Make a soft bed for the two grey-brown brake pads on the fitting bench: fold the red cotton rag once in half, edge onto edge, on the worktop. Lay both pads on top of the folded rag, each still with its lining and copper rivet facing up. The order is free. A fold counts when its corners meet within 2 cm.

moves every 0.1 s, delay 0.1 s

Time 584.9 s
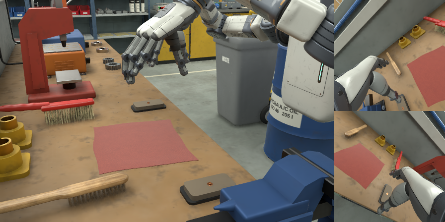C523 R503557486499600500406500466096t515488623i521606624m504606625r487607622l472604602e551539550 L496544399501600500594499535096t515512623i521394624m504394625r487393622l472396602e566521365

hold
R500497500e500497500 L500497500
R500490500e500490500 L500490500e500490500
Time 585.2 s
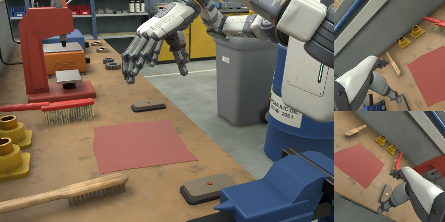C523 R503557486499600501406500466096t515488623i521606624m504606625r487607622l472604602e551539550 L496544399501600500594499535096t515512623i521394624m504394625r487393622l472396602e566521365

R500482500e500483500 L500482500e500483500
R500476500e498479499 L500476500e500478501
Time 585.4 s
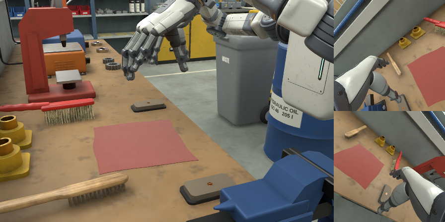C523 R503554486499600500406500466096t515488623i521606624m504606625r487607622l472604602e551537550 L496541399501600500594499535096t515512623i521394624m504394625r487393622l472396602e566519365

R500477500e496483497 L500477500e500479501
R500481500e498485498 L500481500e500481501
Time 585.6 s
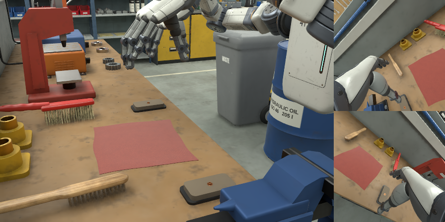C523 R503549486499600500406499466096t515488623i521606624m504606625r487607622l472604602e551533550 L496536399501600500594499535096t515512623i521394624m504394625r487393622l472396602e566514365

R500483500e500483499 L500482500e500482500
R500484500e502480501 L500484500e500483499
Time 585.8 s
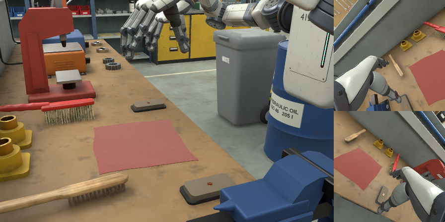C523 R503545486499600500406500466096t515488623i521606624m504606625r487607622l472604602e550530549 L496532399501600500594499535096t515512623i521394624m504394625r487393622l472396602e566510365

R500489500e504481503 L500490500e500487498
R500496500
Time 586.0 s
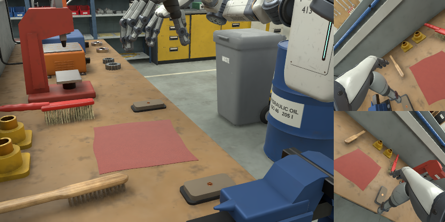C523 R503541486499600500406500466096t515488623i521606624m504606625r487607622l472604602e550525549 L496528399501600500594499535096t515512623i521394624m504394625r487393622l472396602e566506365

hold
hold
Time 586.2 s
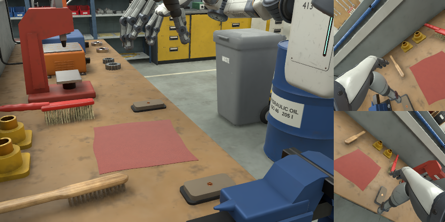C523 R503541486499600501406500466096t515488623i521606624m504606625r487607622l472604602e551523550 L496528399501600500594499535096t515512623i521394624m504394625r487393622l472396602e566504365

hold
hold
R494508495t500511501i500489501m500488500r500488500l500491504 L499511503500501500500t500489501i500511501m500512500r500512500l500509504
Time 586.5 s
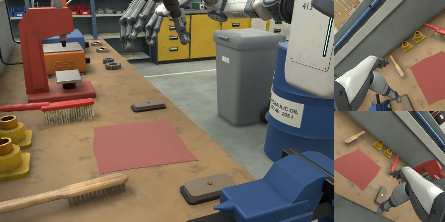C523 R503541486499600501406500466096t515488623i521606624m504606625r487607622l472604602e551523550 L496528399501600500594499535096t515512623i521394624m504394625r487393622l472396602e566505365

R487517489 L497523506500502500500
R480524484t500513501i500487500m500488500r500489500 L494535508500503500500t500487501i500513500m500512500r500512500
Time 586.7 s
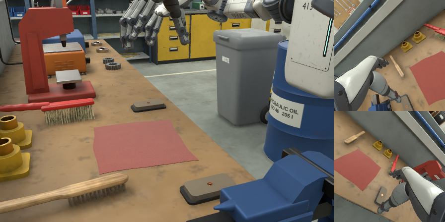C523 R502542485499600500406500466096t515490624i521603625m504604625r487604622l472602603e550524549 L496530400501600500594499534096t515510624i521397625m504396625r487396622l472398603e566506365

R476529481500501500500t500512500i500489500m500488500r500489500l501493503 L493541511500504500500t500488500i500511500m500512500r500512500l501507503
R475533479t500512500i500488500m500488500r500488500l501486503 L493545512500504500500t500488500i500512500m500512500r500512500l501514503
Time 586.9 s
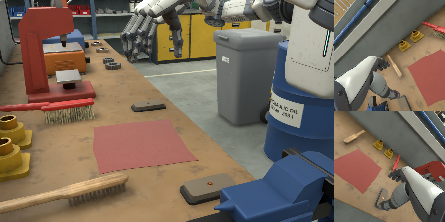C523 R498547482500600500406500466080t515499624i521594625m504594625r488595622l472596606e547529546 L494537402501600500595499532079t515501624i521406625m504406625r487405622l472404606e566510365

R474535478t500512500i500488500m500488500r500488500 L493548512500504501500t500488500i500512500m500512500r500512500
R473537478499501500500t500501500i500499500m500497500r500494500l500493501 L493550512500504501500t500499500i500501500m500503500r500506500l500507501e499524503
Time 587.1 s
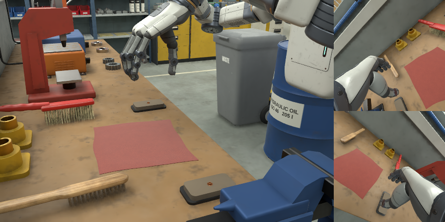C523 R492555477500600501406500467064t515507624i521586625m504587625r488587622l473590608e543534541 L493547404501600500596499529064t515493625i521414625m504414625r488413622l473410608e565515365

R475537479t500508500i500496500m500498500r500494500l500496500 L494549511500504500500t500492500i500504500m500502500r500506500l500504500e499521504
R477540481500501501500t500502500i500496500m500495500l500496500 L495550511500504500500t500498500i500504500m500505500r500504500l500504500e499524506
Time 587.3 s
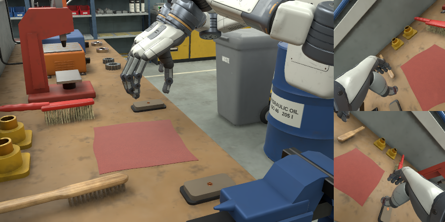C523 R486562473501600500406501467054t515512625i521581625m504581625r488581622l473582609e540539536 L491558407500600500597500526054t515488625i521419625m504419625r488419622l473418609e564520366

R479541484500501501500t500503500i500495500m500495500r500496500l500497500 L495549509501504501500t500497500i500505500m500505500l500503500e500523505
R483539487t500502500m500499500 L495545507t500498500m500501500e500520506
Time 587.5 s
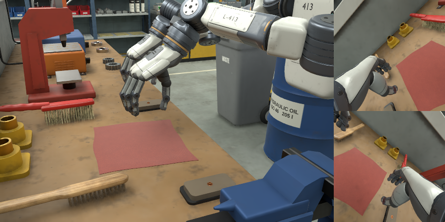C523 R481571469500600500405501468050t515515625i521579625m504581625r488579622l473580609e539544531 L490569409500600499597500523050t515485625i521421625m504419625r488422622l473420609e564525367

R488536490t501515498i500493499m500497499 L497540505t501485498i500507499m500503499e500521508
R492532494t500502500i500499500m500499500 L498534504500500500500t500498500i500501500m500501500e501518507
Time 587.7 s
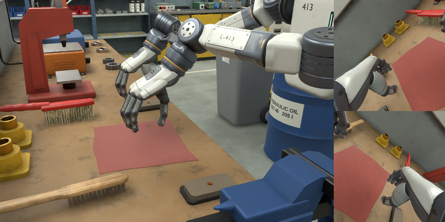C523 R477580465501600500405501468047t515515625i521577625m504578625r488577622l473579609e538548528 L489579411500600500598500521047t515485625i521423625m504422625r488423622l473421609e564530369

R495528497t500506499i500496500m500496500 L499529502t500494499i500504500m500504500e501514506
R498522498t499494500i500503500m500500501 L499522501t499506500i500497500m500500501e501510504
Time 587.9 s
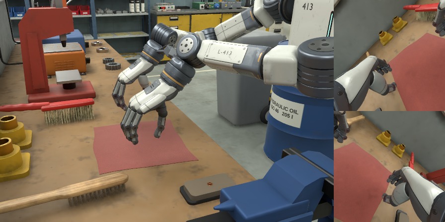C523 R475587464500600500405500468037t516523624i521573625m504576625r488577622l473579609e539550526 L489587412500600500598500521037t516477624i521427625m504424625r488423622l473421609e564534370

R499516499t500496500i500502500 L500516500i500498500
R500509500m500501500 L500509500m500499500
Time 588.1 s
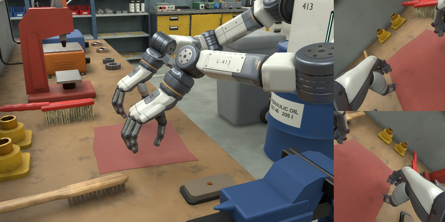C523 R475592463500600500405500468038t515522624i521574625m504575625r488577622l473579609e539552525 L489592412500600500598500521038t515478624i521426625m504425625r488423622l473421609e564536371

hold
hold
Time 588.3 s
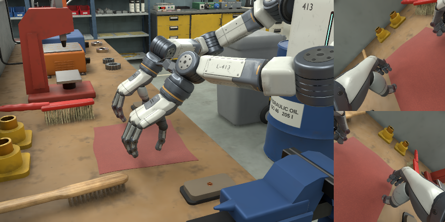C523 R475595464500600500405500468043t515518624i521576625m504576626r488577622l473579609e540553525 L489594412500600500598500521043t515482624i521424625m504424626r488423622l473421609e565537372

hold
R499500501 L501501500
R499506503500501500500 L502506500
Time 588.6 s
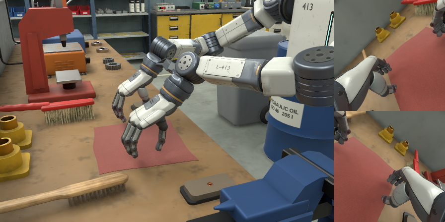C523 R475595463500600500405500468043t515517624i521576625m504576625r488577622l473579609e540553525 L489594412500600500598500521043t515483624i521424625m504424625r488423622l473421609e565537372

R499512504 L504512500
R499514503 L503514500
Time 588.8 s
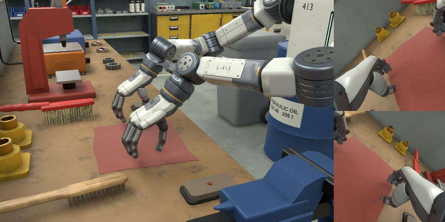C523 R475595464500600500405500469044t515517624i521576625m504576625r488577622l473579609e540553525 L489595412500600500598500521043t515483624i521424625m504424625r488423622l473421609e565538372

R500513502 L501513500500501500500
R500511500 L500511501
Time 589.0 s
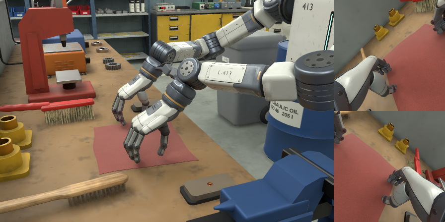C523 R474599465500600500405500469044t515517624i521576625m504576625r488577622l473579609e541554525 L490598412500600500598500521043t515483624i521424625m504424625r488423622l473421609e566540372

R501509500 L500508501
R501509500 L499506500
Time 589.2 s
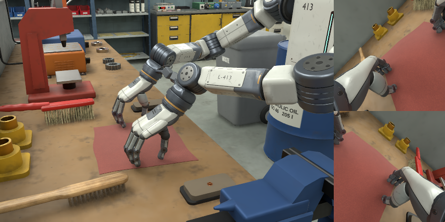C523 R474600465499600500405499469044t515517624i521576625m504576625r488577622l473579609e541554525 L490601412500600500598500520043t515483624i521424625m504424625r488423622l473421609e566541372

L499507500t501500501
R501508501i500501500 Lm500499500
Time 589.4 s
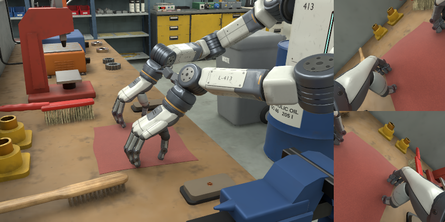C523 R474600465499600500405499469044t515517624i521576625m504576625r488577622l473579609e541554525 L490601412499600500598501520044t514483624i521424625m504424625r488423622l473421609e566541373

R501507501t500501501m500501501
L501507499500500499500
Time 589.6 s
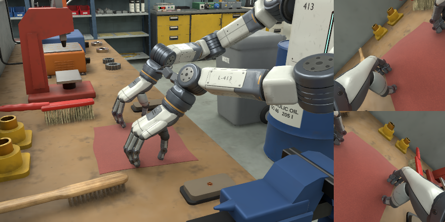C523 R474600465499600500405499469044t515517624i521576625m504576625r488577622l473579609e541554525 L490601412500600500598500520044t514483624i521424625m504424625r488423622l473421609e566541373

Rm500501501 L501506499
hold
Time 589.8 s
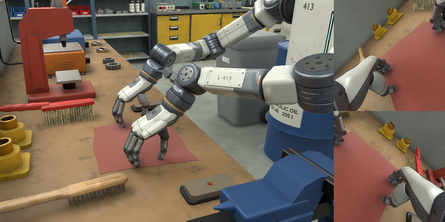C523 R474600465499600500405499469044t515517624i521576625m504576625r488577622l473579609e541554525 L490601412500600500598500520044t514483624i521424625m504424625r488423622l473421609e566541373

Lt502499500
Rm500502500
Lm500499501
hold
R500507500501500499500 L500506500500499499500
R500506500t501500500 Lm499499501
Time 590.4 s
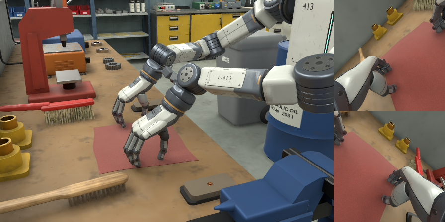C523 R474600465500600500405500469044t515518625i521577625m504577625r488577622l473579609e541554525 L490601412500600500598500520044t515483624i521424625m504424625r488423622l473421609e566541373

R501506501500500499500 L500506500500500499500t502499501
R501506501500500499500
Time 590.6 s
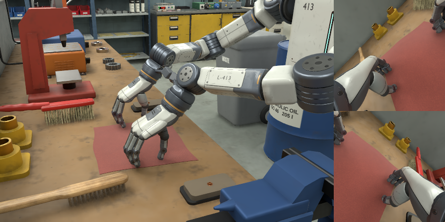C523 R474600465500600501405500469044t515517625i521576625m504576625r488577622l473579609e541554524 L490601412500600500598500520043t515483624i521424625m504424625r488423622l473421609e565541373

Rm500501501 Li500499501m500498501
Ri500499500 L501507499i500499500
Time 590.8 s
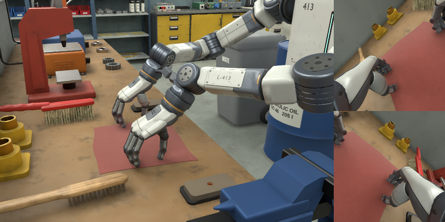C523 R474600465500600500405500469044t515518624i521577625m504577625r488577622l473579609e541554525 L490601412501600500598499520043t515482625i521424625m504424625r488423622l473421609e565541373

Lt502500500
hold
Rt500505500i500495500m500496501r500495500l500495500 Lt501493499i500505500m500504500r500505500l500505500
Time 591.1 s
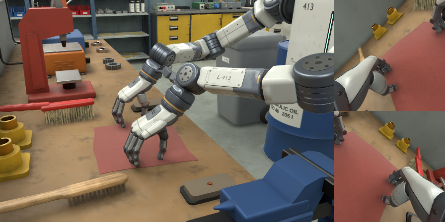C523 R474600465500600500405500469044t515518624i521576625m504576625r488577622l473579609e541554525 L490601412501600500598499520043t515482625i521424625m504424625r488423622l473421609e565541373

Lt500494499i500505500m500505500
Ri500495500m500495500r500495500l500495500 L501506500i500505500m500505500r500505500l500505500
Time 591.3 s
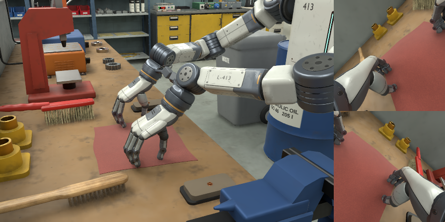C523 R474600465500600500405500469040t515519625i521574625m504575625r488574622l473576609e541554525 L490601412501600500598499520040t515480625i521426625m504426625r488425622l473424609e565541373

R501507501t500505500i500495500m500495500r500495500l500495500 Lt500496500i500505500m500505500r500505500l500505500
Rm500495500r500495500l500495500 Li500505500m500505500r500505500l500505500
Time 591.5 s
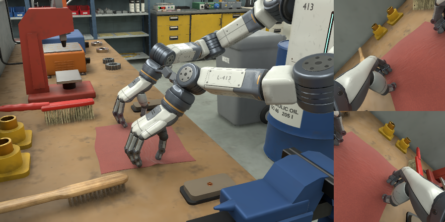C523 R474600465500600500405500469036t515521625i521571625m504572625r488571622l472574609e541554525 L490601412500600500598500520034t515478624i521428625m504429625r488428622l472426609e565541373

Rt500505500i500495500m500495500r500495500l500495500 Lt500497500i500505500m500505500r500505500l500505500
Rt500505500i500495500m500495500r500494500l500495500 Lt500496500i500505500m500505500r500505500l500505500
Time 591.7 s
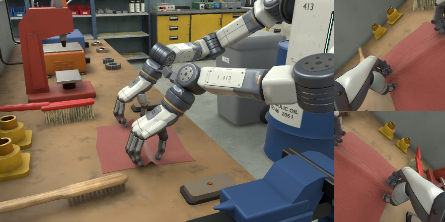C523 R474600465500600500405500469031t515522625i521568625m504568625r488568622l472570609e541554525 L490601412500600500598500520029t515476624i521431625m504432625r488432622l472430609e565541373

Rt500506500i500495500m500496500r500494500l500495500 L500507499t500496500i500505500m500505500r500505500l500505500
Rt500506500i500495500m500496500r500494500l500495500 Lt500496500i500505500m500504500r500505500l500505500
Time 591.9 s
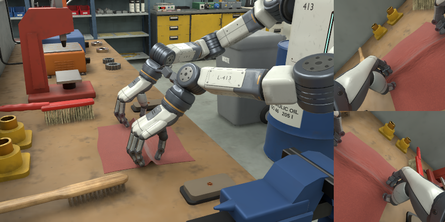C523 R474600465501600500405501469026t515524625i521565625m504565625r488565622l472567609e541554525 L490601412500600500598500520025t515475624i521434625m504435625r488435622l472433609e565541373

R500507500501500498500t500506499i500495500m500496500r500494500l500495500 Lt500496500i500505500m500505500r500505500l500505500
Rt501506499i500495500m500496500r500495500l500495500 L501506499t501495500i500505500m500504500r500505500l500505500
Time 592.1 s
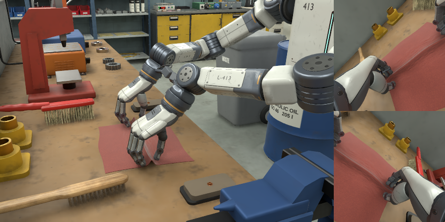C523 R474600465501600500405501469021t514527625i521562625m504563625r488561622l472564609e541554525 L490601412500600500598500520020t514473624i521437625m504438625r488438622l472436609e565541373

Rt501506500i500495500m500496500l500495500 Lt501495500i500505500m500504500r500505500l500505500
R502506501i500496500m500496500 Lt501495500i500505500m500504500
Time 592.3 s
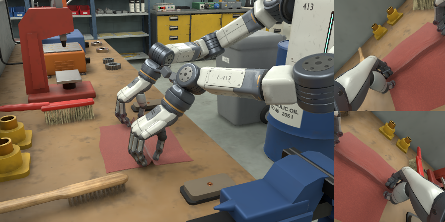C523 R474600465502600501405502469014t515530624i521559625m504560625r488558622l472561609e540554524 L490601412501600500598499520015t515471624i521440625m504441625r488441622l472439609e565541373

Rt500504500 Lt500495500
R501507501t500505500m500498500 Lt500495500
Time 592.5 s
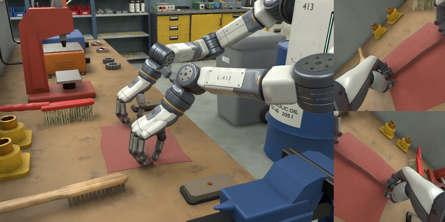C523 R474600465502600501405502469009t515533624i521556625m504558625r488557622l472559609e540554524 L490601412501600500598499520009t515468624i521443625m504443625r488443622l472441609e565541373

Rt501506498i500498499r500495500l500496500 Lt500495500
Rt502517494i499492497m500497499l500495500 L501507499t501494498i500503499m500501499r500506500l500506500
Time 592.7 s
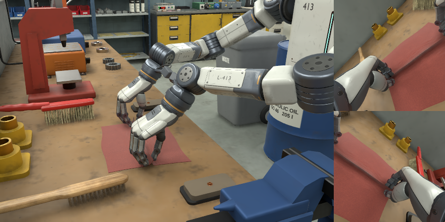C523 R474600465502600500405502469006t515535624i521555625m504556625r488557622l472558609e540554524 L490601412501600500598499520005t515465624i521444625m504444625r488443622l472442609e565541373

Rt503523490i499487495m500494497r500495500 Lt502485495i499509497m500505499r500507500l500507500
Rt502519492i499490496m500496498 Lt503481492i499511496m500506498
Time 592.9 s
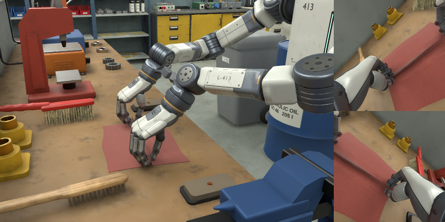C523 R474600465502600500405502469001t516539623i521554624m504555624r488553622l472554609e540554524 L490601412500600500598500520002t515463624i521445625m504445624r487446622l472445609e566541373

Rt502516494i500491497m500497499 L501506499t502485495i499509497m500504499
Rt501515494i500492497 Lt502489496i500507498
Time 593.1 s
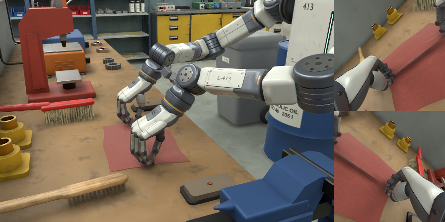C523 R474600465502600500405502469000t516540623i521553624m504554624r488551622l472553609e540554524 L490601412500600501598500520000t515461623i521447625m504448624r488450622l472449609e566541373

Rt501513496i500493498m500498500l500499500 Lt501491497i500506498m500501500r500501500
Rt501511496r500499500 Lt501494498i500505499l500501500
R500505501t500509497i499495498m500499500 L501505499r500501500
R498499500i500494498l501499500 L498498499t501492497i499506498
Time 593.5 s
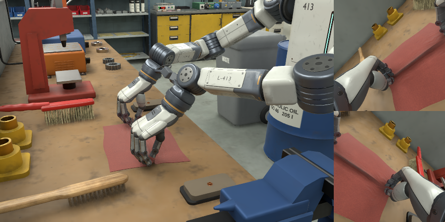C523 R474600465501600500405501469000t516539623i521553625m504553624r488551622l472553609e540554524 L490601412500600500598500520000t515462624i521447625m504448624r488451622l472449609e566541373

R495490500500500500500r500499500 L495490498499500500500t501490497m500501500r500501500
R491477498499500502500 L491477497499500502500
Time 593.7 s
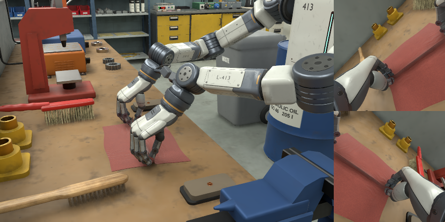C523 R474599465502600501405502469000t516540623i521553625m504553624r488550622l472552609e540554524 L489600412501600500598499520000t515462623i521447625m504448624r488451622l472450609e565541373

R488467497499500503500 L488468496499500503500
R484465496499500504500i499495498 L485465495499500503500l501501500
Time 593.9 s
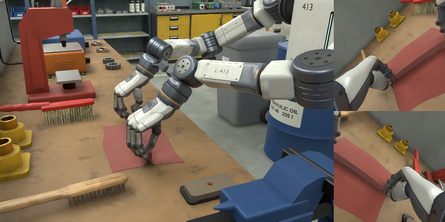C523 R472593464500600500405500469000t516540623i522553625m504553624r488549622l473552609e539552524 L487594411499600499598501520000t515461623i521447625m504448625r488452622l472450609e565539373

R482466496499500504500 L482466496499500503500m501502499
R480467495498499504500 L480467495499500504500i500507498
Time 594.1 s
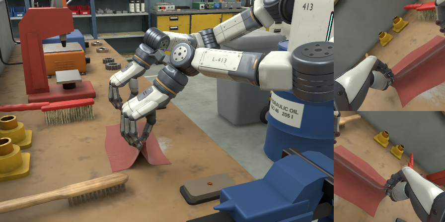C523 R468586463497600499405497469000t516540623i521553625m504553624r488549622l473552609e537550523 L483587410497600499598504520000t515461623i521447625m504448625r488452622l472450609e563536373

R480470495498498504500 L480471494499500505500e493484504
R480474495497499505500t501508498 L481475494499500505500m500502499e494485504
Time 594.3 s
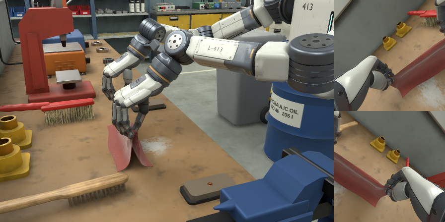C523 R463579462495600497405494468000t515540623i521553625m504553624r488549622l473552609e534547521 L479580409494600498598507520000t515461624i521447625m504448625r488452622l473450609e562532374

R482479496497499504500 L483479495499500504500t501490497r500501500
R486484497498499503500 L486484496499500504500
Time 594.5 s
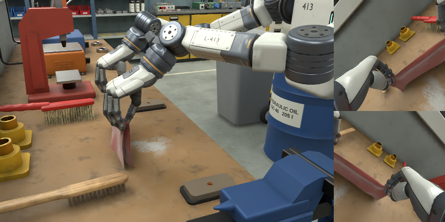C523 R459573461491599495406490467000t515540623i521554625m504553624r488549622l473552609e532545519 L474575408490599497597510520000t515461624i521447626m504448625r488452622l473451609e560529375

R490489497498499503500i499494498l500499500 L490489497499500504500
R498500500497499503500 L499500500499500504500m500502499
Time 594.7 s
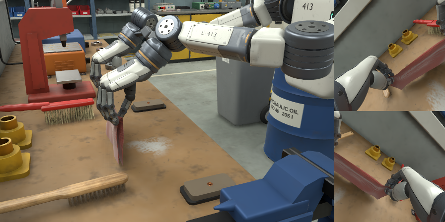C523 R456570460489599494407488467000t515541623i521554625m504554624r488549622l473552609e530544518 L471571407487599497597513520000t515461624i521447626m504448625r488453622l473451609e559527376

R508512504496498504500m500498500e512512513 L509512503499500504500
R518520506495497504500t501508497i500493498r500499500 L518520505498500505500
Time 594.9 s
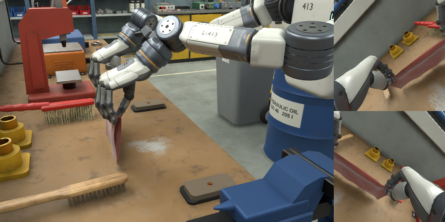C523 R456571460487599491407485466000t515541623i521554625m504554624r488549622l473551609e531544518 L472572407484599496597516520000t515461624i521447626m504449625r488453622l473451609e560527376

R525522507494496504500 L524521505498500506500
R530520509495496503500l500499500 L530520507499500504500
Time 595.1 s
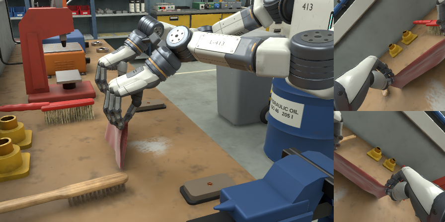C523 R461575461484598487409480464000t515540623i521554625m504553625r488549622l473551609e535547523 L476576409480598494596520519000t515461624i521447626m504449625r488453622l473451609e562531373

R532517510496497501500t501509497 L532517509500500502500e513511487
R532517510496497500500 L533517508500500501500
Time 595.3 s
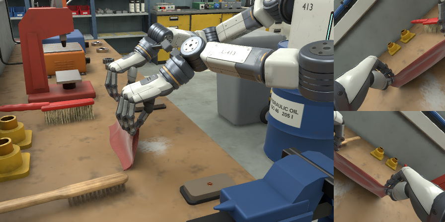C523 R467579463482597483410477462000t516540624i522553625m504553625r488548622l473550609e541549529 L483580410478597494595523519000t515461624i521447626m504449624r488453622l473451609e565534369

R531518509497497499500 L531518508
R530521509498498498500 L530521508500500500500
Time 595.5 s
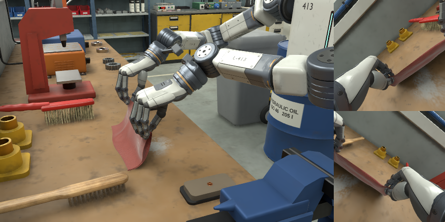C523 R474583465482596480411476461000t516540624i522553625m504553625r488548622l473550609e546548535 L490584412477597494595524519000t515461624i521447626m504449624r488453622l473451609e568537367

R528521508498498499500i499493498m500498499 L528522507
R527522508498498499500r500499500 L527522507e509512497
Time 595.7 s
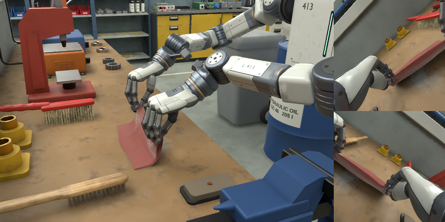C523 R481587467484596478411476460000t516540624i522553626m504553625r488548622l473550609e550548540 L496589414476597494595524519000t515461624i521447626m504449624r488453622l473451609e570540366

R526520508 L526520506e508510498
R523517507 L523517506
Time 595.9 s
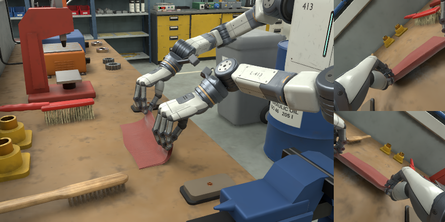C523 R487592468484596477412476459000t516540624i521553626m504553625r488548622l473550609e555547544 L502593415476597494595524519000t515461624i521447626m504449624r488453622l473451609e573543365

R519514505t501510497i499493497 L519514504
R514510504 L514510503
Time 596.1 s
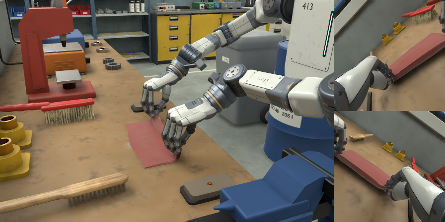C523 R492596469484596477412476459000t516540624i521553626m504553625r488548622l473550609e558546546 L507597417476597494595524519000t515461624i521447626m504449624r488453622l473451609e575545364

R510507503 L511507503
R505504502i499492497l500499500
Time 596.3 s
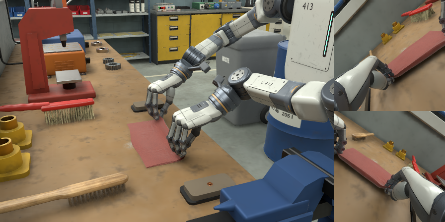C523 R494597470484596477412476459000t516541624i521554626m504553625r488547622l473550609e560546547 L510598417476597494595524519000t515461624i521447626m504449624r488453622l473451609e576547364

R502501501 L502501500
hold
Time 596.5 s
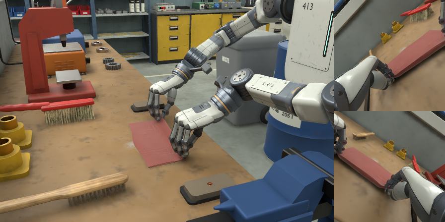C523 R495598470484596477412476459000t515541624i521554626m504553625r488547622l473549609e561546548 L511599418477597494595524519000t515461624i521447626m504449624r488453622l473451609e576548364

L500501500
Rt501509497l500501500 Ll499500500
R500501501500500498500t500497500i500503500m500508501r499510502l496510503 L500500500500500498500t500501500i500496501m500491502r499490502l496490503
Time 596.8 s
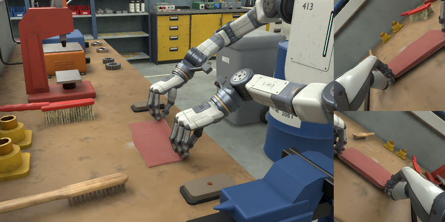C523 R495598470484596477412476459000t515541624i521554626m504553625r488547622l473549609e561546548 L511599418477597494595524519000t515461624i521447626m504449624r488453622l473451609e577548364

R500501501500500497500t499476502i500524502m500527503r498528503l498523503 L500500500501500496500t500523502i500479502m499474503r498472503l496472503
R500500500501500496500t500462501i500535500m500538501r499538501l499539499 L500500500501500495500t500537501i500462500m500463501r497456500l501462499
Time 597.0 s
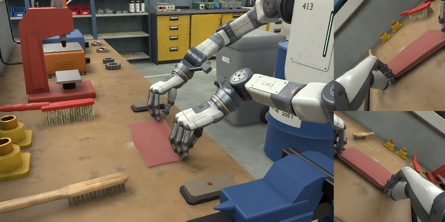C523 R495598471486596477412478459002t515539624i521556626m503557625r487553623l470555611e561545548 L511599418479598494596522519002t515462624i521445626m504444625r487448623l470445611e576548364

R502499500502500494500t500465500i500529500r500534498l501532496 L501500500502500494500t500535500r500469499l504469496
R503499500502500494500i500519498m501516498r502520497l503520496 L502499501502500493500i499480498r502484498l503482495
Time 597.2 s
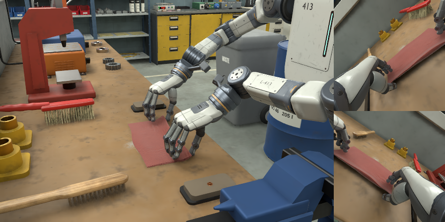C523 R496598471489597478411481459053t515514626i521581627m503583627r486579625l469580612e560545547 L511599418482598495596518520052t515486626i521420628m504419627r485419624l470419611e576547364

R503499500501500494500t500491499r501510498l503509497 L503498501502500493500t500510499i500493499m500492499r502492498l501491497
R505497501501500495500r501504499 L504497502502500493500t500503499i500497499
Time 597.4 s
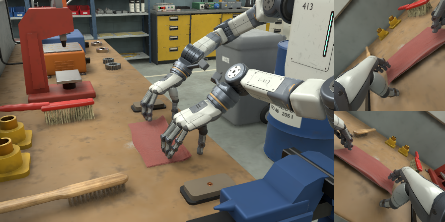C523 R496598471494598479410486459074t515502625i521591626m504592626r487591622l472590609e559544547 L512599418488599497597512520074t515499625i521409626m504411626r487411623l472409609e575546364

R506495502501500495500t500499500m500501500 L505495501501500494500
R506492502501500496500 L506492501501500495500t500499500
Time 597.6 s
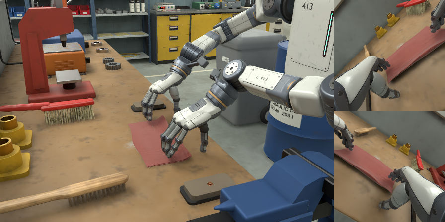C523 R498597471498598480409489459078t515500624i521593626m504593626r487594622l473593608e558543547 L513598418493600498598507520078t515500624i521407626m504407626r487407622l472406607e575545364

R505490501501500497500 L506488501501500496500e496490497
R503491502501504497500 L503482497501500497500
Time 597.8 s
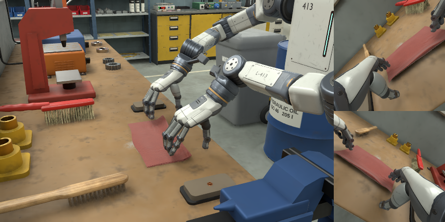C523 R499595472500598481409492459078t515500624i521593626m504593626r488594622l473593608e557541548 L515596419497600499598504520078t515500624i521407625m504407626r487406622l472405607e574544364

R500492502501508498500 L501477493
R498492503502512499500 L500470485500500499500
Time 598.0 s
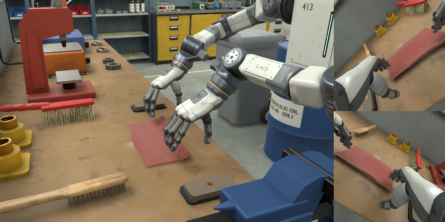C523 R500593472502598481407495462078t515500625i521593626m504593626r488594622l473593608e557540548 L515592418498600500598502520078t515500624i521407625m504407626r487406622l472405607e574541363

R497492504502514499500 L501466478
R496491506502516499500 L501467471500500499500
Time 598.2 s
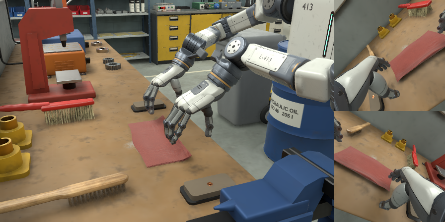C523 R499592473500599483404495471078t515500625i521593626m504593626r488594622l473593608e557541548 L515585414499600500598501520078t515500624i521406625m504407626r487406622l472405607e574538360

R497491507502518499500 L502470465
R496492507502518499500e497513491 L502477463500500499500e521481479
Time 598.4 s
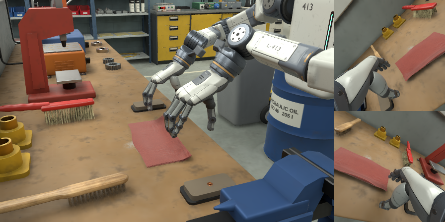C523 R498590474499599484401497484078t515500625i521593626m504593626r488594622l473593608e556543547 L515578407499600500598501520078t515500624i521406625m504407625r487406622l472405607e577534356

R496493507502517499500e496514489 L501483465500500499500
R495494508503517499500 L501487469500500499500
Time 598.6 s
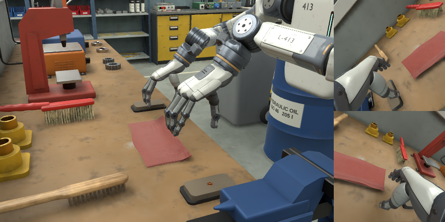C523 R497588476498599485400497497078t515500625i521593626m504593626r488594622l473593608e555545545 L516573399500600500598500520078t515500624i521406625m504407625r487406622l472405607e582530351

R495494509503517499500 L501490474500500499500
R495495509502517498500 L500492479
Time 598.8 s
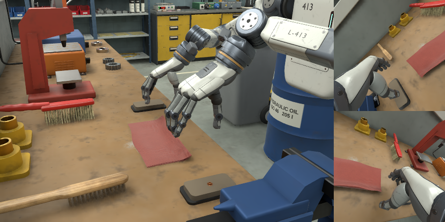C523 R496586478497599488401498511078t515500625i521593626m504593626r488594622l473593608e554548543 L516571393501600500598499520078t515500624i521406625m504407625r487406622l472405607e586528348

R495496510502518498500 L500494485
R495497510503518499500 L501497492
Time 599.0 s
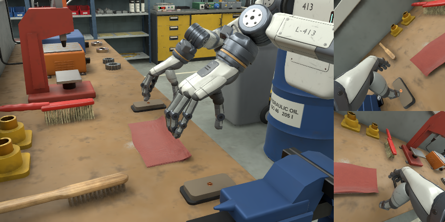C523 R495585480496599489403499523078t515500625i521593626m504593626r488594622l473593608e553550540 L516569388501600500598499520078t515500624i521406625m504407625r487406622l472405607e589526346

R494498510503517499500e488500490
R494499509502517499500e487495492
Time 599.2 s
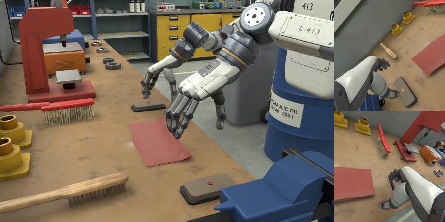C523 R494585482496600492407499537078t515500625i521593626m504593626r488594622l473593608e551551537 L516568387501600500598499520078t515500624i521406625m504407625r487406622l472405607e590526345

R494499510502517499500e487495492
R495499510502518498500e487496491
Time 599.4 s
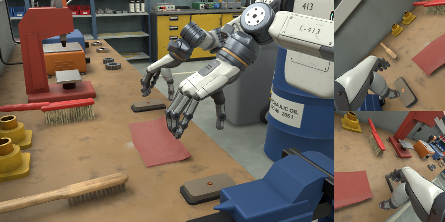C523 R493584484495600493413499549078t515500625i521593626m504593626r488594622l473593608e548550536 L516568387501600500598499520078t515500624i521406625m504407625r487406622l472405607e590526345

R494499511502518498500e488496491
R494500510502517499500e488495491
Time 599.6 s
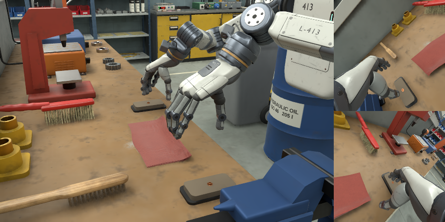C523 R492584487496600495420500560078t515500625i521593626m504593626r488594622l473593608e545550534 L516568387501600500598499520078t515500624i521406625m504407625r487406622l472405607e590526345

R494501510503517499500e489496491
R494501510503517499500e488494491
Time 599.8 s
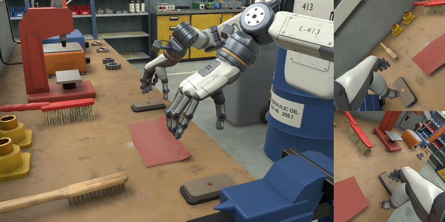C523 R491584489496600497429499570078t515500625i521593626m504593626r488594622l473593608e543548532 L516568387501600500598499520078t515500624i521406625m504407625r487406622l472405607e590526345

R494501510502517499500e486485494
R494502510502518498500e484477497
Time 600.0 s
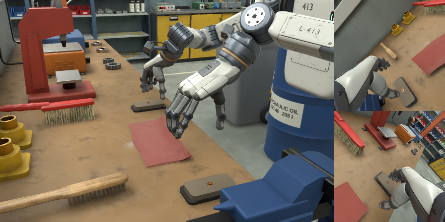C523 R489585491497600500438498579078t515500625i521593626m504593626r488594622l473593608e540547530 L516568387501600500598499520078t515500624i521406625m504407625r487406622l472405607e590526345

R494502510502518499500e484475496
R495503510502516499500e487480495
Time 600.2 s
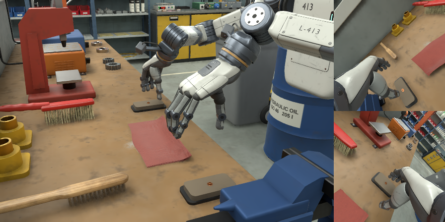C523 R488585494498600502450498586078t515500625i521593626m504593626r488594622l473593608e537543530 L516568387501600500598499521078t515500624i521406625m504407625r487406622l472405607e590526345

R495504509502513499500e491485496
R494507512501508499500e496489500
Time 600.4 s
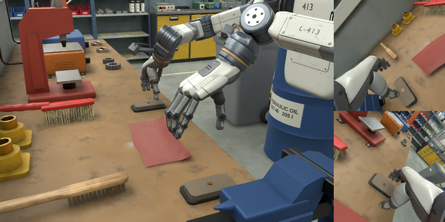C523 R487586496499600503460497592078t515500625i521593626m504593626r488594622l473593608e534538529 L516568387501600500598499520078t515500624i521406625m504407625r487406622l472405607e590526345

R492510515500504500500e500491505
R493512513e501493505
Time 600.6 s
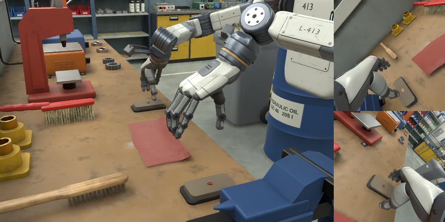C523 R486587499500600504465496594078t515500625i521593626m504593626r488594622l473593608e533535528 L516568387501600500598499520078t515500624i521406625m504407625r487406622l472405607e590526345

R496512509
R498508505
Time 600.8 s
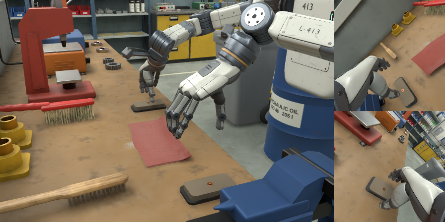C523 R484590501499600504465496594078t515500625i521593626m504593626r488594622l473593608e533534529 L516568387501600500598499520078t515500624i521406625m504407625r487406622l472405607e590526345

hold
hold
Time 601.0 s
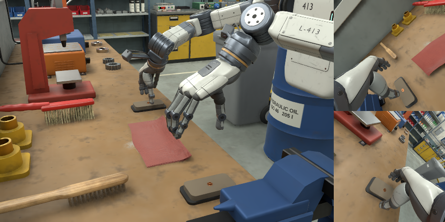C523 R484592502499600504465496594078t515500625i521593626m504593626r488594622l473593608e533534530 L516568387501600500598499521078t515500624i521406625m504407625r487406622l472405607e590526345

hold
R499507501
R498515503500501499500
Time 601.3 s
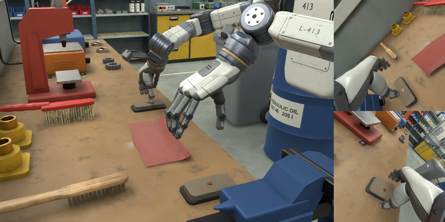C523 R484591502499600504465496594078t515500625i521593626m504593626r488594622l473593608e533534530 L516568387501600500598499521078t515500624i521406625m504407625r487406622l472405607e590526345

R499518502
R500515500500500500500
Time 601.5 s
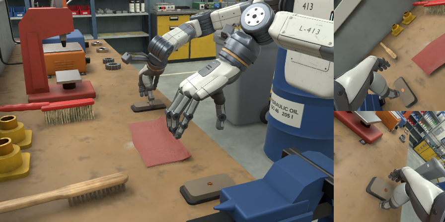C523 R483595503500600504466497594078t515500625i521593626m504593626r488594622l473593608e533535529 L516568387501600500598499521078t515500624i521406625m504407625r487406622l472405607e590526345

R500511500
R500508500
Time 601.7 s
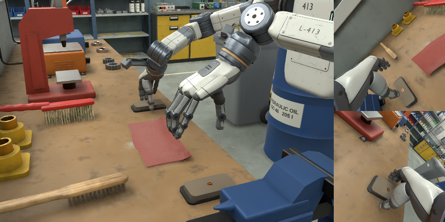C523 R483598503500600504466497594078t515500625i521593626m504593626r488594622l473593608e533536529 L516568387501600500598499521078t515500624i521406625m504407625r487406622l472405607e590526345

R500505500
hold
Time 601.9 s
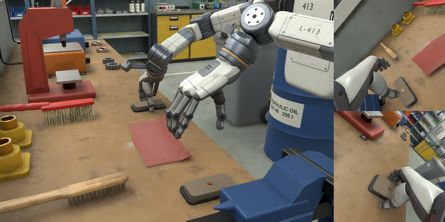C523 R483600503500600504466496594078t515500624i521593626m504593626r488594622l473593608e533537529 L516568387501600500598499521078t515500624i521406625m504407625r487406622l472405607e590526345

hold
R500501500t501505500i500497500m500495500r500495500l500495502
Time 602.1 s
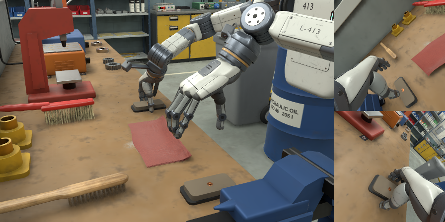C523 R483600503500600503466497594078t514500624i521593626m504593626r488594622l473593608e534537529 L516568387501600500598499521078t515500624i521406625m504407625r487406622l472405607e590526345

R500500500
R500498500i500497500r500495500l500495501
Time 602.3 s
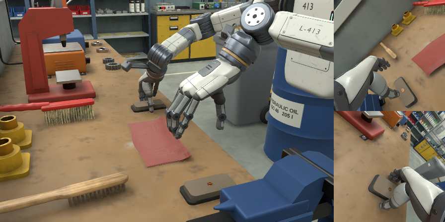C523 R483600503500600503466497594077t515500624i521593626m504592626r488593622l473593608e534537529 L516568387501600500598499521078t515500624i521406625m504407625r487406622l472405607e590526345

R500497500t500505500i500497500m500495500r500495500l500496500
Rt500505500i500497500m500495500r500495500l499497500
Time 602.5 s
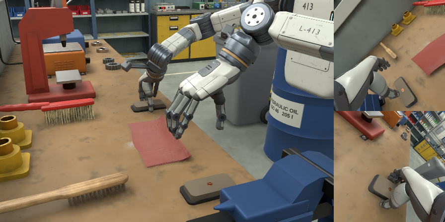C523 R483599503500600503466497594070t515504624i521590626m504589626r488589622l473588609e534537529 L516568387501600500598499521078t515500624i521406625m504407625r487406622l472405607e590526345

R500499500t500505500i500497500m500495500r500495500l499496500
Rt500505500i500496500m500495500r500495500l500495500
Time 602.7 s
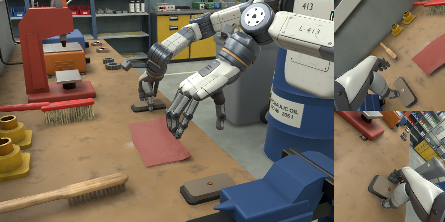C523 R483599503500600504466497594065t515507624i521588626m504585626r488586622l473586609e533537529 L516568387501600500598499521078t515500624i521406625m504407625r487406622l472405607e590526345

Rt500505500m500495500r500495500
Rt500505500i500496500m500494500r500495500l500496500
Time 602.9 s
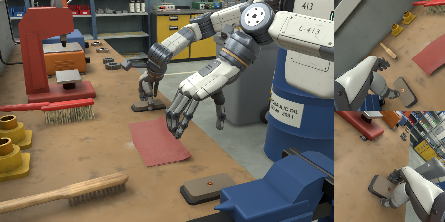C523 R483599503500600504466497594060t515509624i521586626m504583626r488583622l472583609e533537529 L516568387501600500598499521078t515500624i521406625m504407625r487406622l472405607e590526345

Rt500499500i500496500m500494500r500495500l500496500
Ri500496500m500494500r500495500l500496500
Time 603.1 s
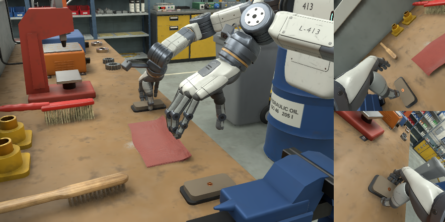C523 R483599503500600504466497594056t515511624i521584626m504579626r488580622l473580609e533537529 L516568387501600500598499521078t515500624i521406625m504407625r487406622l472405607e590526345

Ri500496500m500494500r500495500l500496500
Ri500495500m500499499r500495500l500496500
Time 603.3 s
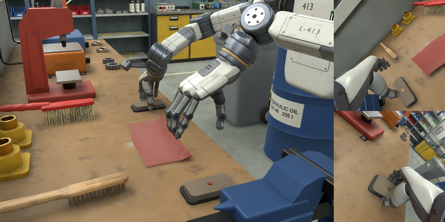C523 R483599503500600504466496594054t515510624i521582626m504577626r488577622l473577609e533536529 L516568387501600500598499520078t515500624i521406625m504407625r487406622l472405607e590526345

Ri500495500m500501499r500495500l500495500
Ri500495500r500500499l500495500
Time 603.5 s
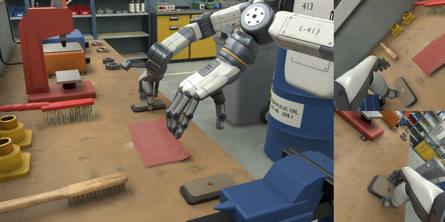C523 R483599503500600504466496594053t515509624i521579626m504575626r488574622l472575609e533536529 L516568387501600500598499521078t515500624i521406625m504407625r487406622l472405607e590526345

Ri500494500r500501500l500495500
Ri500494500l500495500
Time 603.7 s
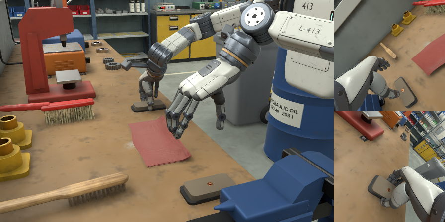C523 R483599503500600504466497594052t515508624i521576626m504576625r488574622l472572609e533536529 L516568387501600500598499521078t515500624i521406625m504407625r487406622l472405607e590526345

Rt500503500i500498499l500501500
Rt500511500i500496499m500498500r500499500l500503500
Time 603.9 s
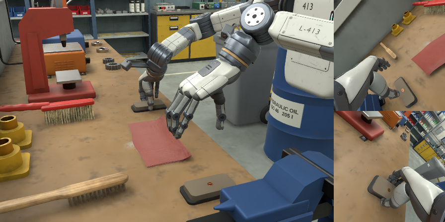C523 R483599503500600504466497594052t515508624i521574626m504577625r488575622l472569609e533536529 L516568387501600500598499521078t515500624i521406625m504407625r487406622l472405607e590526345

hold
Rt500511499i500494499r500498499l500501500
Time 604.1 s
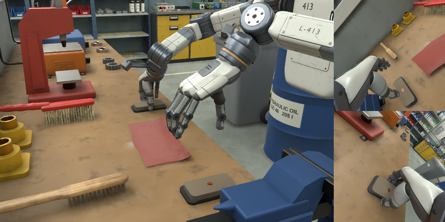C523 R483599503500600504466497594051t515509624i521574625m504576625r488575622l472570609e533536529 L516568387501600500598499521078t515500624i521406625m504407625r487406622l472405607e590526345

Rt501511499i500492499m500497500l500499500
Rt501512499i499490499
Rt501513499i499490498m500496499
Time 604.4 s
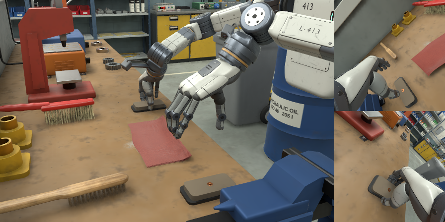C523 R483599503500600503466497594048t515511624i521574626m504575625r487575622l472571609e533536529 L516568387501600500598499521078t515500624i521406625m504407625r487406622l472405607e590526345

Rt501515499i499489498m500495499l500499500
Rt501517498i500488498
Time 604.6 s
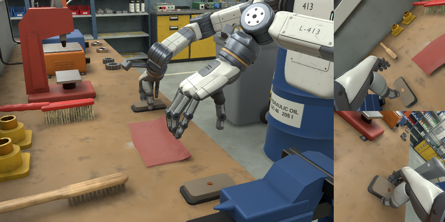C523 R483599503500600503466497594048t515511624i521574626m504575625r487574621l472570609e533536529 L516568387501600500598499521078t515500624i521406625m504407625r487406622l472405607e590526345

hold
Rt501519498i500488498m500495499l500499500
Rt501521497i500487497r500498500
hold
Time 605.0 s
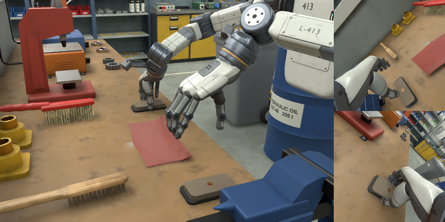C523 R483599503500600504466497594047t515512624i521573626m504574625r487574621l472569609e533536529 L516568387501600500598499521078t515500624i521406625m504407625r487406622l472405607e590526345

Rt501523497i499486497m500494499
Rt501524496i499485497m500494498r500497500
hold
Rt502526495i500484496m500493498
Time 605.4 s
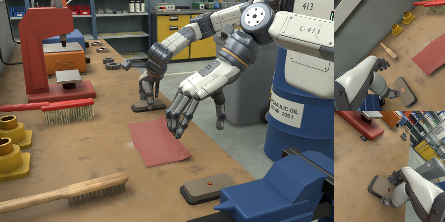C523 R483599503500600504466497594047t515512624i521573626m504574625r487574622l472569609e533536529 L516568387501600500598499521078t515500624i521406625m504407625r487406622l472405607e590526345

R500499500t502527495r500496499
R500489499t502528495i499483496m500492498
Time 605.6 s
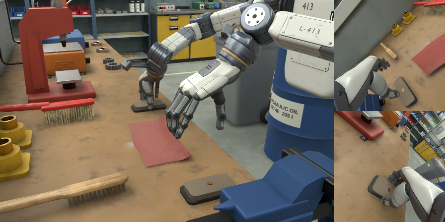C523 R483599503500600504466497594047t515512624i521573626m504574625r487574622l472569609e533536529 L516568387501600500598499521078t515500624i521406625m504407625r487406622l472405607e590526345

R500477497t501529495i499482496
R500470490500496501500t501531494
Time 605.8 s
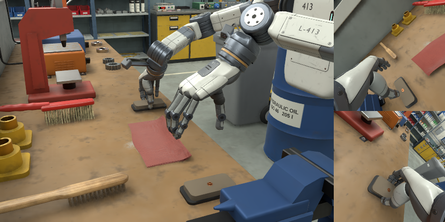C523 R483596503500600504466497594047t516512624i521573626m504574625r487573621l472569609e533536529 L516568387501600500598499521078t515500624i521406625m504407625r487406622l472405607e590526345

R500472484500491500500t501532493i500481495m501492497e494484499
R501480482500486500500
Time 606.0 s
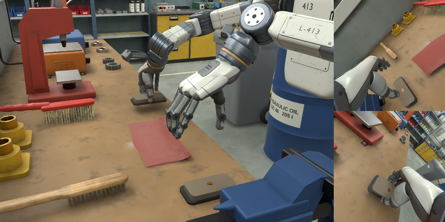C523 R483590500499600503462497592046t516512625i521573626m504574625r487573621l472569609e533534529 L516568387501600500598499521078t515500624i521406625m504407625r487406622l472405607e590526345

R501488483500483500500t501534492i500480494m501491497
R501494483500482500500 L500500500
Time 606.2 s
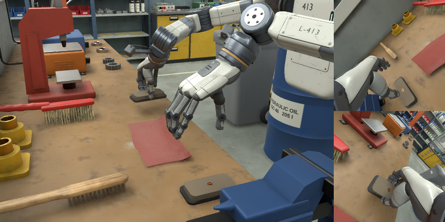C523 R484586496499600504452496587046t515512625i521573626m504574625r487573621l472569609e532531529 L516568387501600500598499521078t515500624i521406625m504407625r487406622l472405607e590526345

R501496483500482500500t501536491i499479494m500490497r501496499
R501498482499481500500
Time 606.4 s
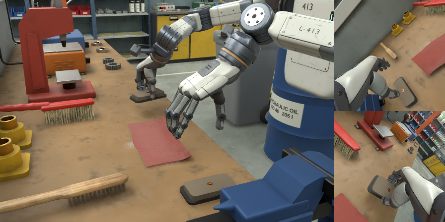C523 R484585492499600504440496580046t515512625i522573626m504574625r487573621l472569609e532530529 L516568387501600500598499521078t515500624i521406625m504407625r487406622l472405607e590526345

R502499482499481500500
R502499483500481500500
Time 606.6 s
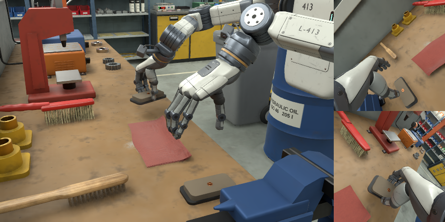C523 R484585488498600503429497570046t515512625i521573626m504574625r488573621l472569609e532530530 L516568387501600500598499521078t515500624i521406625m504407625r487406622l472405607e590526345

R501499483500482500500
R501499482499481500500
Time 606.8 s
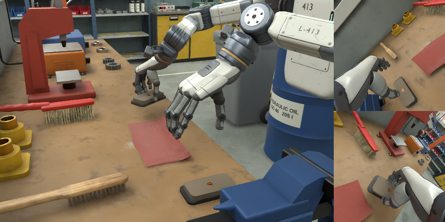C523 R484585485498600503420497560046t515512625i521573626m504574625r488573621l472569609e532529530 L516568387501600500598499521078t515500624i521406625m504407625r487406622l472405607e590526346

R502499482499481500500
R501498483500482500500
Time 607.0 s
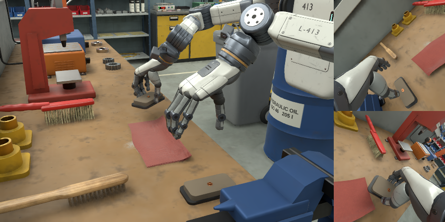C523 R484585481498600502412497548046t515512625i521573626m504574625r488573621l472569609e532529531 L516568387501600500598499520078t515500624i521406625m504407625r487406622l472405607e590526346

R501498482500482500500
R501499482499482500500
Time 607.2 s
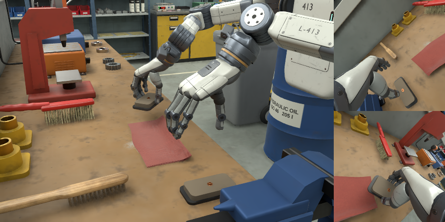C523 R484585477497600502406497535046t515512625i521573626m504574625r488573621l472569609e533529531 L516568387501600500598499520078t515500624i521406625m504407625r487406622l472405607e590526346

R502499482499481500500
R501499483500481500500
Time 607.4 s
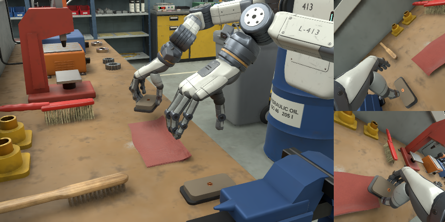C523 R485585473497600501402497522046t515512625i521573626m504574625r488573621l472569609e533529531 L516568387501600500598499520078t515500624i521406625m504407625r487406622l472405607e590526346

R501499482500481500500
R501500482500482500500
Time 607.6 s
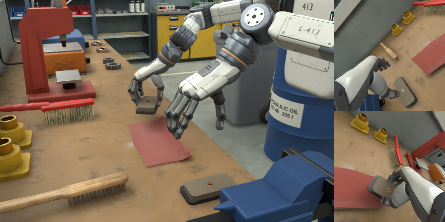C523 R485585469497600501400497507046t515512625i521573626m504574625r488573621l472569609e533529531 L516568387501600500598499520078t515500624i521406625m504407625r487406622l472405607e590526346

R502501482499481500500
R502503484499482500500
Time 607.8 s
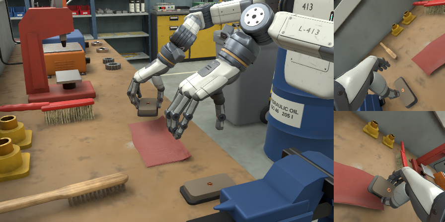C523 R485586465497600501400497493046t515512625i521573626m504574625r488573621l472569609e533529531 L516568387501600500598499521078t515500624i521406625m504407625r487406622l472405607e590526345

R501505485500483500500
R501509485500486500500
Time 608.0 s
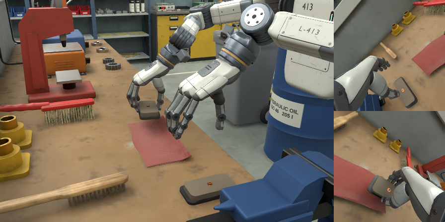C523 R485587462497600500402497480046t515512625i521573626m504574625r488573621l472569609e533529531 L516568387501600500598499521078t515500624i521406625m504407625r487406622l472405607e590526345

R501513486500490500500
R502518489500495500500
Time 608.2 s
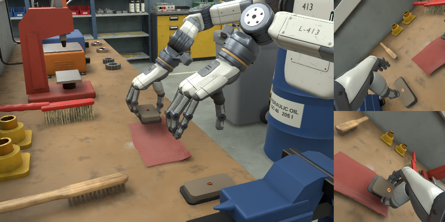C523 R486589458497600500405497470046t515512625i521573626m504574625r488573621l472569609e532529530 L516568387501600500598499521078t515500624i521406625m504407625r487406622l472405607e590526345

R501520493
R501517496499500500500
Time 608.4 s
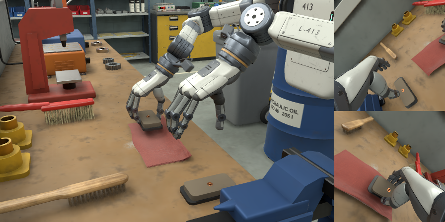C523 R486594456498600500406498467046t515512625i521573626m504574625r488573621l472569609e532531529 L516568387501600500598499521078t515500624i521406625m504407625r487406622l472405607e590526345

R500511499
R500506500
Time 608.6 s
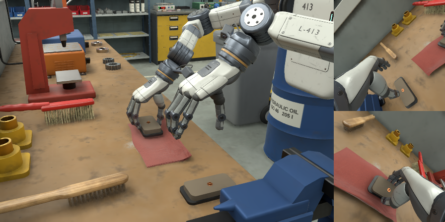C523 R486597455497600499406497467046t515512625i521573626m504574625r488573621l472569609e531533527 L516569387501600500598499521078t515500624i521406625m504407625r487406622l472405607e590526346

hold
hold
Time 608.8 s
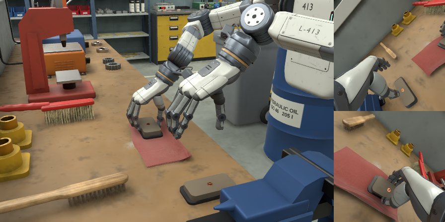C523 R486598455497600499406497467046t515512625i521573626m504574625r488573621l472569609e531534527 L516568387501600500598499521078t515500624i521406625m504407625r487406622l472405607e590526345

hold
R500502500t500519498i500489498m500495499r500498500 L500501500500496500500
Rt500499500i500499500m500499500r500499500 L500502499500492500500
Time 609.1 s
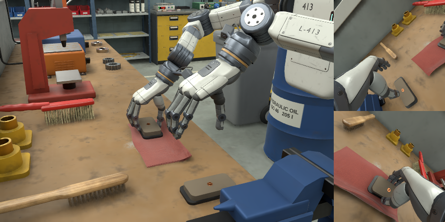C523 R486598455497600499406497467046t515512625i521573626m504574625r488573621l472569609e531534527 L516568387501600500598499521078t515500624i521406625m504407625r487406622l472405607e590526345

Rt500498500i500502500m500502500r500502500l500502500 L501504499500487500500
Rt500496500i500504500m500505500r500505500l500505500 L501505500499484500500
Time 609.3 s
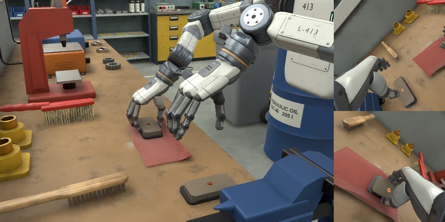C523 R486598455497600499406497467048t515511625i521573626m504574625r488573621l472569609e531534527 L516569387501600500596499526078t515500624i521406625m504407625r487406622l472405607e590526346

Rt500493499i500512499m500511500r500512500l500516500 L501506500499483500500
Rt500485499i500523499m500518500r500519500l499521499 L501506500500482500500
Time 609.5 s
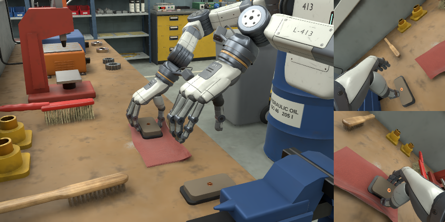C523 R486598455497600499406497467052t515509625i521575626m504576625r488575621l472571609e531534527 L517570387501600500593499538078t515500624i521406625m504407625r487406622l472405607e587527347

Rt500488499i500519499l501517498 L501506499500481500500
Rt500496500i500509500 L500505499499481500500e486502509
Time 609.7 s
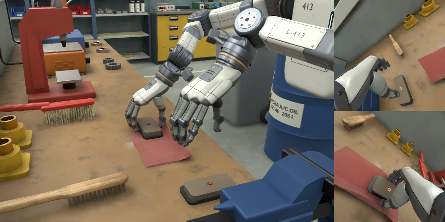C523 R486599455497600499406497467068t515502624i521586625m504585625r488585622l471585610e531534527 L517571387501600500587499550078t515500624i521406625m504407625r487406622l472405607e585529349

R500496500i500499500l501504498 L501505499499482500500e486501510
R500491500t500503500 L501505499499482500500
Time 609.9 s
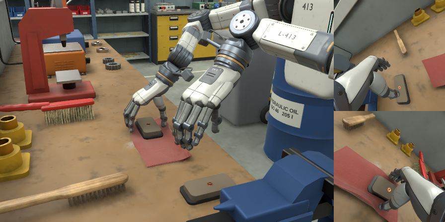C523 R486599455497600499406497467083t515497624i521596625m504593625r488594621l473591608e531534527 L517573387501600499579500562078t515500624i521406625m504407625r487406622l472405607e582529351

R500485500 L501506500500482500500
R500481501t500501500 L501506500500482500500
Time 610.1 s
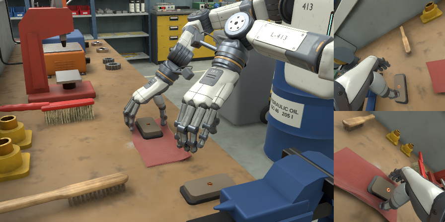C523 R486597455497600499406497467080t515498624i521594625m504594625r488594621l473591608e531533527 L517574386501600498569500572078t515500624i521406625m504407625r487406622l472405607e579530353

R498479505 L501506499499482500500e487497510
R497478510501500499500 L501506499499481500500e486489509
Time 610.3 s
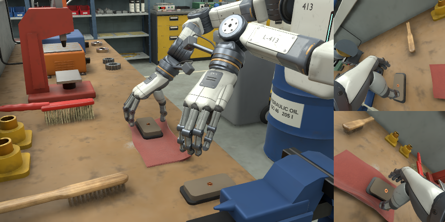C523 R486593455497600499406497467079t515500624i521594625m504594625r488594621l473591608e531532528 L517575386501600499559500581078t515500624i521406625m504407625r487406622l472405607e577532356

R495475516 L501505500500482500500e487488509
R492471523 L501505500500482500500e487488510
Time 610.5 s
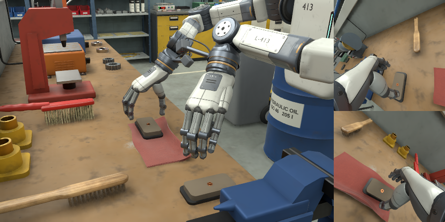C523 R485588458498600499405498467079t515499624i521594625m504594625r488594621l473591608e532529530 L518576386501600498547501588078t515500624i521406625m504407625r487406622l472405607e574529358

R490473531500500499500 L501505499499482500500e488489510
R489476537 L501505499499481500500e488489511
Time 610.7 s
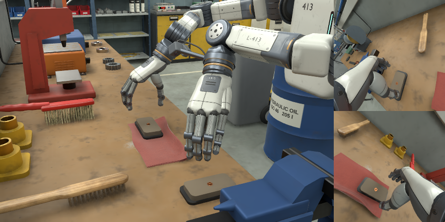C523 R484582462498600500405498467079t515499624i521594625m504594625r488594621l473591608e534526534 L518577386502600498534501594078t515500624i521406625m504407625r487406622l472405607e571527360

R488481539500500499500 L501506500500482500500e489486510
R487486539 L502506499500482500500e490488510
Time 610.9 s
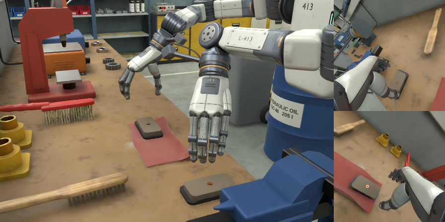C523 R481576471499600500406499467079t515499624i521594625m504594625r488594621l473591608e538523539 L518578386502600497520502598078t515500624i521406625m504407625r487406622l472405607e568524362

R488489537501500499500 L502505499499482500500e491489510
R490491533 L501505500499482500500e491490511
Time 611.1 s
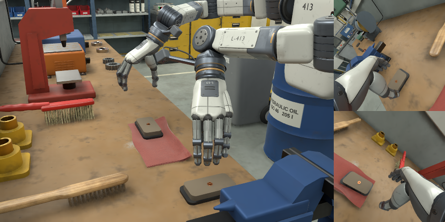C523 R479573479499600500405499467079t515499624i521594625m504594625r488594621l473591608e542521543 L519580386502600497506503600078t515500624i521406625m504407625r487406622l472405607e566522364

R491493528 L501506499500482500500e490492513
R492493524 L501505499500482500500e493494510
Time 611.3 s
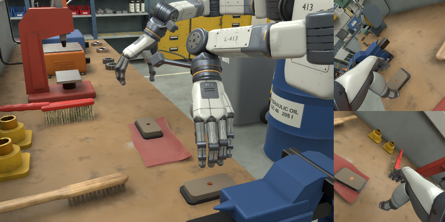C523 R477571486500600500406500467079t515499624i521594625m504594625r488594621l473591608e545520546 L519581385502600497493504600078t515500624i521406625m504407625r487406622l472405607e564520367

R494495518500500499500 L501505499500483500500e493496510
R496497514 L502506499499486500500e494496509
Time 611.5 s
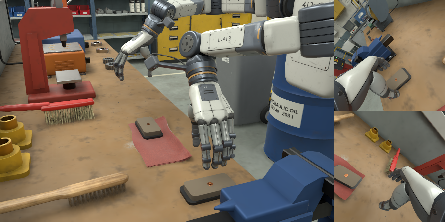C523 R475570492500600500406500467079t515499624i521594625m504594625r488594621l473591608e547518547 L519582385502600497479504598078t515500624i521406625m504407625r487406622l472405607e562518369

R498497508 L504513497499492500500e497495505
L507522496500497500500e498497502
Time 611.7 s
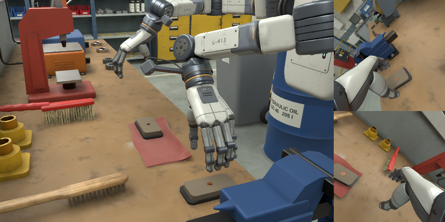C523 R474569495501600500406501467079t515499624i521594625m504594625r488594621l473591608e547519548 L519583385503600496468504595078t515500624i521406625m504407625r487406622l472405607e561517371

L507522495e501501499
L506517496
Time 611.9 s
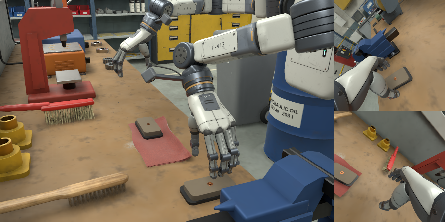C523 R474568496501600500406501467079t515499624i521594625m504594625r488594621l473591608e548519548 L521588384503600496465504594078t515500624i521406625m504407625r487406622l472405607e560517372

L504509497
R500501500
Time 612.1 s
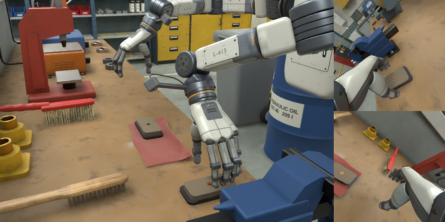C523 R474568496501600500406501467079t515499624i521594625m504594625r488594621l473591608e548518548 L522592383502600496465504594078t515500624i521406625m504407625r487406622l472405607e561518371

hold
hold
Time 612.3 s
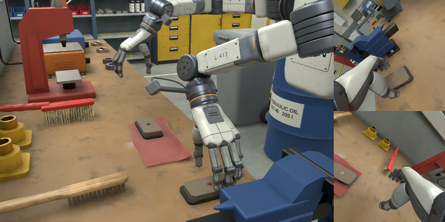C523 R474569496501600500406501467079t515499624i521594625m504594625r488594621l473591608e548518548 L523592383503600496465504594078t515500624i521406625m504407625r487406622l472405607e561518371

hold
L500508500
L500515500500499500500
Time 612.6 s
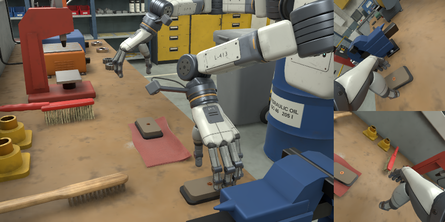C523 R474569496501600500406501467079t515499624i521594625m504594625r488594621l473591608e548518548 L523592383503600496465504594078t515500624i521406625m504407625r487406622l472405607e561518371

L501517500
L501515500
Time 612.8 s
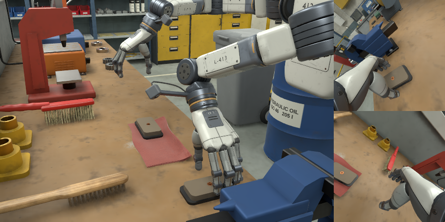C523 R474569496501600500406501467079t515499624i521594625m504594625r488594621l473591608e548518548 L523595383503600496465504594078t515500624i521406625m504407625r487406622l472405607e561520372

L500512500
L500509499
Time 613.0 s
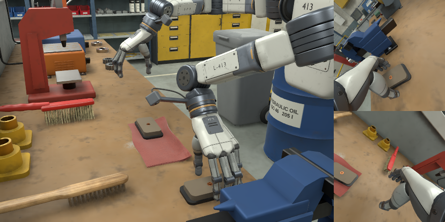C523 R474569496501600500406501467079t515499624i521594625m504594625r488594621l473591608e548518548 L523599383503600496465504593078t515500624i521406625m504407625r487406622l472405607e561522372

L500505499
hold
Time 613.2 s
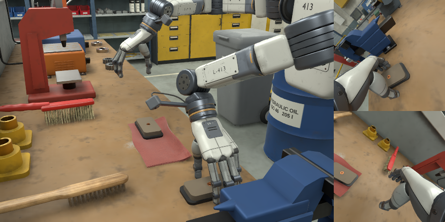C523 R474569496501600500406501467079t515499624i521594625m504594625r488594621l473591608e548518548 L523600383502600496465504593078t515500624i521406625m504407625r487406622l472405607e561523373

hold
L501501501t501495500i500506500m500505500r500505500l501504502
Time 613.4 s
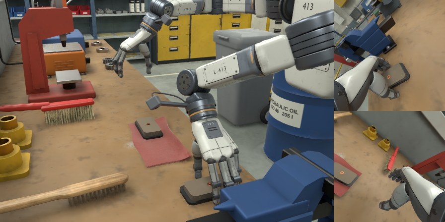C523 R474569496501600500406501467079t515499624i521594625m504594625r488594621l473591608e548518548 L523600382502600497465504593078t514500624i521406625m504407625r487406622l472405607e561523372

L501499501
L500498500t500495500i500506500m500505500r500505500
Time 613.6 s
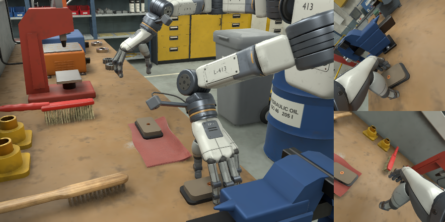C523 R474569496501600500406501467079t515499624i521594625m504594625r488594621l473591608e548518548 L523600383502600497465503594077t515500624i521408625m504408626r487407622l472406608e561523372

L500497500t500495500i500506500m500505500r500505500l500507501
L500497500t500495500i500506500m500505500r500505500
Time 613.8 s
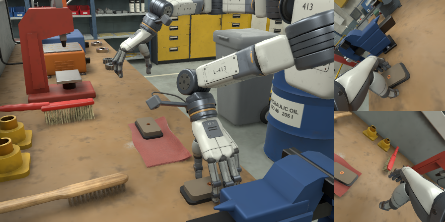C523 R474569496501600500406501467079t515499624i521594625m504594625r488594621l473591608e548518548 L523600383502600497465504593069t515496624i521412625m504412626r487411622l473409609e561523372

Lt500495500i500506500m500505500r500505500l500506500
Lt500495500i500505500m500505500r500505500l500504500
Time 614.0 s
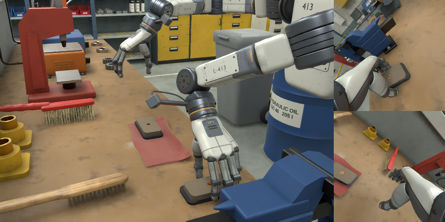C523 R474569496501600500406501467079t515499624i521594625m504594625r488594621l473591608e548518548 L523600383503600496465504593062t515493624i521416625m504415626r487414622l473415609e561523372

Lt500495500i500505500m500505500r500505500l500504500
Lt500495500i500501500m500505500r500505500l500505500
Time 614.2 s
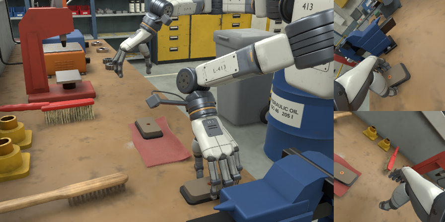C523 R474569496501600500406501467079t515499624i521594625m504594625r488594621l473591608e548518548 L523599383503600496465504593057t515490624i521419625m504418626r487417622l473417609e561523372

Lt500496500i500499500m500505500r500505500l500504500
Lt500496500m500501500r500505500l500504500
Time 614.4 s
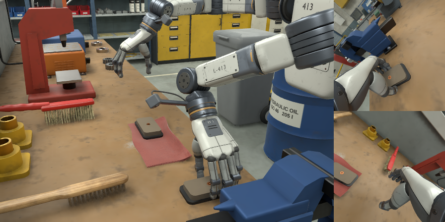C523 R474569496501600500406501467079t515499624i521594625m504594625r488594621l473591608e548518548 L523599383503600496465504593052t515487624i521421625m504420626r487420622l473420609e561523372

Lt500494500i500504500m500502499r500501500
Lt501481497i500511499m500505498r501503500
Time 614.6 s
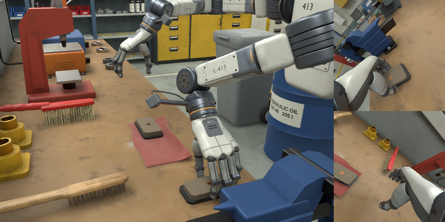C523 R474569496501600500406501467079t515499624i521594625m504594625r488594621l473591608e548518548 L523599383503600496465504593051t515487624i521419625m504421626r487422622l473422609e561523372

Lt502470493i499517498m500509498r501504499
Lt502468492i499517497m500510498r501505499
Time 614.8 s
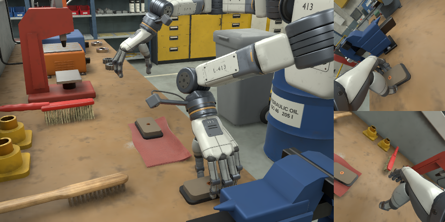C523 R474569496501600500406501467079t515499624i521594625m504594625r488594621l473591608e548518548 L523599383503600496465504593048t516485624i521422625m504422625r487422622l473424609e561523372

Lt502468491i499519496m500512497r500506499l500503500
Lt501468491r500505499
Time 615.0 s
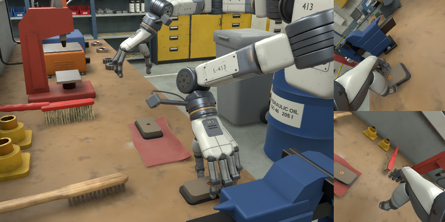C523 R474569496501600500406501467079t515499624i521594625m504594625r488594621l473591608e548518548 L523599383503600497465504593046t516483624i521422625m504422625r488422622l473424609e561523372

hold
hold
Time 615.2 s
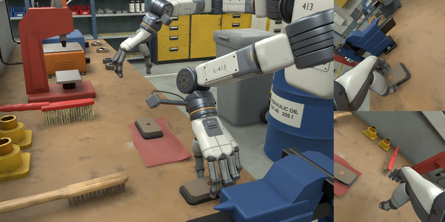C523 R474569496501600500406501467079t515499624i521594625m504594625r488594621l473591608e548518548 L523599383503600496465504593046t516483624i521422625m503422625r487422622l473426609e561523372

hold
L499488501
L498476503500501500500
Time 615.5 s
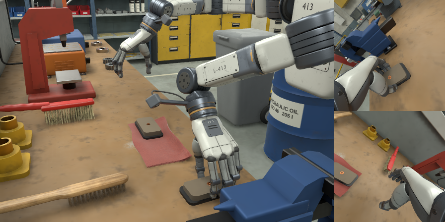C523 R474569496501600500406501467079t515499624i521594625m504594625r488594621l473591608e548518548 L523599383502600497465504593046t516483624i521422625m503422625r487422622l473427609e561523372

L495471508500504500500
L493473513500508500500e496482505
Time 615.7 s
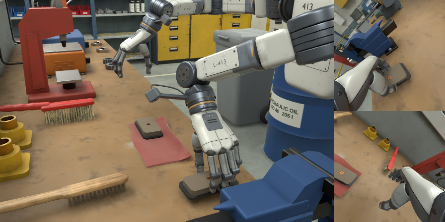C523 R474569496501600500406501467079t515499624i521594625m504594625r488594621l473591608e548518548 L522595383502600497465504594046t516483624i520422625m503422625r487423621l473427609e561520372

L491481515500513500500e495485508
L491489514500517500500e497491505
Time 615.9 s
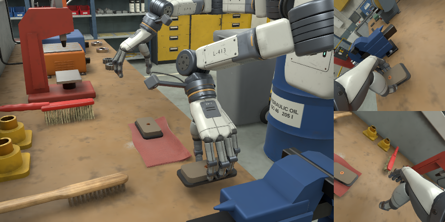C523 R474568496501600500406501467079t515499624i521594625m504594625r488594621l473591608e548518548 L521589386502600497470504595046t516483624i520422625m503422625r487423621l473427609e560517372

L492494514500519500500t500468491e498493504
L491496514500519500500
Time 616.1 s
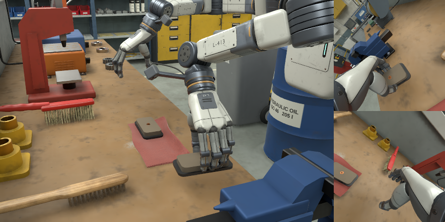C523 R474569496501600500406501467079t515499624i521594625m504594625r488594621l473591608e548518548 L519587389502600496483504598046t516483624i520422625m503422625r487423621l473427609e559515374

R500500500 L492498514500518500500
L492499515501518500500
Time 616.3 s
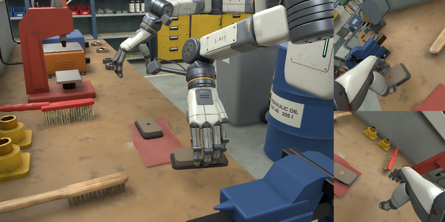C523 R474569496501600500406501467079t515499624i521594625m504594625r488594621l473591608e548518548 L517586392502600496497504600046t516483624i520422625m503422625r487423621l473427609e559513375

L492499515501518500500
L491499515500519500500
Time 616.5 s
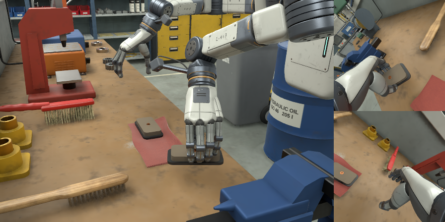C523 R474569496501600500406501467079t515499624i521594625m504594625r488594621l473591608e548518548 L515586395501600497511503599046t516483624i520422625m503422625r487423621l473427609e559513375

L491499514500519500500t499468491m501511498
L491499515500518500500e499494503
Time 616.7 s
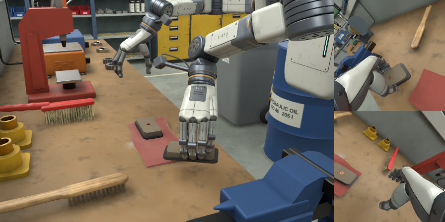C523 R474569496501600500406501467079t515499624i521594625m504594625r488594621l473591608e548518548 L513586399501600497525503597046t516483624i520422625m503422625r487423621l473427609e558512376

L492499515500518500500e499494503
L492499515500519500500e500495501
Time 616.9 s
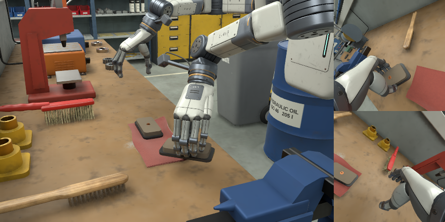C523 R474569496501600500406501467079t515499624i521594625m504594625r488594621l473591608e548518548 L511586402500600497538503592046t515483624i521422625m503422625r487422621l473427609e558511377

L492499514501518500500e500496501
L491498514501518501500
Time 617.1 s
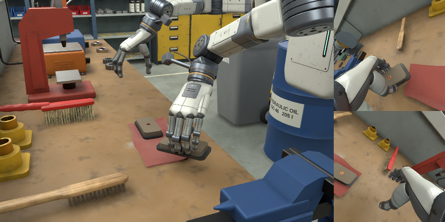C523 R474569496501600500406501467079t515499624i521594625m504594625r488594621l473591608e548518548 L509586405500600496551503586046t515483624i521422625m504422625r487422621l473427609e558510377

L491498515500518501500
L492499515500518500500
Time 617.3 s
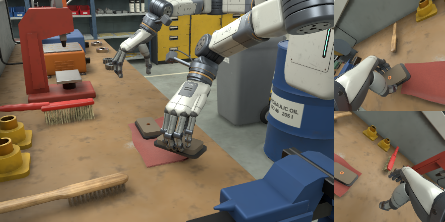C523 R474569496501600500406501467079t515499624i521594625m504594625r488594621l473591608e548519548 L507586408499600497562503578046t515483624i521422625m504422625r487422621l473427609e558510377

L492500515501519500500
L492499514501519500500
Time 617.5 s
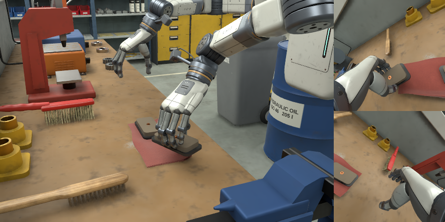C523 R474569496501600500406501467079t515499624i521594625m504594625r488594621l473591608e548519548 L505586411499600497573503569046t515483624i521422625m504422625r487422621l473427609e558509378

L492500514500518500500
L491501514500518500500
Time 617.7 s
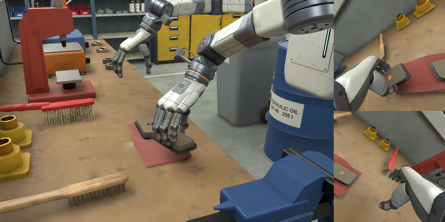C523 R474569496501600500406501467079t515499624i521594625m504594625r488594621l473591608e548519548 L504586414499600498582502557046t515483624i521422625m504422625r487422621l473427609e558509377

L492503514500518500500
L493505513501517500500e501510496
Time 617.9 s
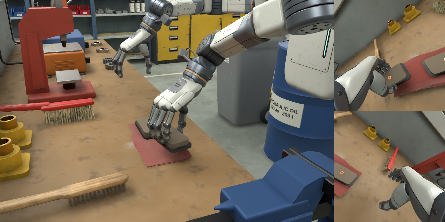C523 R474569496501600500406501467079t515499624i521594625m504594625r488594621l473591608e548519548 L502587418499600498589502545046t515483624i521422625m504422625r487422621l473427609e558510377

L493509512501513500500
L493513511500509501500
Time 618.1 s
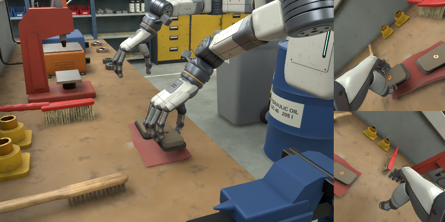C523 R474569496501600500406501467079t515499624i521594625m504594625r488594621l473591608e548518548 L500588421499600499594502533046t515483624i521422625m504422625r487422621l473427609e558512376

L495518509500505501500
L497520507
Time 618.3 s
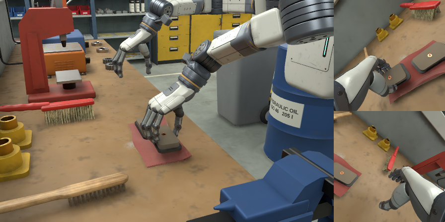C523 R474569496501600500406501467079t515499624i521594625m504594625r488594621l473591608e548518548 L499591423498600499596502526046t515483624i521422625m504422625r487422621l473427609e558514377

L498517503
L499512501
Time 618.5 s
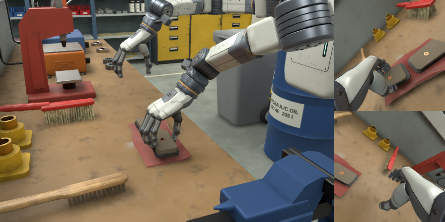C523 R474569496501600500406501467079t515499624i521594625m504594625r488594621l473591608e548518548 L498596424498600499597502525046t515483624i521422625m504422625r487422621l473427609e557518379

L500505500500500500500
L501501500
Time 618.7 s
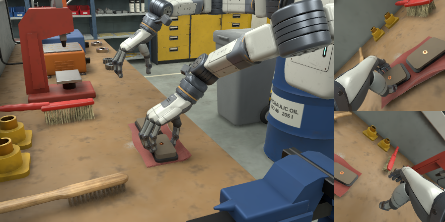C523 R474569496501600500406501467079t515499624i521594625m504594625r488594621l473591608e548518548 L497599425498600499597502525046t515483624i521422625m504422625r487422621l473427609e557520380

hold
hold
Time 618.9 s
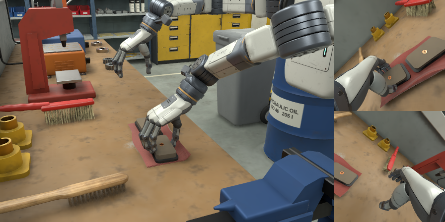C523 R474569496501600500406501467079t515499624i521594625m504594625r488594621l473591608e548518548 L497599425498600499597503525046t515483624i521422625m504422625r487422621l473427609e557520380

L500502500t499483497i500510499m501506499r500502500
L500503500t500501500i500501500m500501500r500501500
Lt500502500i500498500m500498500r500498500l500498500
Lt500503500i500495500m500495500r500495500l500495500
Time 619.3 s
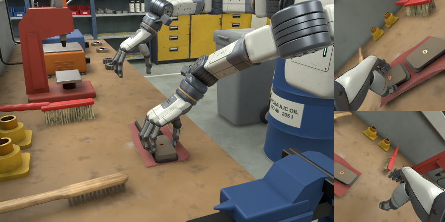C523 R474569496501600500406501467079t515499624i521594625m504594625r488594621l473591608e548518548 L497599425497600499597503525047t515485624i521422625m504423625r487422622l473427609e557520380

Lt500510500i500489500m500489500r500489500l500486500
Lt500513500i500486500m500485500r500490500l500486500
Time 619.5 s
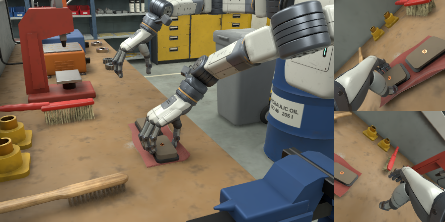C523 R474569496501600500406501467079t515499624i521594625m504594625r488594621l473591608e548518548 L497599425498600499597502525051t515487624i521420625m504420625r487420621l473425609e557520380

L500496499i500492500m500491500
L500490500t500504500i500499500m500498500
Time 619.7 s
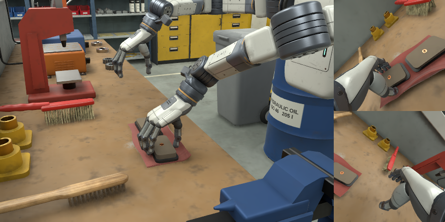C523 R474569496501600500406501467079t515499624i521594625m504594625r488594621l473591608e548518548 L497600425498600499597502525067t515494625i521411626m504412625r487413622l472413610e557521380

L500485500t500499500m500503500l500498499
L500482499
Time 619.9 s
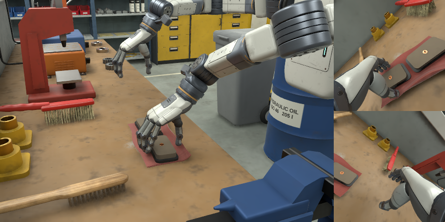C523 R474569496501600500406501467079t515499624i521594625m504594625r488594621l473591608e548518548 L497598425498600499597502525075t515499625i521409625m504408625r487411622l472411609e557519379

L502478497t500498500
L504474492
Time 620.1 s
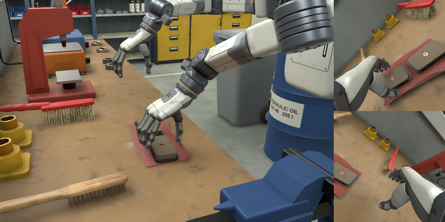C523 R474569496501600500406501467079t515499624i521594625m504594625r488594621l473591608e548518548 L497594425498600499597502525072t515497625i521410626m504410625r487411622l473412609e557517378

L507468485500500499500
L511464478
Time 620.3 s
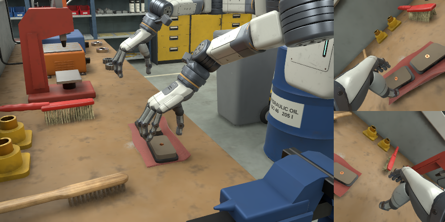C523 R474569496501600500406501467079t515499624i521594625m504594625r488594621l473591608e548518548 L498588423498600499597502525071t515496625i521410626m504411625r487411621l473412610e558514376

L516465470500500499500
L519471465500501498500e526478470
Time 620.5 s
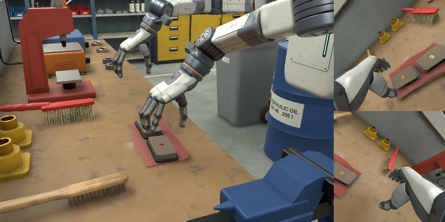C523 R474569496501600500406501467079t515499624i521594625m504594625r488594621l473591608e548518548 L501580418499600499597502525071t515496625i521410626m504411625r487411621l473412610e562509371

L519478464
L518484466
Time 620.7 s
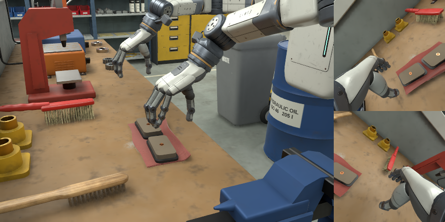C523 R474569496501600500406501467079t515499624i521594625m504594625r488594621l473591608e548518548 L505574411500600499597501525071t515496625i521410626m504411625r487411621l473412610e567504364

L516488470500500499500
L513489474
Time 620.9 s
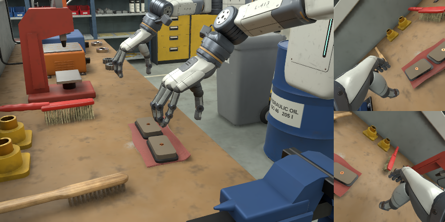C523 R474569496501600500406501467079t515499624i521594625m504594625r488594621l473591608e548518548 L509570403500600499597500524071t515496625i521410626m504411625r487411621l473412610e574502357

L510492481500500499500
L507494486
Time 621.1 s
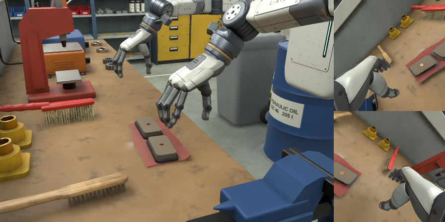C523 R474569496501600500406501467079t515499624i521594625m504594625r488594621l473591608e548518548 L512568398500600500597500524071t515496625i521410626m504411625r487411621l473412610e579501353

L504497492
hold
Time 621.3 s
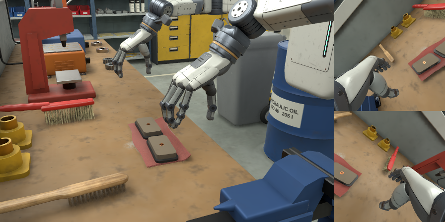C523 R474569496501600500406501467079t515499624i521594625m504594625r488594621l473591608e548518548 L513566394501600500597499524071t515496625i521410626m504411625r487411621l473412610e583501351

hold
hold
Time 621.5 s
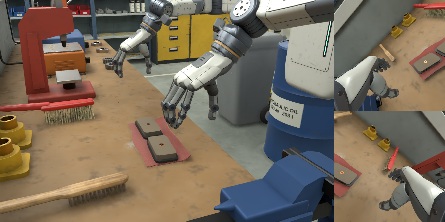C523 R474569496501600500406501467079t515499624i521594625m504594625r488594621l473591608e548518548 L514566394501600500597499524071t515496625i521410626m504411625r487411621l473412610e583501350

hold
hold
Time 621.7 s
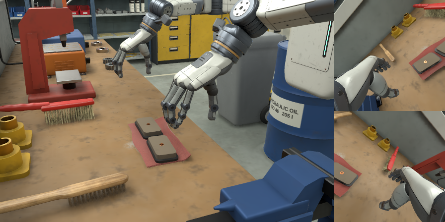C523 R474569496501600500406501467079t515499624i521594625m504594625r488594621l473591608e548518548 L514566394501600500597499524071t515496625i521410626m504411625r487411621l473412610e583501350

hold
hold
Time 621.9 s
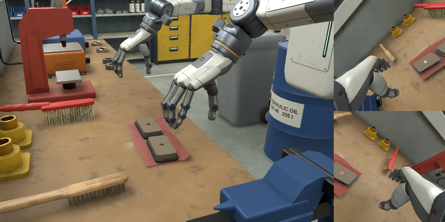C523 R474569496501600500406501467079t515499624i521594625m504594625r488594621l473591608e548518548 L514566394501600500597499524071t515496625i521410626m504411625r487411621l473412610e583501350

hold
hold
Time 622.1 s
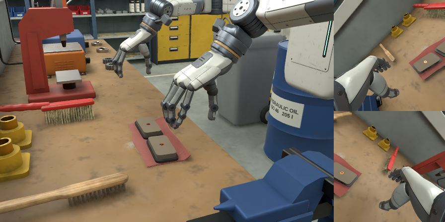C523 R474569496501600500406501467079t515499624i521594625m504594625r488594621l473591608e548518548 L514566394501600500597499524071t515496625i521410626m504411625r487411621l473412610e583501351

done
